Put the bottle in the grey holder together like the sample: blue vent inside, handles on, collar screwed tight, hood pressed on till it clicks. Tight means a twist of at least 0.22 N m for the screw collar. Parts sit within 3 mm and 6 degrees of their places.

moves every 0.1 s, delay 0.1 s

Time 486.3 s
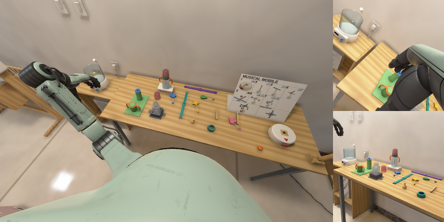C555 R388630367500600500516500599115t519487648i527625649m505626650r484626645e439628296

hold
Rm500498500
Ri497500500m500477498r500488501
Ri495500500m501448482r500451492
Ri493500499m502436455r502430465
Rm502454450r503441438
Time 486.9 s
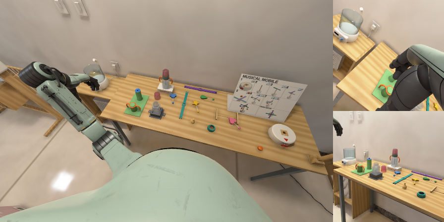C555 R388630367500600500516500599098t519487648i523624649m506585640r483592643e439628296

Rm502480465r504473445
hold
Rm500498492r500500491
Ri500501500m500500494
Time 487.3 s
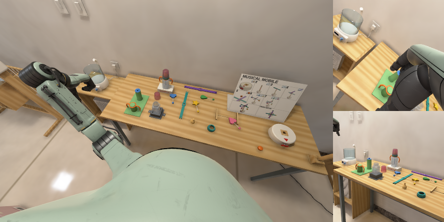C555 R388630367500600500516500599080t520487647i520621650m508552595r487549581e439628296

R503502504t500503501i500497500
R508505509500499500500t500507501i500494500
R516511519500498500500t500510501i500491500
R524517529500498500500t500511500i500490500
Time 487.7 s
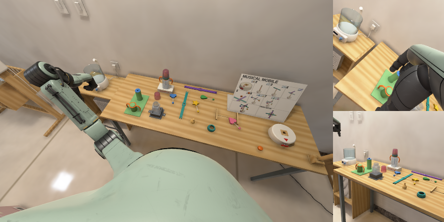C555 R391632371500600500515500599073t520492649i520615650m508553590r487549580e440629297

R530520535500497500500t500510500i500490500
R531521536500497501500t500510500i500490498
R531521536501497501500t500510500i500490492
R530521536501497500500t500510495i501490486
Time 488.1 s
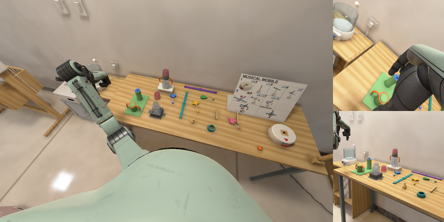C555 R403641386500600499510501599053t520505649i520602649m508553590r487549580e449632302

R528519534501497500500t501511488i502490483
R526518531t501510484i502491488
R521514524501498500500t501507487i501491495
R514509516t501506491i501491499
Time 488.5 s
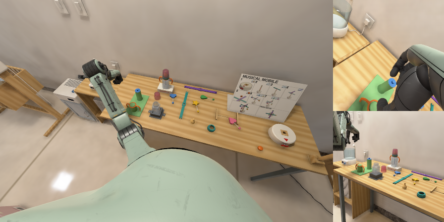C555 R415649401500600499507501600032t521520635i522588631m508553590r487549580e458634308

R507504508t501508495i501495500
Rt501510498i501495500
Rt500509499i500496500
Rt500503500
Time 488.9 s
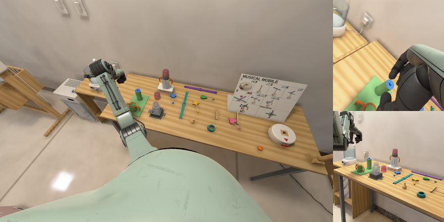C555 R418651404500600500505500600018t522529629i523580631m508553590r487549580e461634309

Rt500501500
Rt500501500
Rt500503500
R502502502t500502499i500497499m500500499r500500499
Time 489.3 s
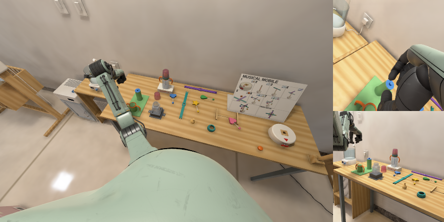C555 R418651404500600500505500600013t522533629i523578630m508553590r487549580e461634309

R506507508500499500500t500502500i500499500m500500499r500499500
R512514516t500502499i500498499r500500499
R520522526500498501500t500501500i500501500m500500501r500500501
R526528532500497501500
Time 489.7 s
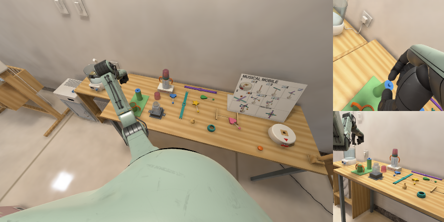C555 R422655409500600500504500600010t522535628i524576630m508552589r487548579e463634311

R529531535500497500500
R528530535501498500500
R525527532501498501500
R521523526501498501500
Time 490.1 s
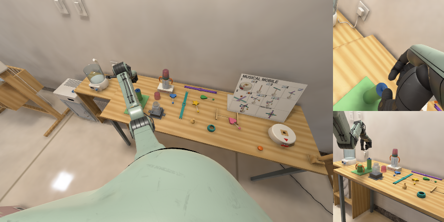C555 R433669424500600499500501600010t522535628i524577630m508552590r487548580e470631317

R515515519
R509509511
hold
hold
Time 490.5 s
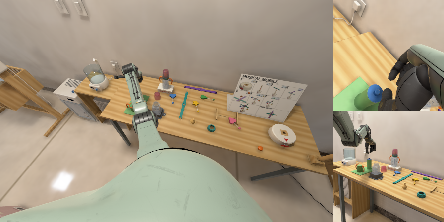C555 R439675431500600499499501600010t522535628i524577630m508552590r487548580e473628321

hold
R500500500
R500503500
R500511500
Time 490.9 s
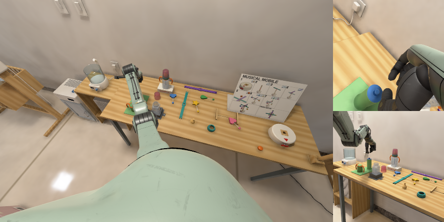C555 R439675431500600500499500600010t522535628i524577630m508552590r487548580e473628321

R499520500
R499525500
R500524499
R501518499
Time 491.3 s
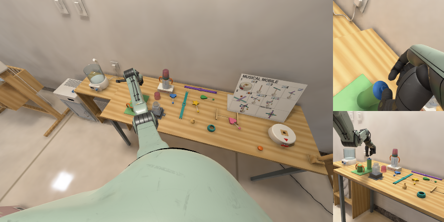C555 R439684431500600499499501600010t522535628i524577630m508552590r487548580e473628321

R500511500
R500504500
hold
hold
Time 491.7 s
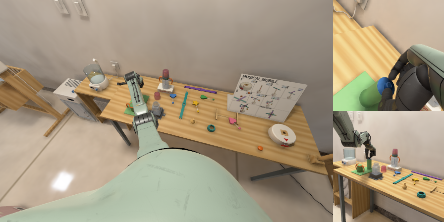C555 R439688431500600500499500600010t522535628i524577630m508552590r487548580e473629321

hold
Rt500504500i500496500
hold
Rt500504500i500496500
Ri500496500
Ri501496500
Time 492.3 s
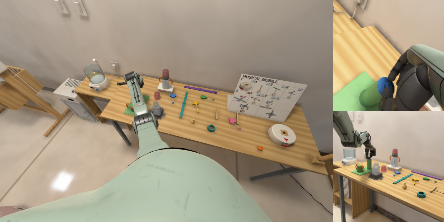C555 R439688431500600500499500600005t522539628i524574630m508552590r487548580e474629320

Rt500501500i501495500
Rt500503500i501495500
Rt500504500i500498500
R500497500t500501499i500499499m500500499r500500499
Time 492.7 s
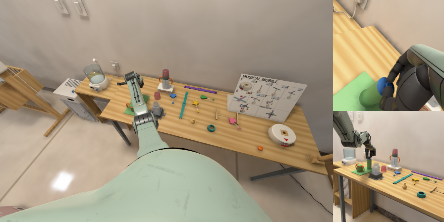C555 R439688431500600500499500600001t522540629i525569631m508552590r487548580e474629320

R500493500t500502498i500498498m500500496r500500496
R500483500
R500473500t500503499i500496499m500500496r500500496
R500465500m500500496r500500497
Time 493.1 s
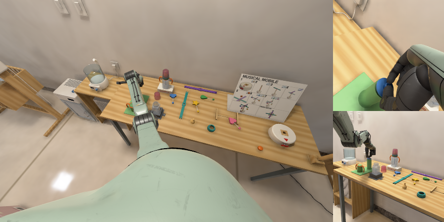C555 R439684431500600500499500600000t522541628i525569630m508553587r487548577e474629320

R500460500m500500496r500500497
R500459500t501504499m500500496r500500497
R500462500t501505498m500500496r500501497
R500472500r500501497
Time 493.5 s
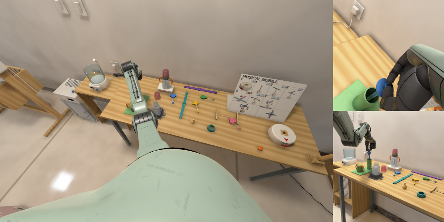C555 R439668431500600500499500600000t522541629i524568631m508553582r487549573e473627322

R500483500i501496498m500501497
R500491501r500501498
hold
hold
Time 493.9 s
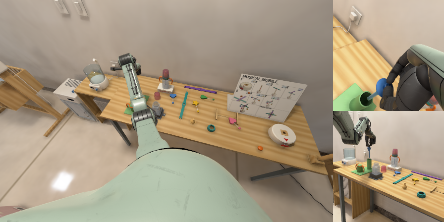C555 R439659431500600500499500600000t522541629i525568631m508554578r487550570e472625323

hold
R507498493
R515496486
R525494477
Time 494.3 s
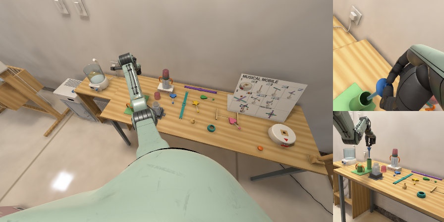C555 R440659430500600500499500600000t522541629i525568631m508554578r487550569e473626322

R532492470
R536493466
R538493464
R540495463
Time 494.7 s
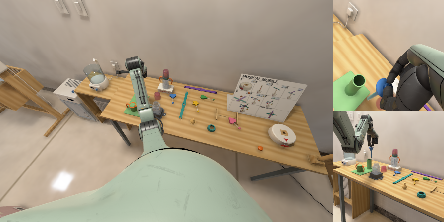C555 R453656418499600501499499600000t522541629i525568631m508554578r487550569e480638314

R540497463
R538498465
R535499468
R526500476
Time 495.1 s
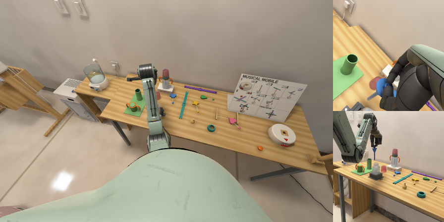C555 R470654402499600501499499600000t522541629i525568631m508554578r487550569e489648304

R516500484
R508500492
hold
hold
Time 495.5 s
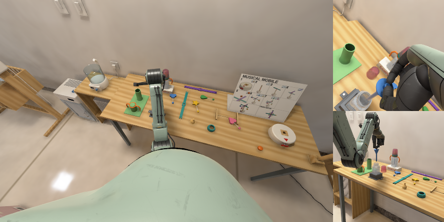C555 R479654395499600500499500600000t522541629i525568631m508554578r487550569e493651299

R499506501
R498513502
R499521502
R500528500
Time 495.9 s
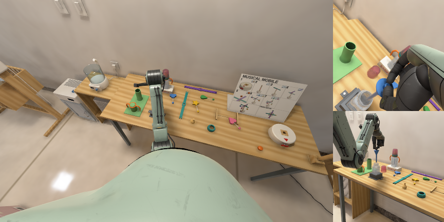C555 R478656395500600500499500600000t522541629i525568631m508554578r487550569e493652298

R500533499
R500534500
R500532500
R500529500
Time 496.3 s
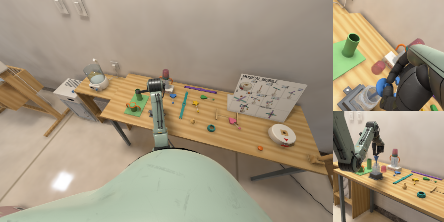C555 R478670395500600499499501600000t522541629i525568631m508554578r487550569e494656292

R500521500
R500515499
R500511499
R500508500t500503499i500497499
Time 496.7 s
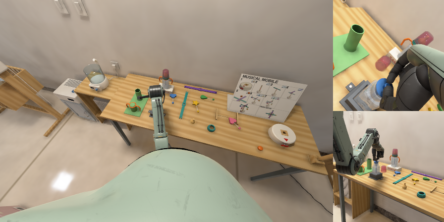C555 R478680395500600500499500600000t522541629i525568631m508554578r487550569e495658287

R500504500t500501500i500499500
Rt500499500i500501500
hold
Rt500498500i500502500
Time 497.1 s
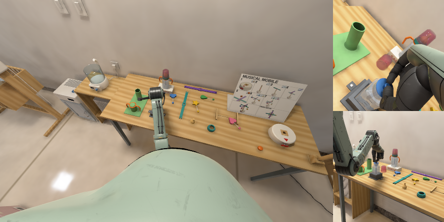C555 R478683395500600500499500600000t522541629i525568631m508554578r487550569e495658286

Rt500497500i499504500m500499503r500499503
Rt500494500i499507500m500499507r500499506
R500500500t500493501i499508500m500499509r500499507
Rt500496500m500500507r500499506
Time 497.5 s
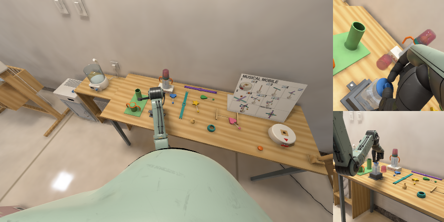C555 R478683395500600500499500600008t522536629i524574631m508552582r487549574e495658286

Rm500500505r500499504
Rr500500503
hold
Rm500500501r500500501
hold
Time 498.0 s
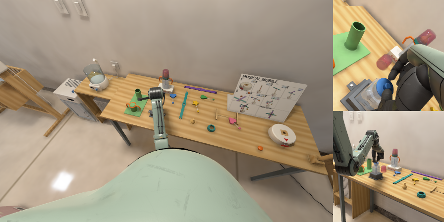C555 R478683395500600500499500600012t522534629i523578631m508552589r487549580e495658286

hold
R500492500
R498484501t501499500i500502500
R487477503500502500500t500495500i499505500
R474476504500504499500t500491502i499508500
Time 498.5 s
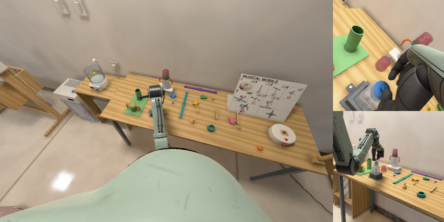C555 R477678395500600500499500600013t522533629i523579631m508552589r487548580e494657288

R461484505500506499500t500490502i499510500
R453496507500507500500t498490505i498510505
R452504507500508500500t497490510i498507509
R453508507500508500500t497490515i498510515
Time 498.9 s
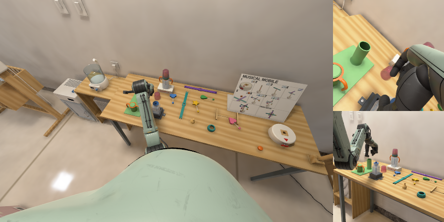C555 R459673398500600500509500600032t521521633i521592634m508552589r487548580e487654293

R454513507500507500500t499492513i498511514
R455517507500507500500t502490508i500508508
R461519506501506501500t502490503i500510503
R468518505501505501500t502488501i500511500
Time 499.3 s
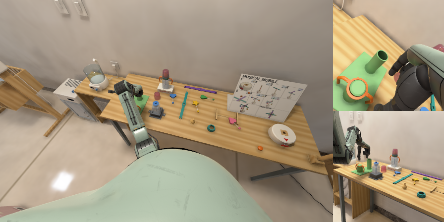C555 R439679401501600499521501598051t520508648i520604650m508552590r487548580e475649297

R478514503501504500500t502488500i500512500
R487508501t499488500i500510500
R494504500
R498500500500500501500t498497500
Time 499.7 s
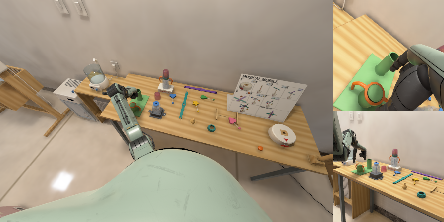C555 R431685402501600500525500597074t521493649i519620650m508552590r487548580e470646299

Rt499500500
hold
hold
Ri502501500m500500505
Rt500498499i505503499m499503524
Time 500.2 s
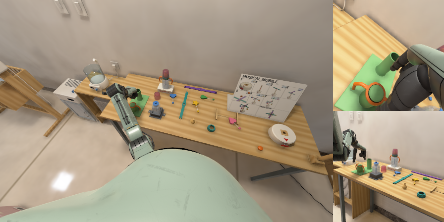C555 R430685402500600500525500597076t520491649i519620650m508552590r487548580e470646299

Rt500497499i508504500m498528549
Rt500496499i508504499m499564552
Rt500497499i506504499m501561533
Rm502542510
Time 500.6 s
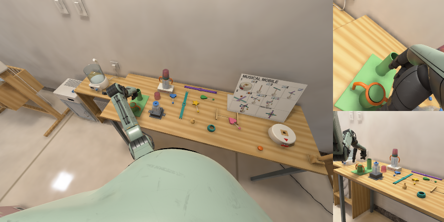C555 R430685402500600500525500597093t520489648i527623650m506579640r487548580e470646299

Rm502519500
Ri501500500
hold
hold
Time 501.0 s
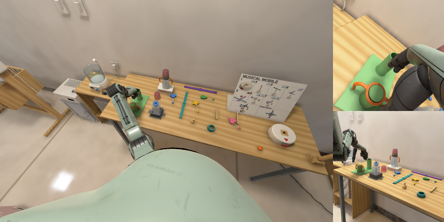C555 R430685402500600500525500597115t520487647i530625649m508624650r487548580e470646299

hold
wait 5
R500509501t500504501i500497501m500499500
R501517501t500509501i500493501m500496500
R501523500t500512501i500490501m500492500
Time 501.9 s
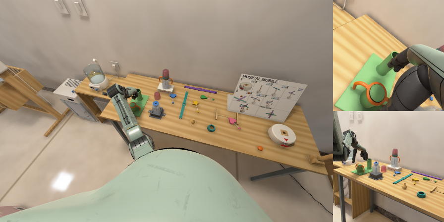C555 R430687402500600500525500597115t520489648i531624650m508625650r487548580e470646299

R500524500t499512501i500490500m500490500
R500520500t499511500i500490499m500489500
R500513500t500511500i500490500m500489500
Rt500506500i500490500m500489500
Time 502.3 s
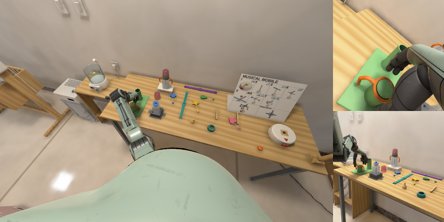C555 R430696402500600500525500597087t519504649i531609650m508612650r487548580e470647298

Rt500506500i500495500m500489500
R500500500i500496500m500495500
Rt500499500i500499500m499500500
Rt500504500i500497500m500499500r500500499
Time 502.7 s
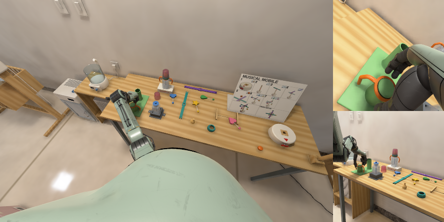C555 R430698402500600500525500597071t519511649i531602650m508601650r487548580e470647298

Rt500502500m500496500r499500500
Rt500504500i500495500m500495500r499500500
Rt500504500i500495500m500495500r500500501
Rt500504500i500495500m500495500
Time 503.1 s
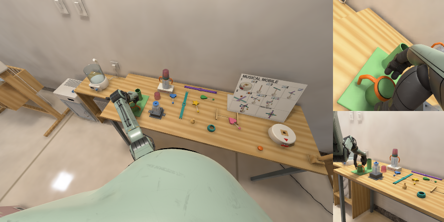C555 R430697402500600500525500597065t519514649i531598650m508598650r486548579e470647298

Rt500504500i500495500m500495500
Rt500504500i500495500m500495500
Rt500504500i500495500m500495500
Rt500504500i500495500m500495500
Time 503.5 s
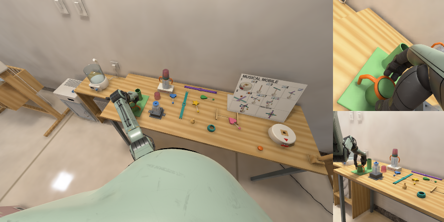C555 R430697402500600500525500597054t519518649i531591650m508592650r487548580e470647298

Rt500499500i500499500m500499500
Rt500505499i500498499m500499499r500500499
Rt501510499i500496499m500497499r500500496
R500499500t501514498i499494499m500495499
R500496500r500500496
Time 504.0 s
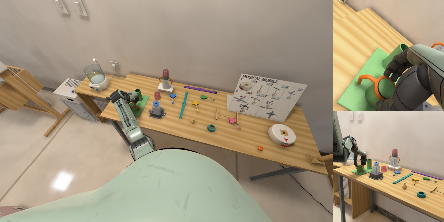C555 R430697402500600500525500597052t519519649i531590650m508590650r487548579e470647298

R500491500t501513498i499493499m500493498r500500497
R500483499i499492499r500500497
R500476500r500500497
R500471500m500494499r500501497
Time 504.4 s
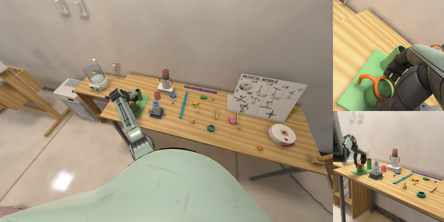C555 R430693402500600500525500597050t520520648i531590650m508590649r487548574e470647298

R501470500
R500477500r500501497
R500486500
R500494500r500501497
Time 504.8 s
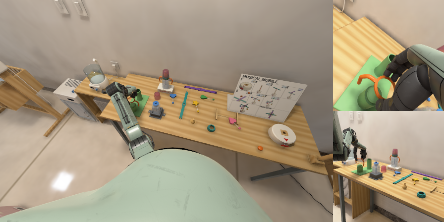C555 R430681402500600500525500597050t520520648i531590650m508589650r487550571e469646300

hold
hold
R504493499r500501499
R511484498
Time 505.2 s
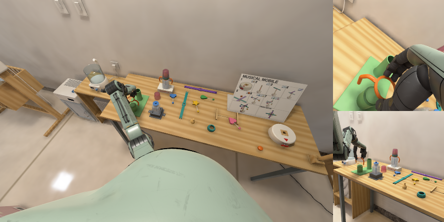C555 R430680402500600500525500597050t520520648i531590650m508589650r487550568e469645300

R523475496
R535470494
R542470494
R546474493
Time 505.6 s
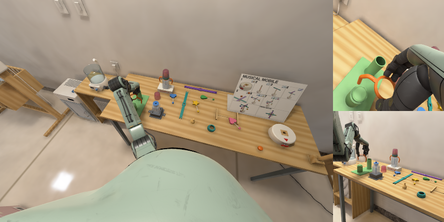C555 R440670400500600500525500597050t520520648i531590650m508589650r487551567e473647300

R549482492499500499500
R551489492
R552497491499499499500
R550505492
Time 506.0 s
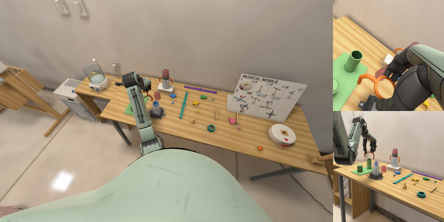C555 R461661397500600500525500597050t520520648i531590650m508589650r487551567e482650298

R536521494500500499500
R518532497
R506529499
R501519500
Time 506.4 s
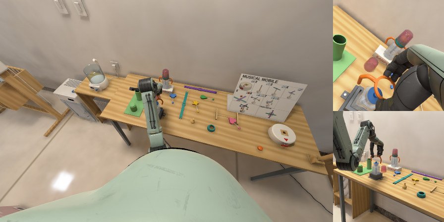C555 R477669395501600500524500597050t520520648i531590650m508589650r487551567e490655292

R500509499
hold
hold
hold
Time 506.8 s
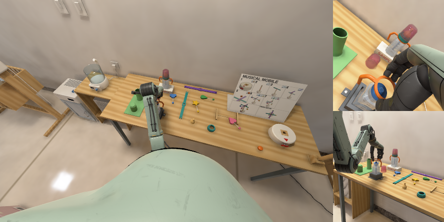C555 R477674394501600500524500597050t520520648i531590650m508589650r487551567e491656289

R499506500
R500512500
R500515500
R500514500
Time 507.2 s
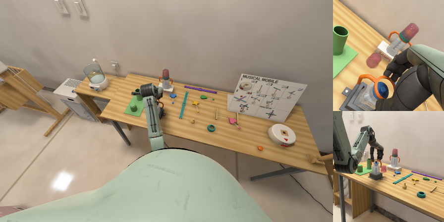C555 R477677394501600500524500597050t520520648i531590650m508589650r487551567e491657288

R500512499
R500508500
R500504500t500513498
hold
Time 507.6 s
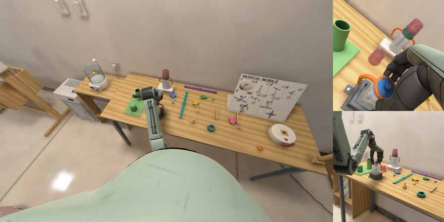C555 R477682394501600500524500597050t520520648i531590650m508589650r487551567e492658286

hold
R500500500
R500501500
R500504500
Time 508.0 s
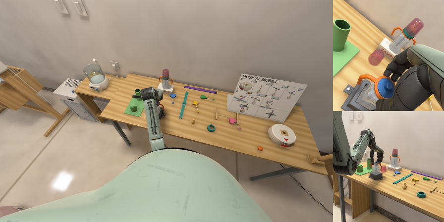C555 R477683394501600500524500597050t519520648i531590650m508590650r487551567e492658286

R500508500
R500509500
R501508500t500510499i500495499m500495499
R501505500t500503500i500498500m500498500
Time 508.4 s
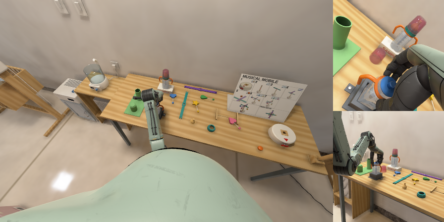C555 R477686395501600500524500597050t519520648i531590650m508590650r487551567e492658285

Rt500499500i500501500m500501500
hold
Rt500499500i500501500m500501500
Ri500501500m500501500
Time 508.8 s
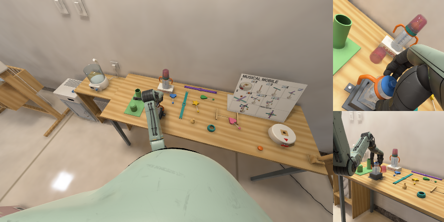C555 R477687395501600500524500597054t519518649i531591650m508591650r487551567e492658285

Rt500497500i500503500m500503500
Rt500495500i500507500m500507500r500499504
Rt500496500i500505500m500506500r500497507
Rt500499500i500503500r500498509
Rr500499507
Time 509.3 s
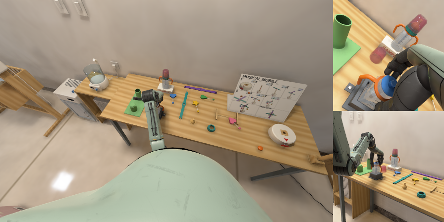C555 R477687395501600500524500597064t519514649i531597650m508598650r487549572e492658285

Rr500500505
hold
Rt501500500r500500502
hold
R500498500
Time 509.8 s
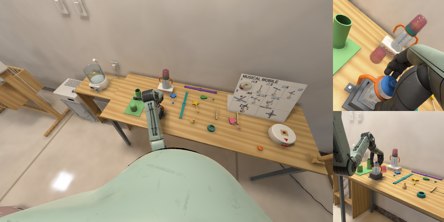C555 R477687395501600500524500597064t519515649i531597650m508598650r487549579e492658285

R500491500
R501481500t500502500i500498500m500498500
R509470497t500505500i500495500m500495500
R520465494500499501500m500495500
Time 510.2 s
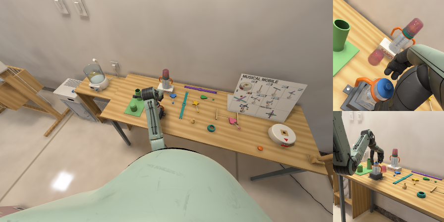C555 R478681394501600500524499597062t520515649i531596650m508597650r487549580e492658286

R535476490t500501500i500499500m500499500
R548492487499499500500t500504500i500498500m500498500r500500499
R552503485499498500500t499500500i500499500r500499500
R552509485t500501500m500499500
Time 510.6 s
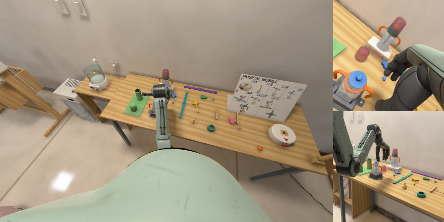C555 R495673390500600500522500597054t520520649i531592650m508593650r487549579e497658286

R550514486500498500500t500506499i499496499m500496499r500500499
R548518486t500501500i500499500m500499500r500501500
R547522486500499499500i500501500
R547524486500498499500r500500501
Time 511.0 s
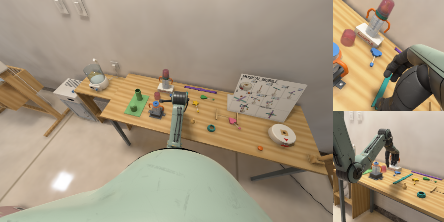C555 R517680384500600500520500598049t520522648i531590650m508591650r487549579e505661278

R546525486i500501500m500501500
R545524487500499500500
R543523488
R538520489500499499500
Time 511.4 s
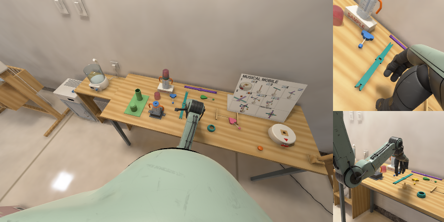C555 R537691378499600500517500599052t519521649i531592650m508592650r487549580e509663272

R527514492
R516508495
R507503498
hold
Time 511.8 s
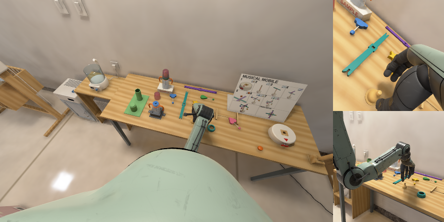C555 R548696375500600500516500599052t519521649i531592650m508592650r487549580e512663270

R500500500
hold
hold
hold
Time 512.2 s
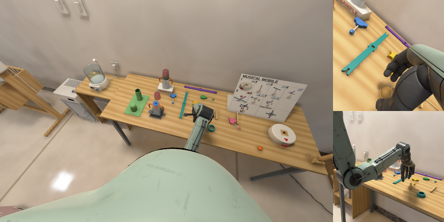C555 R548696375500600500516500599052t519521649i531592650m508592650r487549580e512663270

hold
hold
R507503504
R515507508
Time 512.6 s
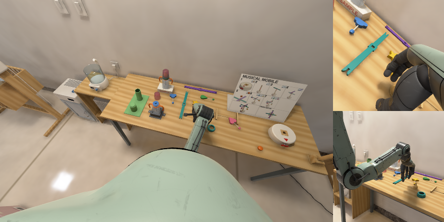C555 R549696375500600500516500599052t519521649i531592650m508592650r487549580e512663270

R521513511
R522520511
R514524507
R504525502
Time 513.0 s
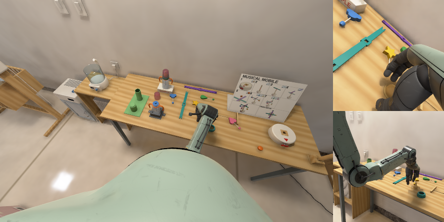C555 R557703379500600499516501599052t519521649i531592650m508592650r487549580e516661275

R499519500
R499512500
R500506500
hold
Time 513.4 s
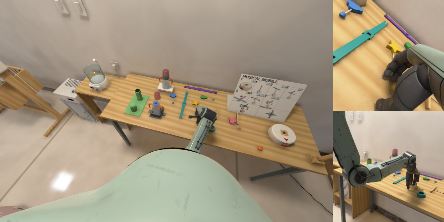C555 R558711380500600500516500599052t519521649i531592650m508592650r487549580e516661274

hold
hold
R500492500
R500483500
R502476501
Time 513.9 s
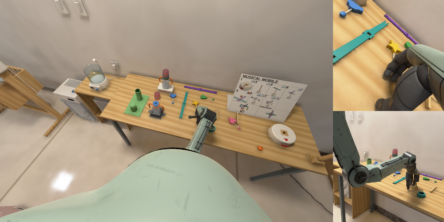C555 R558710380500600500516500599052t519521649i531592650m508592650r487549580e516661274

R505473502500503500500
R509479504500509500500
R512488506500514500500
R514493507500516500500
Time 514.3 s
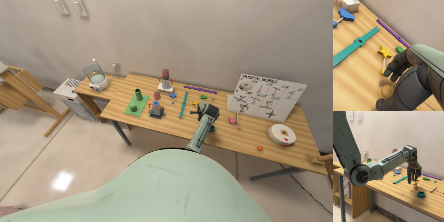C555 R560699381500600500523500597052t519521649i531592650m508592650r487549580e517661276

R515494507500516500500
R513494506500513500500
R509496504500510500500
R505498502
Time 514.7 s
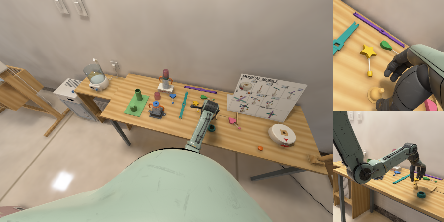C555 R566697384500600500544500590052t519521649i531592650m508592650r487549580e518659280

R501499501500501499500
hold
hold
R500510500
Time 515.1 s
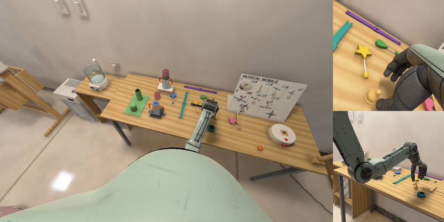C555 R567696384500600500549500587052t519521649i531592650m508592650r487549580e519659281

R500521501
R500527501
R500529501500500500500
R499523500
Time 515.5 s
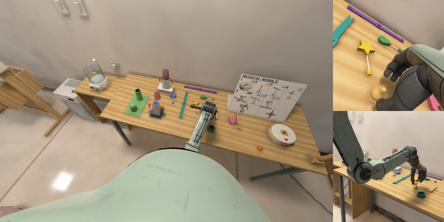C555 R567704385500600500548500588052t519521649i531592650m508592650r487549580e518659280

R499514499
R500507499
hold
hold
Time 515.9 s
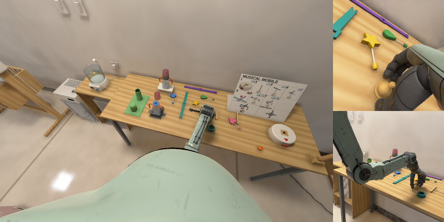C555 R567711385500600500548500588052t519521649i531592650m508592650r487549580e518659279

Rt500502500i500499500m500498500
Rt500505500i500495500m500495500
hold
Rt500504500i500496500m500495500
Rt500504500i500496500m500495500
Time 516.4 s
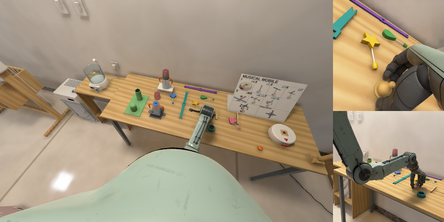C555 R567711385500600500548500588044t519525649i531588650m508588650r487549580e518659279

Ri500496500m500495500
Rt500504500i500496500m500495500
Rt500504500i500496500m500495500
Rt500504500i500496500m500495500
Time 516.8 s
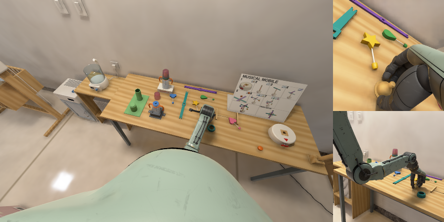C555 R567711385500600500548500588035t520528649i531583650m508582650r487549580e518659279

Rt500504500i500496500m500495500
Rt500504500i500496500m500495500
Rt500499500i500496500m500500499
Rt500501499i499500500m500499499
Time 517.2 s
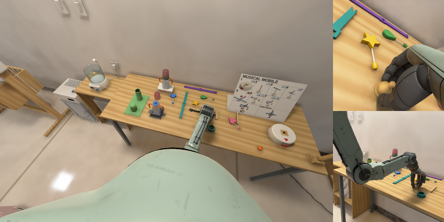C555 R567711385500600500548500588027t520532649i531579650m508577650r487549580e518659279

R500496500t500506499i500499500m500497499r500500499
R500489500t501511498i500498499m500495499r500500496
R500480500t500507499i500498499m500497499
R500474500t500507499i499497499m500496499r500500496
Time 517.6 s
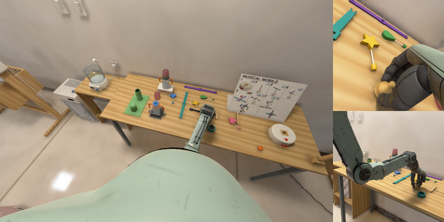C555 R567709385500600500548500587026t520533649i531578650m508577650r487549578e518659279

R500476500t500507498m500495498r500500497
R500484500t500508498i499496499r500500497
R500492500t500509498i500496499r500501497
Rr500501497
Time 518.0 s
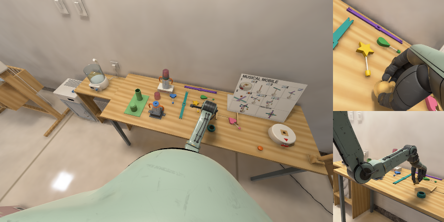C555 R567699385500600500548500587025t520533649i530578650m508576650r487549574e518659280

Rr500501497
Rm500495498r500501497
R498499501t500510498i499496499r500501497
R492496501r500501498
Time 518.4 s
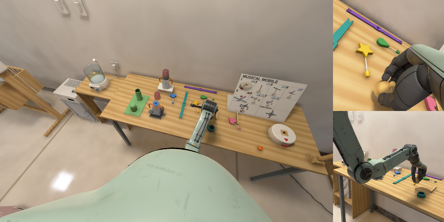C555 R567699385500600500548500588025t520533649i531578650m508576650r487550570e518659281

R484493502
R472488503
R460483505
R455481506
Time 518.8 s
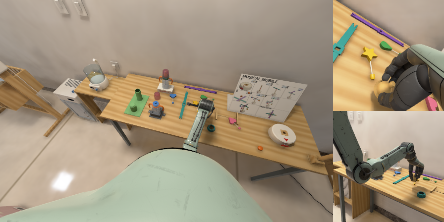C555 R560695386500600500548500588025t520533649i531578650m509576650r487551568e515659280

R454480506
R454480506
R454480505
R453480506
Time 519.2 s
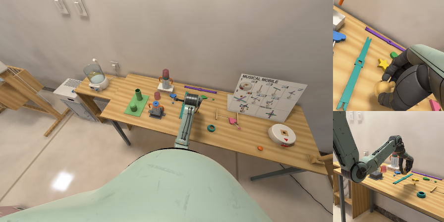C555 R539687388501600501549499587025t520533649i531578650m508576650r487551568e509660281

R453480506
R453480506
R454482506
R453484506
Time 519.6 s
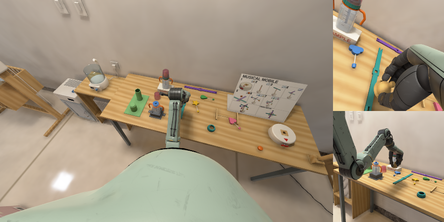C555 R518678390501600500549499587025t520533649i531578650m508576650r487551568e503659284

R451487506
R450491506
R451495506
R455497506
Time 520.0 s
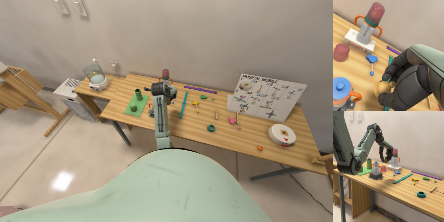C555 R497672392501600500549499587025t520533649i531578650m508576650r487551568e495657289

R461499505
R472499504
R483499502
R492499501
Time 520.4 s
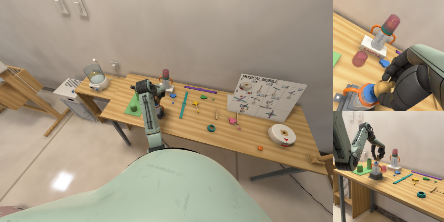C555 R480671394501600500549500587025t520533649i531578650m508576650r487551568e488654292

R498500500500500501500
Rt501509498m499494498r500501499
hold
R500501500
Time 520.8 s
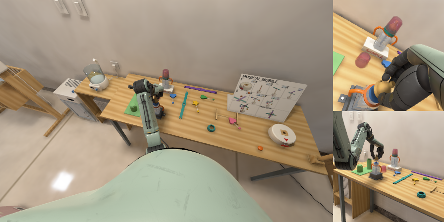C555 R477671395500600500549500587025t520533649i531578650m508576650r487551568e487654293

R500506500
R501510500
R501511500
R500511500
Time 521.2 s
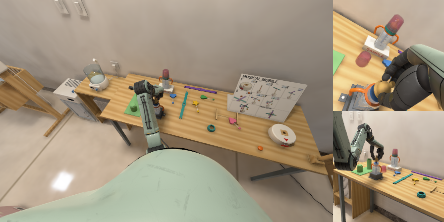C555 R478673395500600500549500587024t520533649i530578650m508576650r487552567e488655292

R500510500
R500508499t500507498i500497499m500496498
R500504499t500502500i500499500m500499500
Rt500499500i500501500m500501500
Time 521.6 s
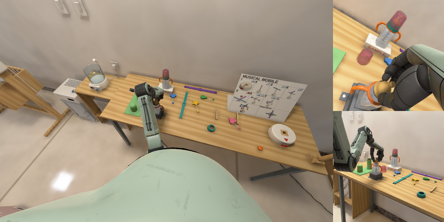C555 R478678395500600500549500587025t520533649i531578650m508576649r487552567e488656290

R500501500
Rt500499500i500501500m500501500
Ri500501500m500501500
Rt500497500i500504500m500504500
Rt500493500i500507500m500510500r500498504
Rr500497507
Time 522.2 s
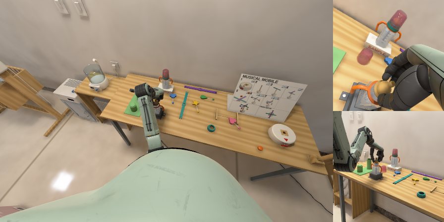C555 R478678394500600500549500587030t520531649i531581650m508578650r487552567e488656290

Rt500497500r500497509
Rm500501500r500499507
Rr500500505
Rr500500503
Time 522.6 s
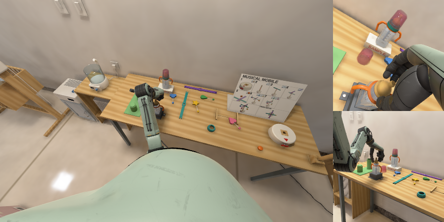C555 R478678394500600500549500587042t520525649i531587650m508587650r487548576e488656290

Rr500500502
hold
hold
R500491500
R501480500t499499500i500502500m500502500
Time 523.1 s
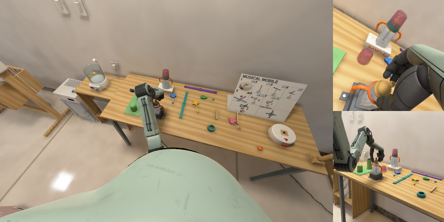C555 R478678394500600500549500587042t520525649i531587650m508587650r487549579e488656290

R510470497t499495500i500505500m500505500
R521465493t500492500i500508500m500509500
R536476488t500489500i500510500m500510500
R547493484t500489500i500510500m500510500
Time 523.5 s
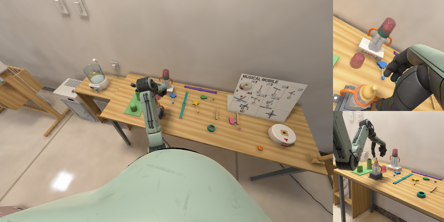C555 R484664393500600501548499587055t519520649i531593650m508594650r487549579e489654293

R552504483
R552508483
R550512483
R549517483
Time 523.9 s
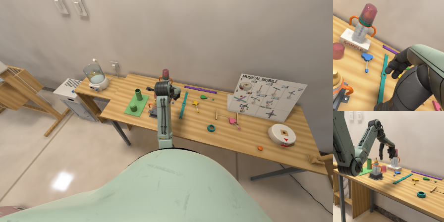C555 R507666385500600500548500588072t519511649i531601650m508601650r487549579e498658287

R548520484
R547521484
R547521484
R547521484
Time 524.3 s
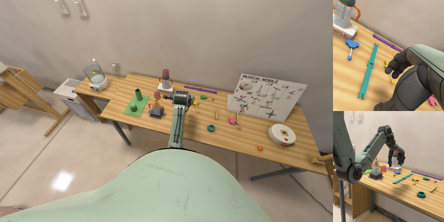C555 R528675378499600500548500588072t519510649i531601650m508601650r487549579e505661278

R547522484
R547522485
R547521485
R547521484
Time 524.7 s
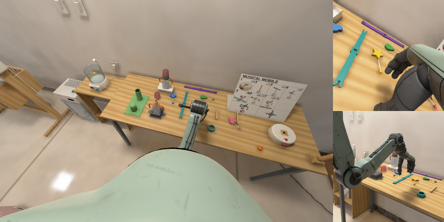C555 R550685372499600500548501588072t519510649i531601650m508601650r487549579e510663271

R547522484
R546521484
R543519485
R538517487
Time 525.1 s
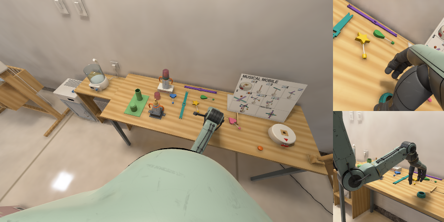C555 R571694365499600500548501588072t519510649i531601650m508601650r487549579e515663268

R528512491
R517507495
R507503497
hold
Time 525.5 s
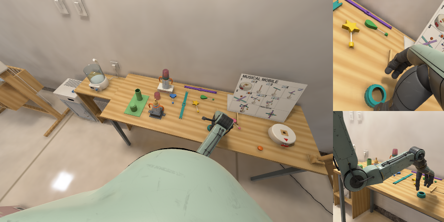C555 R581699361499600500548500588072t519510649i531601650m508601650r487549579e518663268

R500500500
hold
R500502500
R499508500
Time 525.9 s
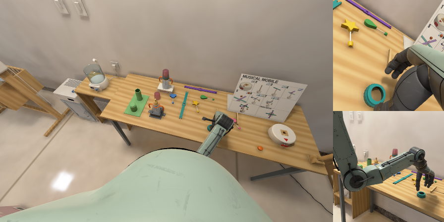C555 R582699361500600500549500587072t519510649i531601650m508601650r487549579e518663268

R498516500
R498522499
R499524499
R500519500
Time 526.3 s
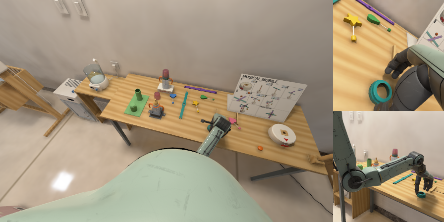C555 R581707361500600500548500587072t519510649i531601650m508601650r487549579e517663266

R500512500
R500506500
hold
hold
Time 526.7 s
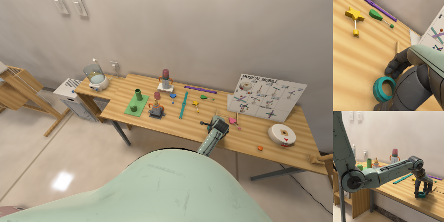C555 R581712361500600500549500587072t519510649i531601650m508601650r487549579e517663266

Rt500502500i500498500m500498500
Rt500506500i500495500m500495500
Ri500495500
Ri500495500m500495500
Rt500504500i500495500m500495500
Ri500495500m500495500
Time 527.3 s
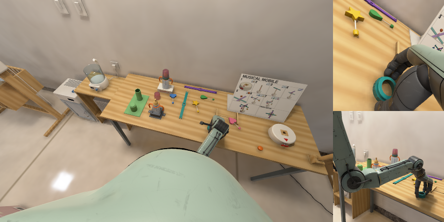C555 R581712361500600500549500587061t519516649i531596650m508596650r487549579e517663266

Rt500504500i500495500m500495500
Rt500504500i500495500m500495500
Rt500499500i500495500m500495500
Rt500502500i500499500m500499500
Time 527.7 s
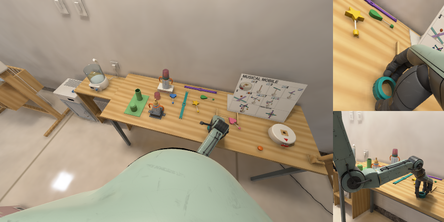C555 R581712361500600500549500587053t519519649i531590650m508591650r487549579e517663266

Rt501509499i500498500m500498499r500500498
Rt501517497i499496499m500496498r500500496
R500499500t501517497i499494499m500494498
R500495500t501516497i499491498m500491498r500500497
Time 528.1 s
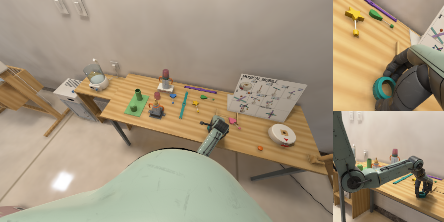C555 R581712361500600500549500587051t520520649i531590650m508590650r487549577e517663266

R500489500r500500497
R500480500r500500497
R500474500r500501497
R500477500i499492499r500501497
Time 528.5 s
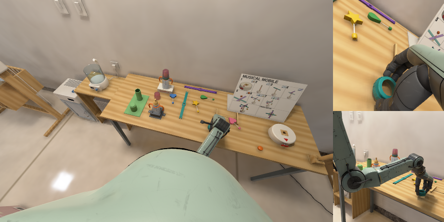C555 R581707361500600500549500587050t520520648i531589650m508590650r487549573e517663266

R500484500
R500491500t500516498r500501497
hold
hold
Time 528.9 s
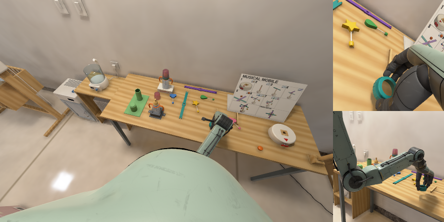C555 R581699361500600500549500587050t520521648i531589650m508590650r487550570e518663267

R492496503500497500500r500501498
R482492507500493500500
R470486510500488500500
R460482513500484500500
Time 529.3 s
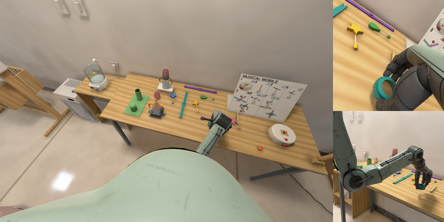C555 R577698362500600500544500590050t519520649i531589650m508590650r487551567e517663267

R456480515500482500500
R454479516500481500500
R455479515500481501500
R455479515499481501500
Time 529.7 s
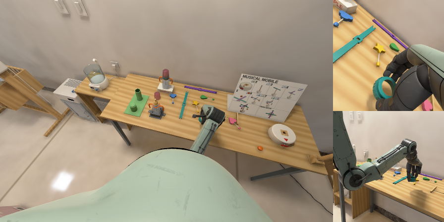C555 R558689368501600500519499598050t519520649i531589650m508590650r487551567e515663269

R454479516499481501500
R454480515500482501500
R455479515500482501500
R455479515500481501500
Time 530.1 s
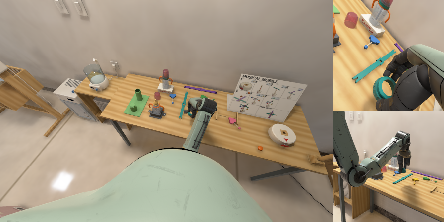C555 R538680375501600500491500600050t519520649i531589650m508590650r487551567e514661275

R455479516500481501500
R455480515500482501500
R459482514500482501500
R464485512500482501500
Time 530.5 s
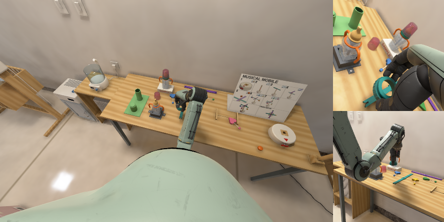C555 R518671381501600500463500593050t519520649i531589650m508590650r487551567e512658285

R465488512500484501500
R463490513500485501500
R457492514500485501500
R453494516500484501500
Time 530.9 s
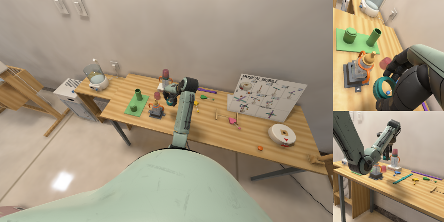C555 R502665387501600500441500580050t519520649i531589650m508590650r487551567e510654294

R454496516500483501500
R460498514500484501500
R471499509500488501500
R482500506501493501500
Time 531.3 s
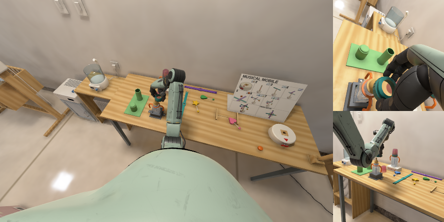C555 R482663393501600500422501563050t519520649i531589650m508590650r487551567e504649304

R492500503501497501500
hold
hold
R501500500500500500500
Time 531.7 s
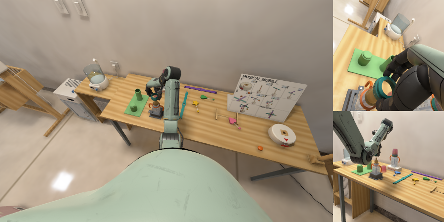C555 R477663395500600500418500557050t519520649i531589650m508590650r487551567e503647306

R500501500
R500507500
R500514500
R500522500
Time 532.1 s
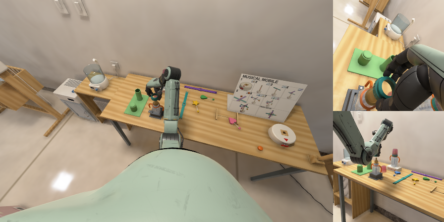C555 R477665395500600500418500557050t519520649i531589650m508590650r487551567e503647305

R500527500
R500525499
R500518499500498500500
R501510500501492500500
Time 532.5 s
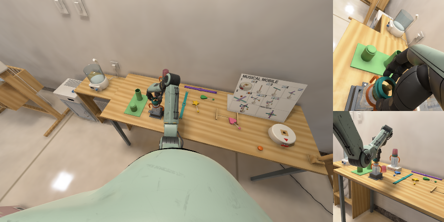C555 R477675394500600500418500557050t519520649i531589650m508590650r487551567e502650302

R501506500501487500500
R500504500500484500500
R500504500500483500500
R501504500500483500500
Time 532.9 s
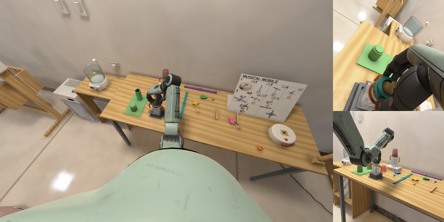C555 R477679394500600500409500542050t519520649i531589650m508590650r487551567e503648304

R501504500500484500500
R500504500500484500500
R500504500499484500500
R500503500500487500500t502516498
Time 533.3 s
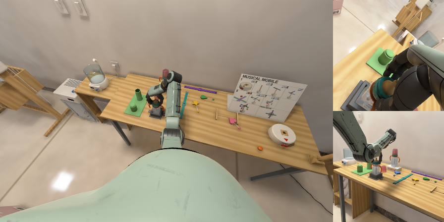C555 R477681394500600501401500517050t519520649i531589650m508590650r487551567e504644310

R500502500500491500500
R500501499500495500500
hold
R500502500
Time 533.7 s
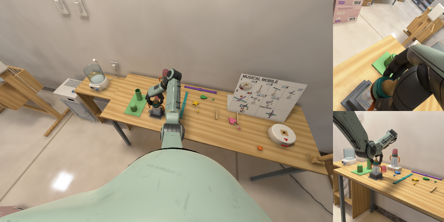C555 R477682394499600501400499502049t520520649i531589650m508589650r487551567e504640314

hold
hold
R500502500499507500500t500517497
R500502500499516500500
R500502500500525499500
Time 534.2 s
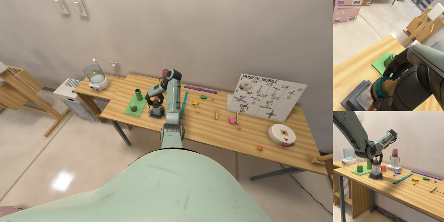C555 R477682394499600500400499506049t520520649i531589650m508589650r487551567e504641314

R500502500500533499500
R500502500500538500500
R500502500500539500500
R500502500500539500500
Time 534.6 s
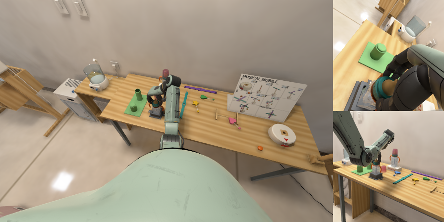C555 R477682395500600500413500550049t520520649i531589650m508589650r487551567e503650302

R500502500501538500500
R500502500501537499500
R500502500500537499500
R500502500500536500500
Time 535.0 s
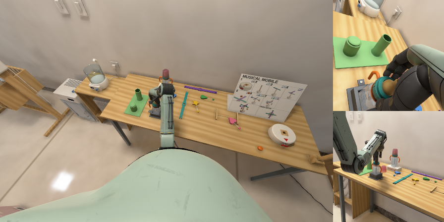C555 R477682395500600500454500589049t520521649i531589650m508589650r487551567e499656291

R500502500500536500500
R500502500500536499500
R500502500500536499500
R500502500500536500500
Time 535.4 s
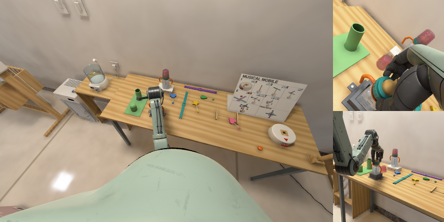C555 R477682395500600500508500600049t520521649i531589650m508589650r487551567e493658287

R500502500500537500500i498491498
R501502500500539499500
R501502500499540499500
R500502500499541500500
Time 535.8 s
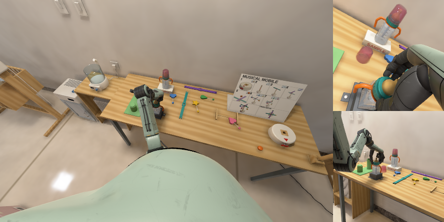C555 R477682395500600500560500580049t519520649i531588649m508589649r487551567e487655291

R500502500500540500500
R501502500500537499500
R500502500499530499500
R500502500499521500500
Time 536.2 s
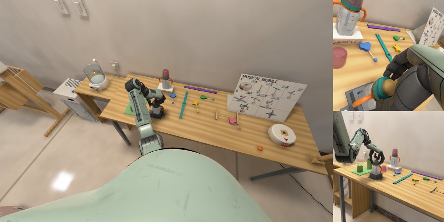C555 R477682395500600501595500532049t519520648i531588649m507589649r487551567e479646303

R501501500500512500500
hold
hold
R500502500t501515498i499493499m501493498
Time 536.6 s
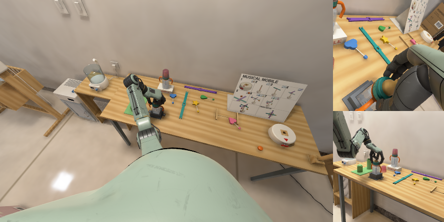C555 R478682395500600500599500512049t519520648i531588649m507589649r487551567e477642308

Rt500506500i500497500m500497500
R500502500500499500500t500499500i500501500m499500500
R500501500m500501500
R500500500
R500499500500498501500t500499500i500501500m500501500
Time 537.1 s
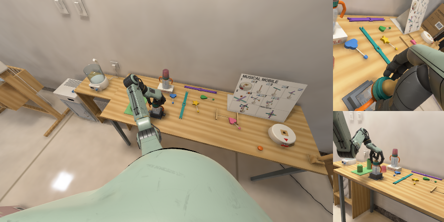C555 R478682395501600500599499513053t519518649i531590649m507590650r487551567e477642308

R500498500500493500500t500498500i500502500m500502500
R500499500500486500500t500495500i500506500m500506500r500499502
R500500500500477500500t500497500i500506500r500498506
R500500500501469500500t500499500m501504500
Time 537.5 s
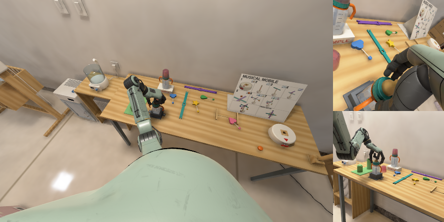C555 R477682395500600499596500529060t519515649i531594650m507595650r487551568e478644305

R500500499501464500500r500499507
R500500499500461500500r500499507
R500499500500461500500r500499506
R500500500501461501500
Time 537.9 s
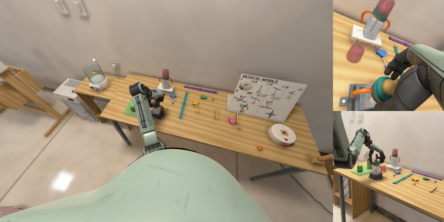C555 R477682395501600499565500576063t519515649i531596649m508597650r487549577e484653294

R499500500501462501500
R500500499501464501500
R500500499500465501500
R500500500500465501500
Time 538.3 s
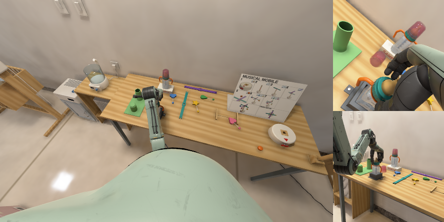C555 R477682395501600500513500599063t519515649i531596649m508597650r487548579e492658287

R500500500500465501500
R500500500500465501500
R500500500500465501500
R500500500500464501500
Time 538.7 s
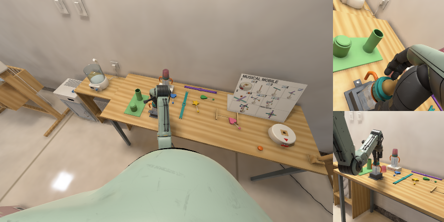C555 R477682395501600500459500591063t519515649i531596649m508597650r487548579e497657289

R501500499499463501500
R501499500499462501500
R500499500499461501500
R500500500499460500500
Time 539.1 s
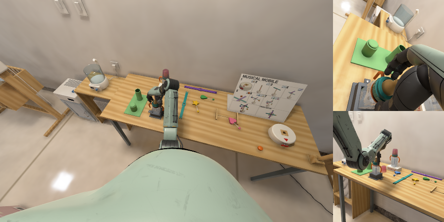C555 R477682394501600501416500554063t519515649i531596649m508597650r487548579e502652299

R501500500499460500500
R501499500499463501500
R501499500499468501500
R500499499499476500500
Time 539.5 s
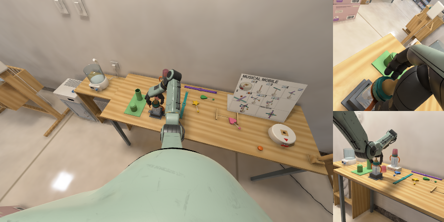C555 R477682394500600501400500498063t519515649i531596649m508597650r487548579e504641313

R500499499499485500500t500503500i500497500m500498500
Rt500505500i500495500m500495500
hold
Rt500505500i500495500m500495500
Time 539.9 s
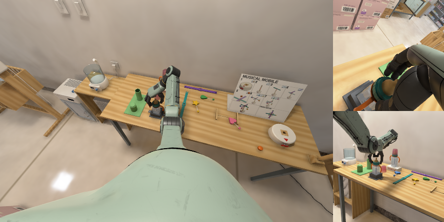C555 R477682394499600500402499479056t519518649i531593650m508594650r487548579e504634320

R500500500500503499500i500496500m500495500
R500500500500509500500t500499500i500496500m500501500
R499500500500517500500t501502500i499500500m500499500
R500500500500526500500t501510499i499498500m500497499r500500498
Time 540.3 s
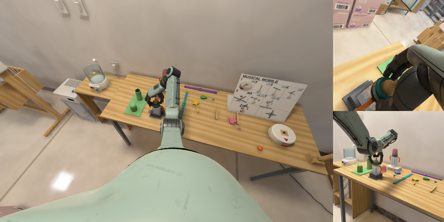C555 R477682394500600500401500489053t519518649i531589650m508592650r487548579e504636319

R500500500500533500500t502517497i499495499m500493498r500500496
R500500500500538500500t502517497i499493499m500492498
R500501500501540500500t502517497i499491499m500491498r500500496
R499500500501540500500m500490498r500500497
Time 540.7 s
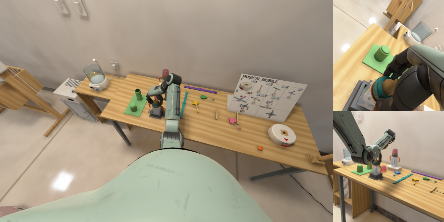C555 R477682394500600499409500541050t519522648i531590650m508591650r487548576e504647307

R499500500501539500500r500500497
R500501501501538500500r500501497
R500500501500537500500
R499500500500536499500t501517498r500501497
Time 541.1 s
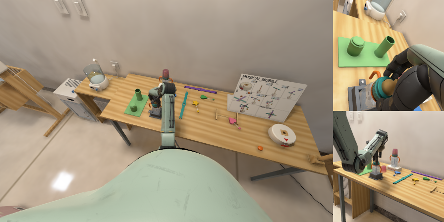C555 R477682395499600500448500585049t520521648i531589650m508591650r487549571e500655293

R499501501500535499500
R500501501500534499500r500501497
R500501500500534499500
R500501500500535499500
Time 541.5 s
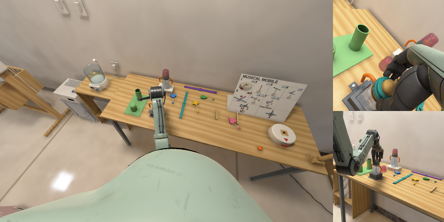C555 R477682395499600500500500600049t519521649i531589650m508590650r487550568e495658287

R500501501500535499500t501517497m500492498r500502499
R500501501500536499500
R500501500500537499500
R500501500499538499500
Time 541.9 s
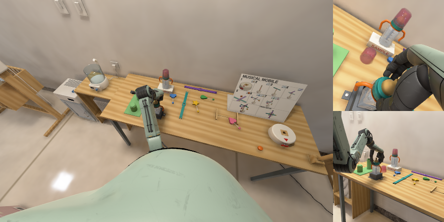C555 R477682395499600500553500585049t519521649i531589650m508590650r487552567e489656289

R501501501499540499500
R501501501499540499500
R500501500499536499500
R500501500499530499500
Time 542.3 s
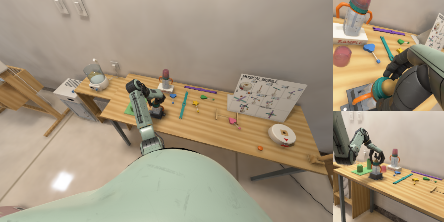C555 R477682395499600501591500540049t518521649i531589650m508590650r487552567e481649299

R501501500499522500500
R501501500499514500500
hold
hold
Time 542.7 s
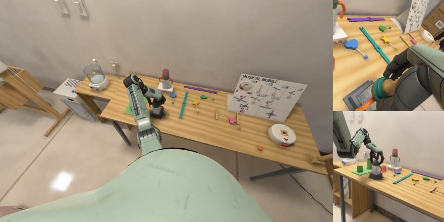C555 R478682395500600501599500512049t518521649i531589650m508590650r487552567e477642308

hold
Rt501509499i500496499m500496499
Rt499500500i500499500m500499500
R500501500499499500500t500499500i500501500m500501500
hold
R500501500500499500500t500500499i500502500m500501500
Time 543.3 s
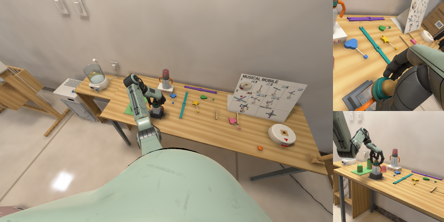C555 R478682395500600500599500513052t518519649i531590650m508591650r487552567e477642308

R500501500500498500500t500499500m500502500
R500500500500493500500t500496500i500505500m500506500r500500501
R500499500500486500500t501495500i500506500m500506500r500498505
R500500499500477500500t501497500m500503500r500498506
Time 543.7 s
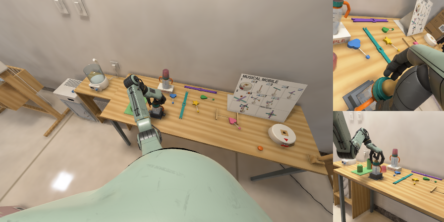C555 R478682395500600500598500521059t518517649i531593650m508595650r487552567e478643307

R500500500501469500500t501500500r500499506
R500500500501463500500r500499506
R499500499500460500500r500499506
R499500499500461500500r500498505
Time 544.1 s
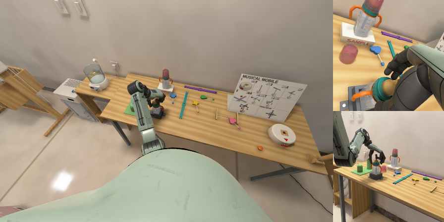C555 R477682395500600499576500565062t519515649i531597650m508597650r487550576e483651297

R500500500501462500500
R500500500501463501500
R500500499501464501500
R500500499500465501500
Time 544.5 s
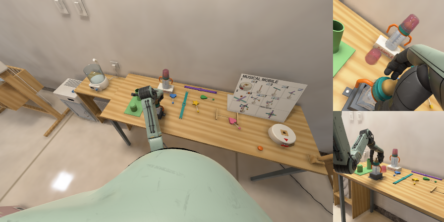C555 R477682395501600500527500596062t519516649i531597650m508597650r487548580e490657288

R500500500500466501500
R500500500500466501500
R500500500500465501500
R500500500500465501500
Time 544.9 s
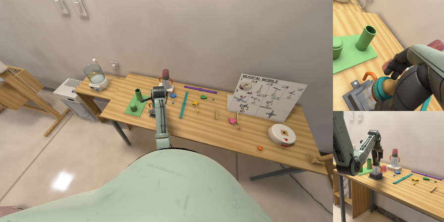C555 R477682395501600500474500596062t519516649i531597650m508597650r487548580e496658287

R500500500500464501500
R500500500499463501500
R501499500499462501500
R501500500499461501500
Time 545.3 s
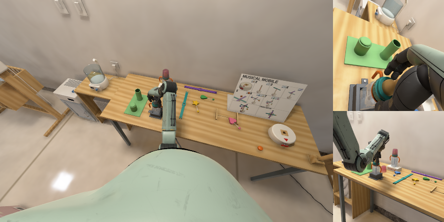C555 R477682395501600501426500567062t519516649i531597650m508597650r487548580e501654295

R500500500499460501500
R500499499499460500500
R501499500499462500500
R501499500499467500500
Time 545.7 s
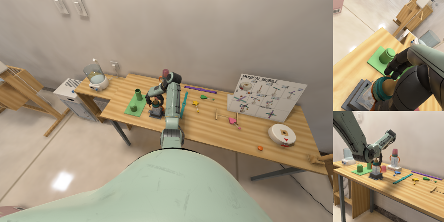C555 R477682394501600501401500513062t519516649i531597650m508597650r487548580e504645309

R500498499499476501500
R500499499499484500500t500503500i500497500m500498500
R500499500t500505500i500495500m500495500
Rt500505500i500495500m500495500
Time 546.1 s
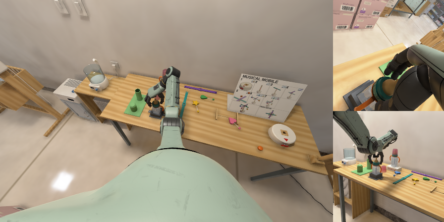C555 R477682394500600500402500480060t519517649i531595650m508596650r487548580e503635320

Rt500504500i500495500m500495500
R500500500500503500500t500499500i500495500m500495500
R500500500500509500500i500495500m499500500
R500500500500516500500t500502500i499499500m500499500
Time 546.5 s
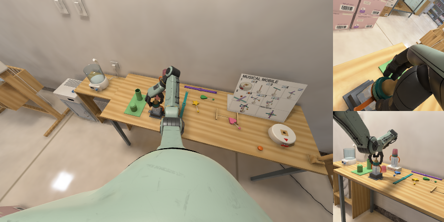C555 R477682394500600500401500483053t519519649i531589650m508591650r487548580e503635320

R500500500500525500500t501510499i499498499m500497499r500501498
R500501500500532500500t501515498i499494499m500493498r500500496
R500501500500537500500t501517498i499492499m500491498
R500500500501540500500r500500496
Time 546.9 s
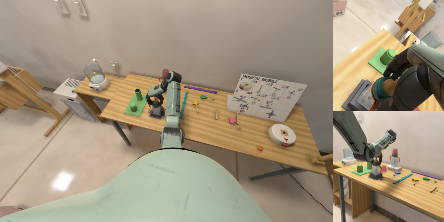C555 R477682394501600499403501525050t519521648i531589650m508591650r487548577e504643311

R500500500501540500500t501516498i499490499m500490498r500500497
R499501500501539500500r500500497
R499501501501538500500i499491498r500501497
R500501501500537500500
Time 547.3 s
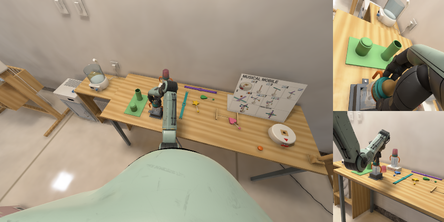C555 R477682395500600500435500576049t519521649i531588650m508590650r487548573e501654296

R500501501500536500500t502517497r500501497
R500501500501535500500
R500501500501534499500r500501497
R500501500500535499500
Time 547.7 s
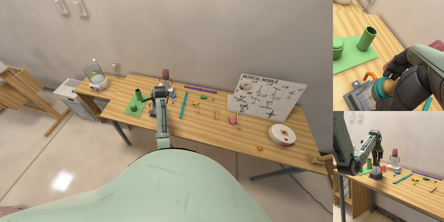C555 R477682395499600500485500599049t519521649i531588650m508590650r487550569e497658287

R500501501500535500500
R500501501500534499500r500501499
R500501500500535499500
R500501500500537499500
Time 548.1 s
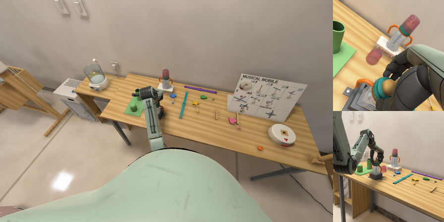C555 R477682395500600500538500592049t519521649i531588650m508590650r487551567e491657287

R500501501499539499500
R500501501499540500500
R500501500500539499500
R501501500499537499500
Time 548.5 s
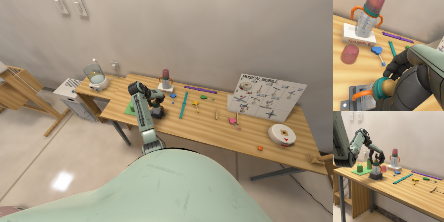C555 R477682395499600501584500554049t519521649i531588650m508590650r487551567e483652296

R501501500499531500500
R500501500499523499500
R500501499499514499500
R500500499499506500500
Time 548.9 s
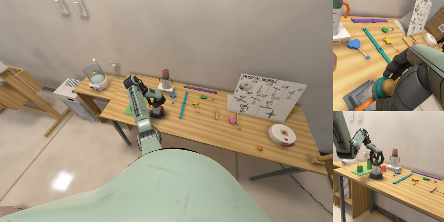C555 R477682395500600500599500515049t519521649i531588650m508590650r487551567e478643307

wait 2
R500501500t501510499i499496500m500495499
Rt500501500i500499500m500499500
R500501500500499500500t500499500i500501500m500501500
hold
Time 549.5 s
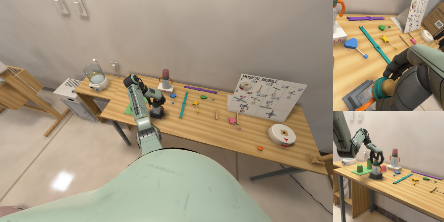C555 R478682395500600500599500512050t519520649i531588650m508590650r487551567e477642308

Rt500499500i500501500m500501500
R500501500500498500500i500501500m500501500
R500500500500493500500t500496500i500505500m500505500
R500500500500487500500t500495500i499508500m500506500r500498505
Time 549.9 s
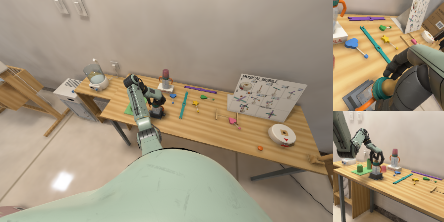C555 R478683395500600500599500514054t519518649i532590650m508592650r487551567e477642308

R500500500500478500500t500496500i499506500m500504500r500497508
R500500500501471500500t500499500r500498509
R500500499501465500500t500501500r500499507
R500499499500462500500
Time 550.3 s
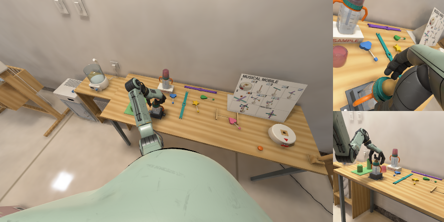C555 R477683395500600500590500545064t519514649i531597650m508597650r487548575e481649300

R500499500500464500500r500500503
R499500500501467500500
R499501500501474500500
R500500500501482501500
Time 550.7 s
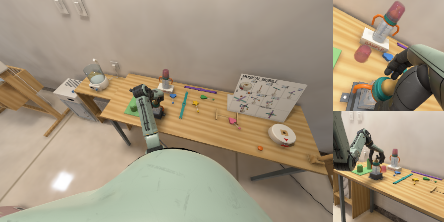C555 R477683395501600499553500585063t519515649i531597650m508597650r487548580e487656290

R500502500500491501500
R501505500500497501500t500501500i500499500m500498500
R500504500t500505500i500495500m500495500
R500502500500501500500m500495500
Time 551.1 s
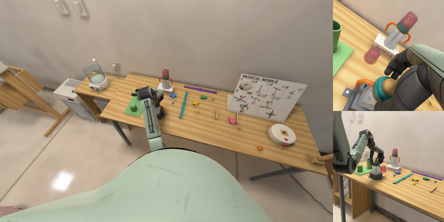C555 R477684395500600500537500593062t519515649i531597650m508597650r487548580e490657288

Rt500505500i500495500m500494500
R500500500500501500500t500499500i500495500m500494500
R500499500500504500500t500499500i500495500m500499500
R500500500500508500500i500495500
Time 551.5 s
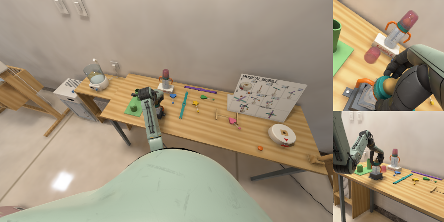C555 R477684395500600500538500593053t519519649i531591650m508591650r487548580e490657288

R500500500500514500500t501508499i500498499m500496498r500500499
R500500499500518500500t501518498i499495499m500491498r500500497
R500500500500522500500t502525496i499490498m500488497r500500496
R500499500500525500500
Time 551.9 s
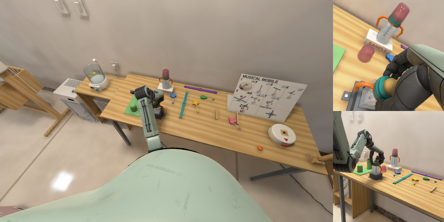C555 R477684395500600500555500583051t519520649i531589650m508590650r487548579e488656290

R500499500500524499500t502524496i498488498m499486497r500500497
R500500500500521499500i498488498r500500497
R501499500499516500500t504524495r500500497
R501499499499511500500t506524495r500501497
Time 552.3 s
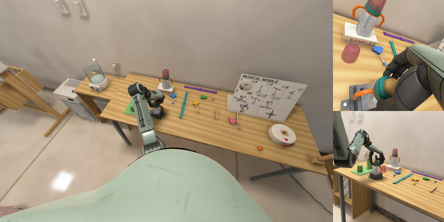C555 R477684395500600501581500559049t517521649i531588650m508589650r487548574e483652296

R501500499500507500500m500486496r500501497
hold
Rt508524496r500501497
hold
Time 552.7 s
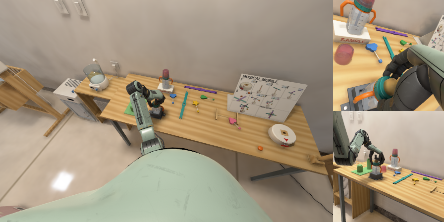C555 R477684395500600500587500550049t516521648i532588650m508589650r487549571e482650298

hold
R500499500500504500500t509524496r500502498
R500499499500508500500
R500499499500507500500
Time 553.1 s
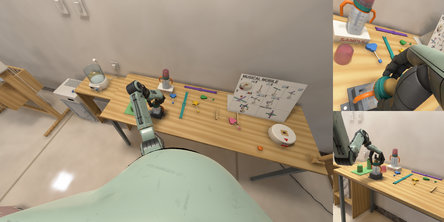C555 R477684395500600500587500549049t516521649i532588650m509589650r487551568e481650298

Rt510524496
hold
Rt511524496
Rt509520497i497491498m499489497
Rt503508499i499496499m500496499
Rt499500500i500501500m500501500
Rt500499500
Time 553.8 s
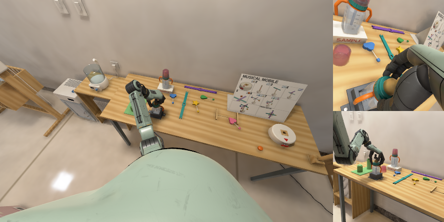C555 R477684395500600500590500545050t516520649i532588650m509590650r487552567e481649299

Ri500501500
R500500500t501499500m500501500
Rt501498500i500502500m500503500
Rt502494500i499507500m500506500r500499503
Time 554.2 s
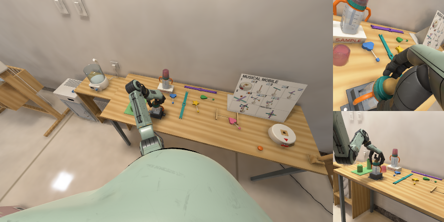C555 R477684395500600500590500543054t516518649i532590650m509592650r487552567e481649300

Rt502496500i499507500r500498506
Rt502499500r500499506
Rt502501500i499501500r500499507
Rm499500499r500499506
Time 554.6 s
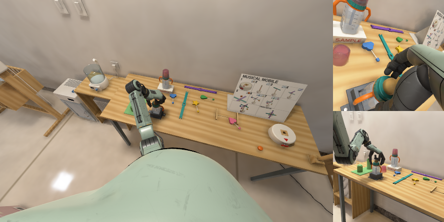C555 R477684395500600500590500543064t518514649i531597650m509597650r487551573e481649300

Rt501501500r500498505
Rr500499503
hold
R501499500
R501492500
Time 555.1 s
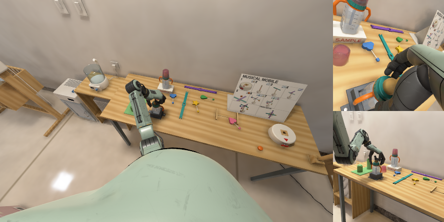C555 R477684395500600500590500543062t519515649i531597650m508597650r487549579e481649300

R500483500
R500470501
R500460502t500499500i500502500m500501500
R500464506499497500500t500495500i500505500m500505500
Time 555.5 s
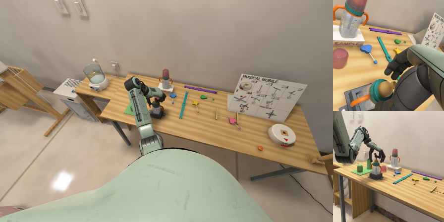C555 R477676395500600500590500543062t519515649i531597650m508597650r487549579e480647302

R500476510499493500500
R500487513500488500500
R499494515500484500500
R499497516500483500500
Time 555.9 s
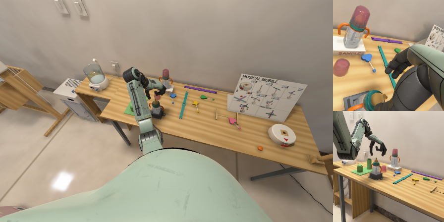C555 R477665399500600500585500553071t519511649i531601650m508602650r487549579e480644306

R500499517501483500500
R500500518501483500500
R499500519500483500500
R499501519500482501500
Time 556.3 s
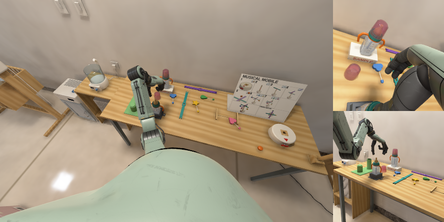C555 R477664407501600500568500573072t519511649i531602650m508602650r487549579e482644308

R500502518501482501500
R500503517501483500500
R500504516501483500500
R500507516501483501500
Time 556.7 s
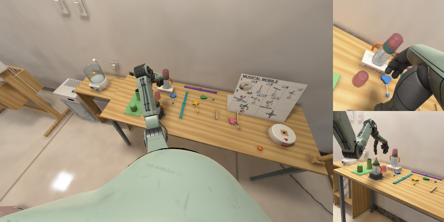C555 R477665415501600499546500589072t519511649i531602650m508602650r487549579e485642310

R500509516501483501500
R499515519501483501500
R500522523501483501500
R500529522500483500500
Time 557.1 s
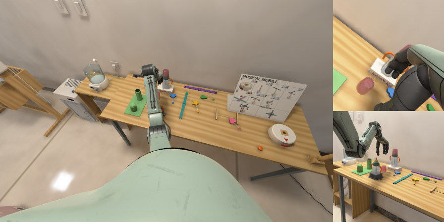C555 R476669423500600500521500598072t519511649i531602650m508602650r487549579e489641313

R500534520501483500500
R499536519501483501500
R500534517501484501500
R500526513501488501500
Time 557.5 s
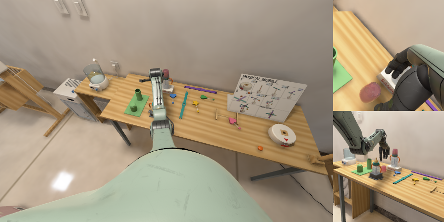C555 R476683432501600499494501600072t519511649i531602650m508602650r487549579e492636318

R500517508501493501500
R500508503
R500503500501499500500
hold
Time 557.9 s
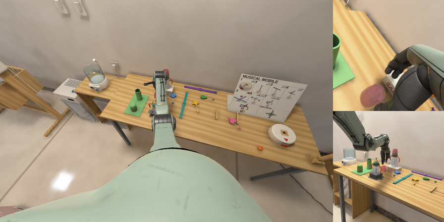C555 R476691436500600499482501598072t519511649i531602650m508602650r487549579e494632322

hold
R499507500
R499514500
R500521500
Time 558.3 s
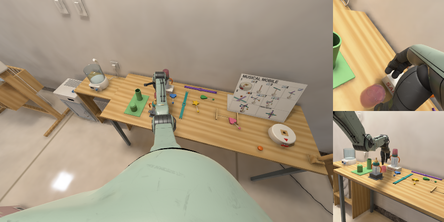C555 R476693436501600500481500598072t519511649i531602650m508602650r487549579e494632322

R500526500
R500525500
R500520500
R500514500
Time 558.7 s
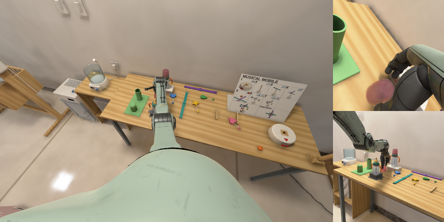C555 R476703436500600499481501598072t519511649i531602650m508602650r487549579e494631323

R500509500
R500505500
hold
hold
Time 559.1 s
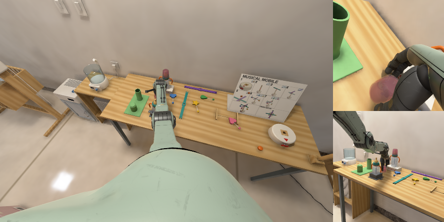C555 R476708436500600500481500598072t519511649i531602650m508602650r487549579e494629325

hold
Rt501505500i500497500m500497500
Rt501506500i500495500m500495500
hold
Rt500505500i500495500m500495500
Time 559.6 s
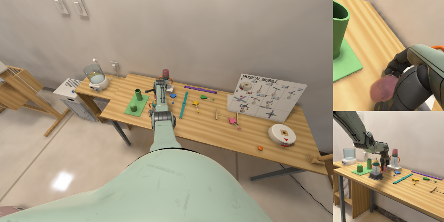C555 R476708436500600500481500598064t520515649i530598650m508598650r487549579e494629324

Ri500495500m500495500
Rt500503500i500495500m500495500
Rt500503500i500495500m500495500
Rt500504500i500495500m500496500
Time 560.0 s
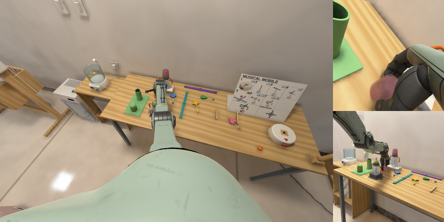C555 R476708436500600500481500598054t520519649i530592650m508592650r487549579e494629324

Rt500504500i500495500m500496500
Rt500504500i500495500m500496500
Rt499500500i500499500m501500500
Rt500507499i500497499m500498499r500500499
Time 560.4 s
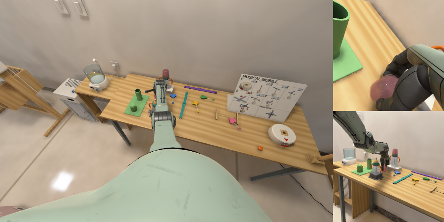C555 R476708436500600500481500598048t520521649i531587650m508589650r487549579e494629324

Rt501515497i499494498m500495498r500500496
Rt502520496i499491498m499492498
R500497500m500492498r500500496
R500492500t502518497i499490499m500490498r500500497
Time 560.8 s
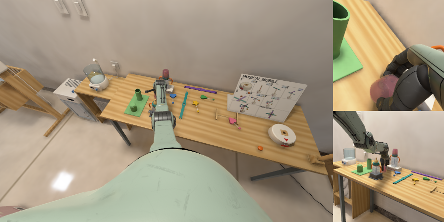C555 R476708436500600500481500598045t520524648i531587650m508589649r487549576e494629324

R500485500r500500497
R500476500r500501497
R500474500r500501497
R500480500
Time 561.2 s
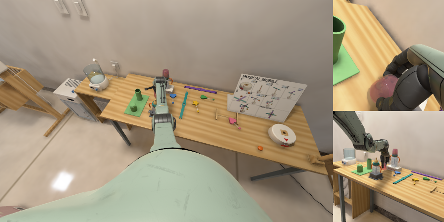C555 R476699436500600500481500598045t520523648i531587650m508588650r487549572e494632323

R500489499i499491498r500501497
R500495500
hold
Rt501519496r500501499
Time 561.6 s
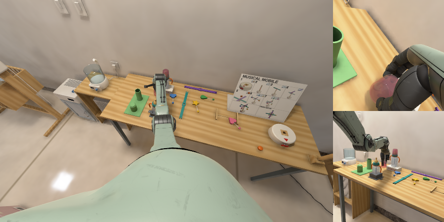C555 R476695436501600500481500598045t520523648i531586650m508588650r487551568e494632322

hold
R500496498
R500488495
R500477491
R500465487
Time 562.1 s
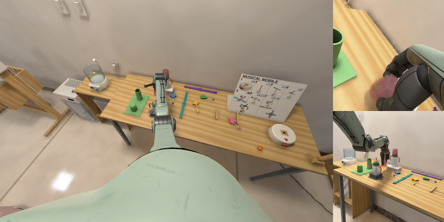C555 R476693435500600500481500598045t520523648i531586650m508588650r487552568e494634321

R500457483
R500453481
R500455477
R501459471
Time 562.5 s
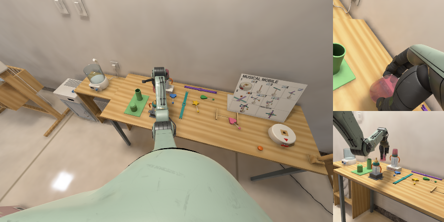C555 R476675428500600501481499598045t520523648i531586650m508588650r487552568e494639316

R501468463
R501478456
R501488453
R501495455
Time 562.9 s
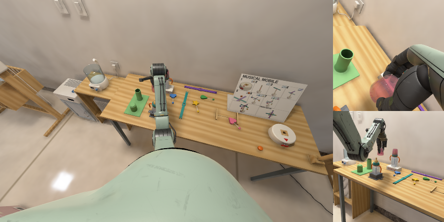C555 R477660412500600501481499598045t520523648i531586650m508588650r487552568e494645308

R501499463
R501501475
R500501486
Rt502519496
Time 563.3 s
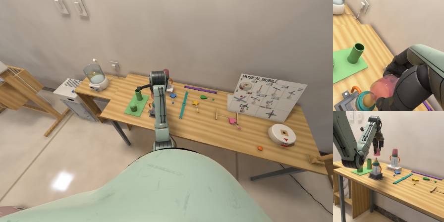C555 R477659396500600501481499598045t520523648i531586650m508588650r487552568e495652298

hold
hold
hold
R501506500
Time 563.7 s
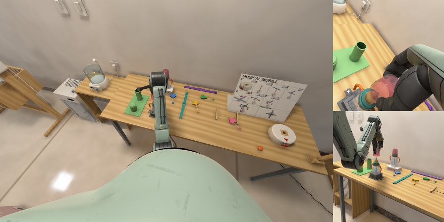C555 R477659395500600500481500598045t520523648i531586650m508588650r487552568e495653297

R501514500
R500523500500500501500
R500528500
R500525499
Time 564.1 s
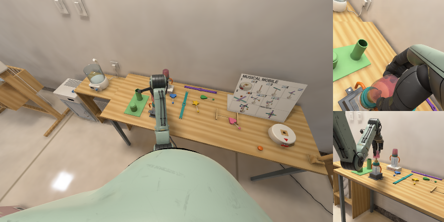C555 R477665395500600500481500598045t520523648i531587650m508588650r487552568e495654295

R500518499
R500513499
R500509500
R500507500
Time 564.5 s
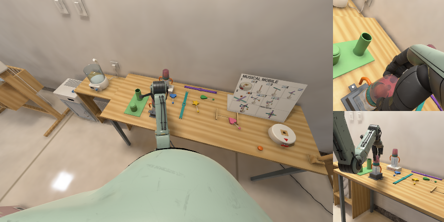C555 R477674395500600500481500598045t520523648i531587650m508588650r487552568e496656290

R500505500
R500505500
R500506500
hold
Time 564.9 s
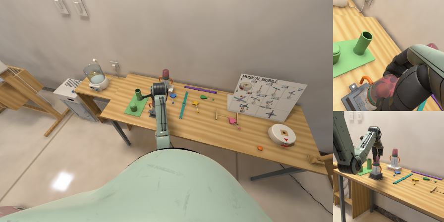C555 R477676395500600500481500598045t520523648i531586650m508588649r487552568e496657290

hold
R500503500
R500500500
R500497500
R500496500
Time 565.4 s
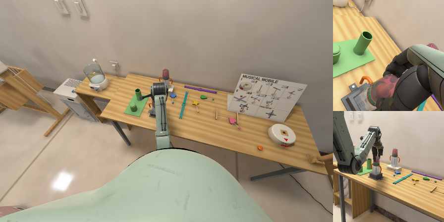C555 R477676395500600500481500598045t520523648i531586650m508587649r487552568e496657290

R500496500
hold
hold
hold
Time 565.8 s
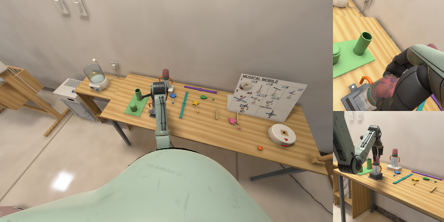C555 R477674395500600500481500598045t520523648i531586650m508588650r487552568e496656290

R500502500
R500504500t502514498i499493499m500493498
Rt501505500i500498500m500498500
Rt500499500i500501500m500501500
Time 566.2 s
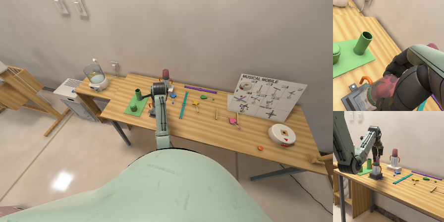C555 R477676395500600500481500598045t520523648i531586650m508588649r487552568e496657290

hold
Ri500501500m500501500
Rt500500499i500501500m500501500
Rt500498500i500503500m500503500
Rt500493500i500508500m500508500r500499503
Rt500490501i500511500m500510500r500498507
Rt500492500i500509500m500508500r500497508
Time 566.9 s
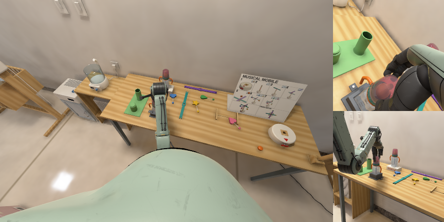C555 R477676395500600500481500598058t520517648i531593650m508595650r487551569e496657290

Rt500497500r500498507
Rr500499505
R500499500i500501500
R500493500r500500502
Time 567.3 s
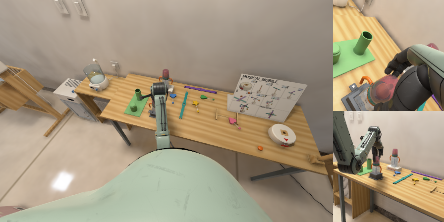C555 R477676395500600500481500598069t520512648i531600650m508600650r487548578e496657290

R500484500
R500471499
R501461498
R501458490
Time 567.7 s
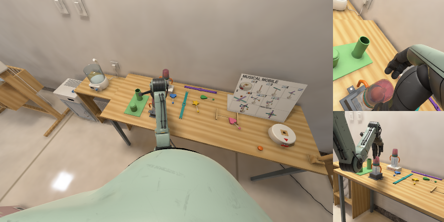C555 R477666395500600500481500598070t520512648i531601650m508600650r487548580e496655292

R502460482
R503466477
R503473477
R502482482
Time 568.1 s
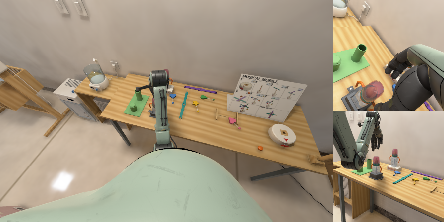C555 R478650387500600501481499598070t520512648i531601650m508600650r487548580e495653297

R501489489
hold
R500499499
hold
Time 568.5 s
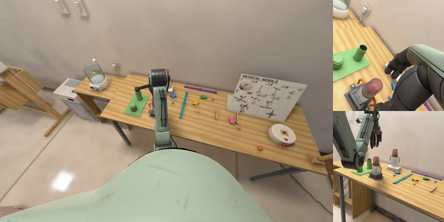C555 R479646382500600500481500598070t520512648i531601650m508600650r487548580e495653297

hold
hold
hold
hold
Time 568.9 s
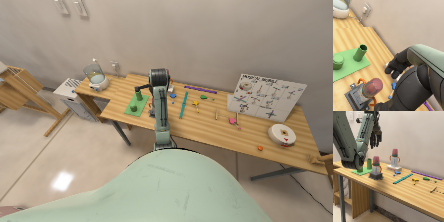C555 R479646382500600500481500598070t520512648i531601650m508600650r487548580e495653297

hold
hold
hold
hold
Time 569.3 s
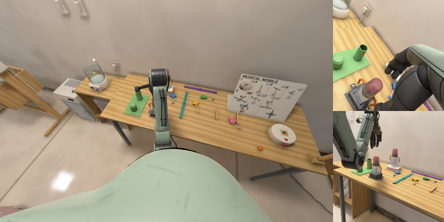C555 R479646382500600500481500598070t520512648i531601650m508600650r487548580e495653297

done
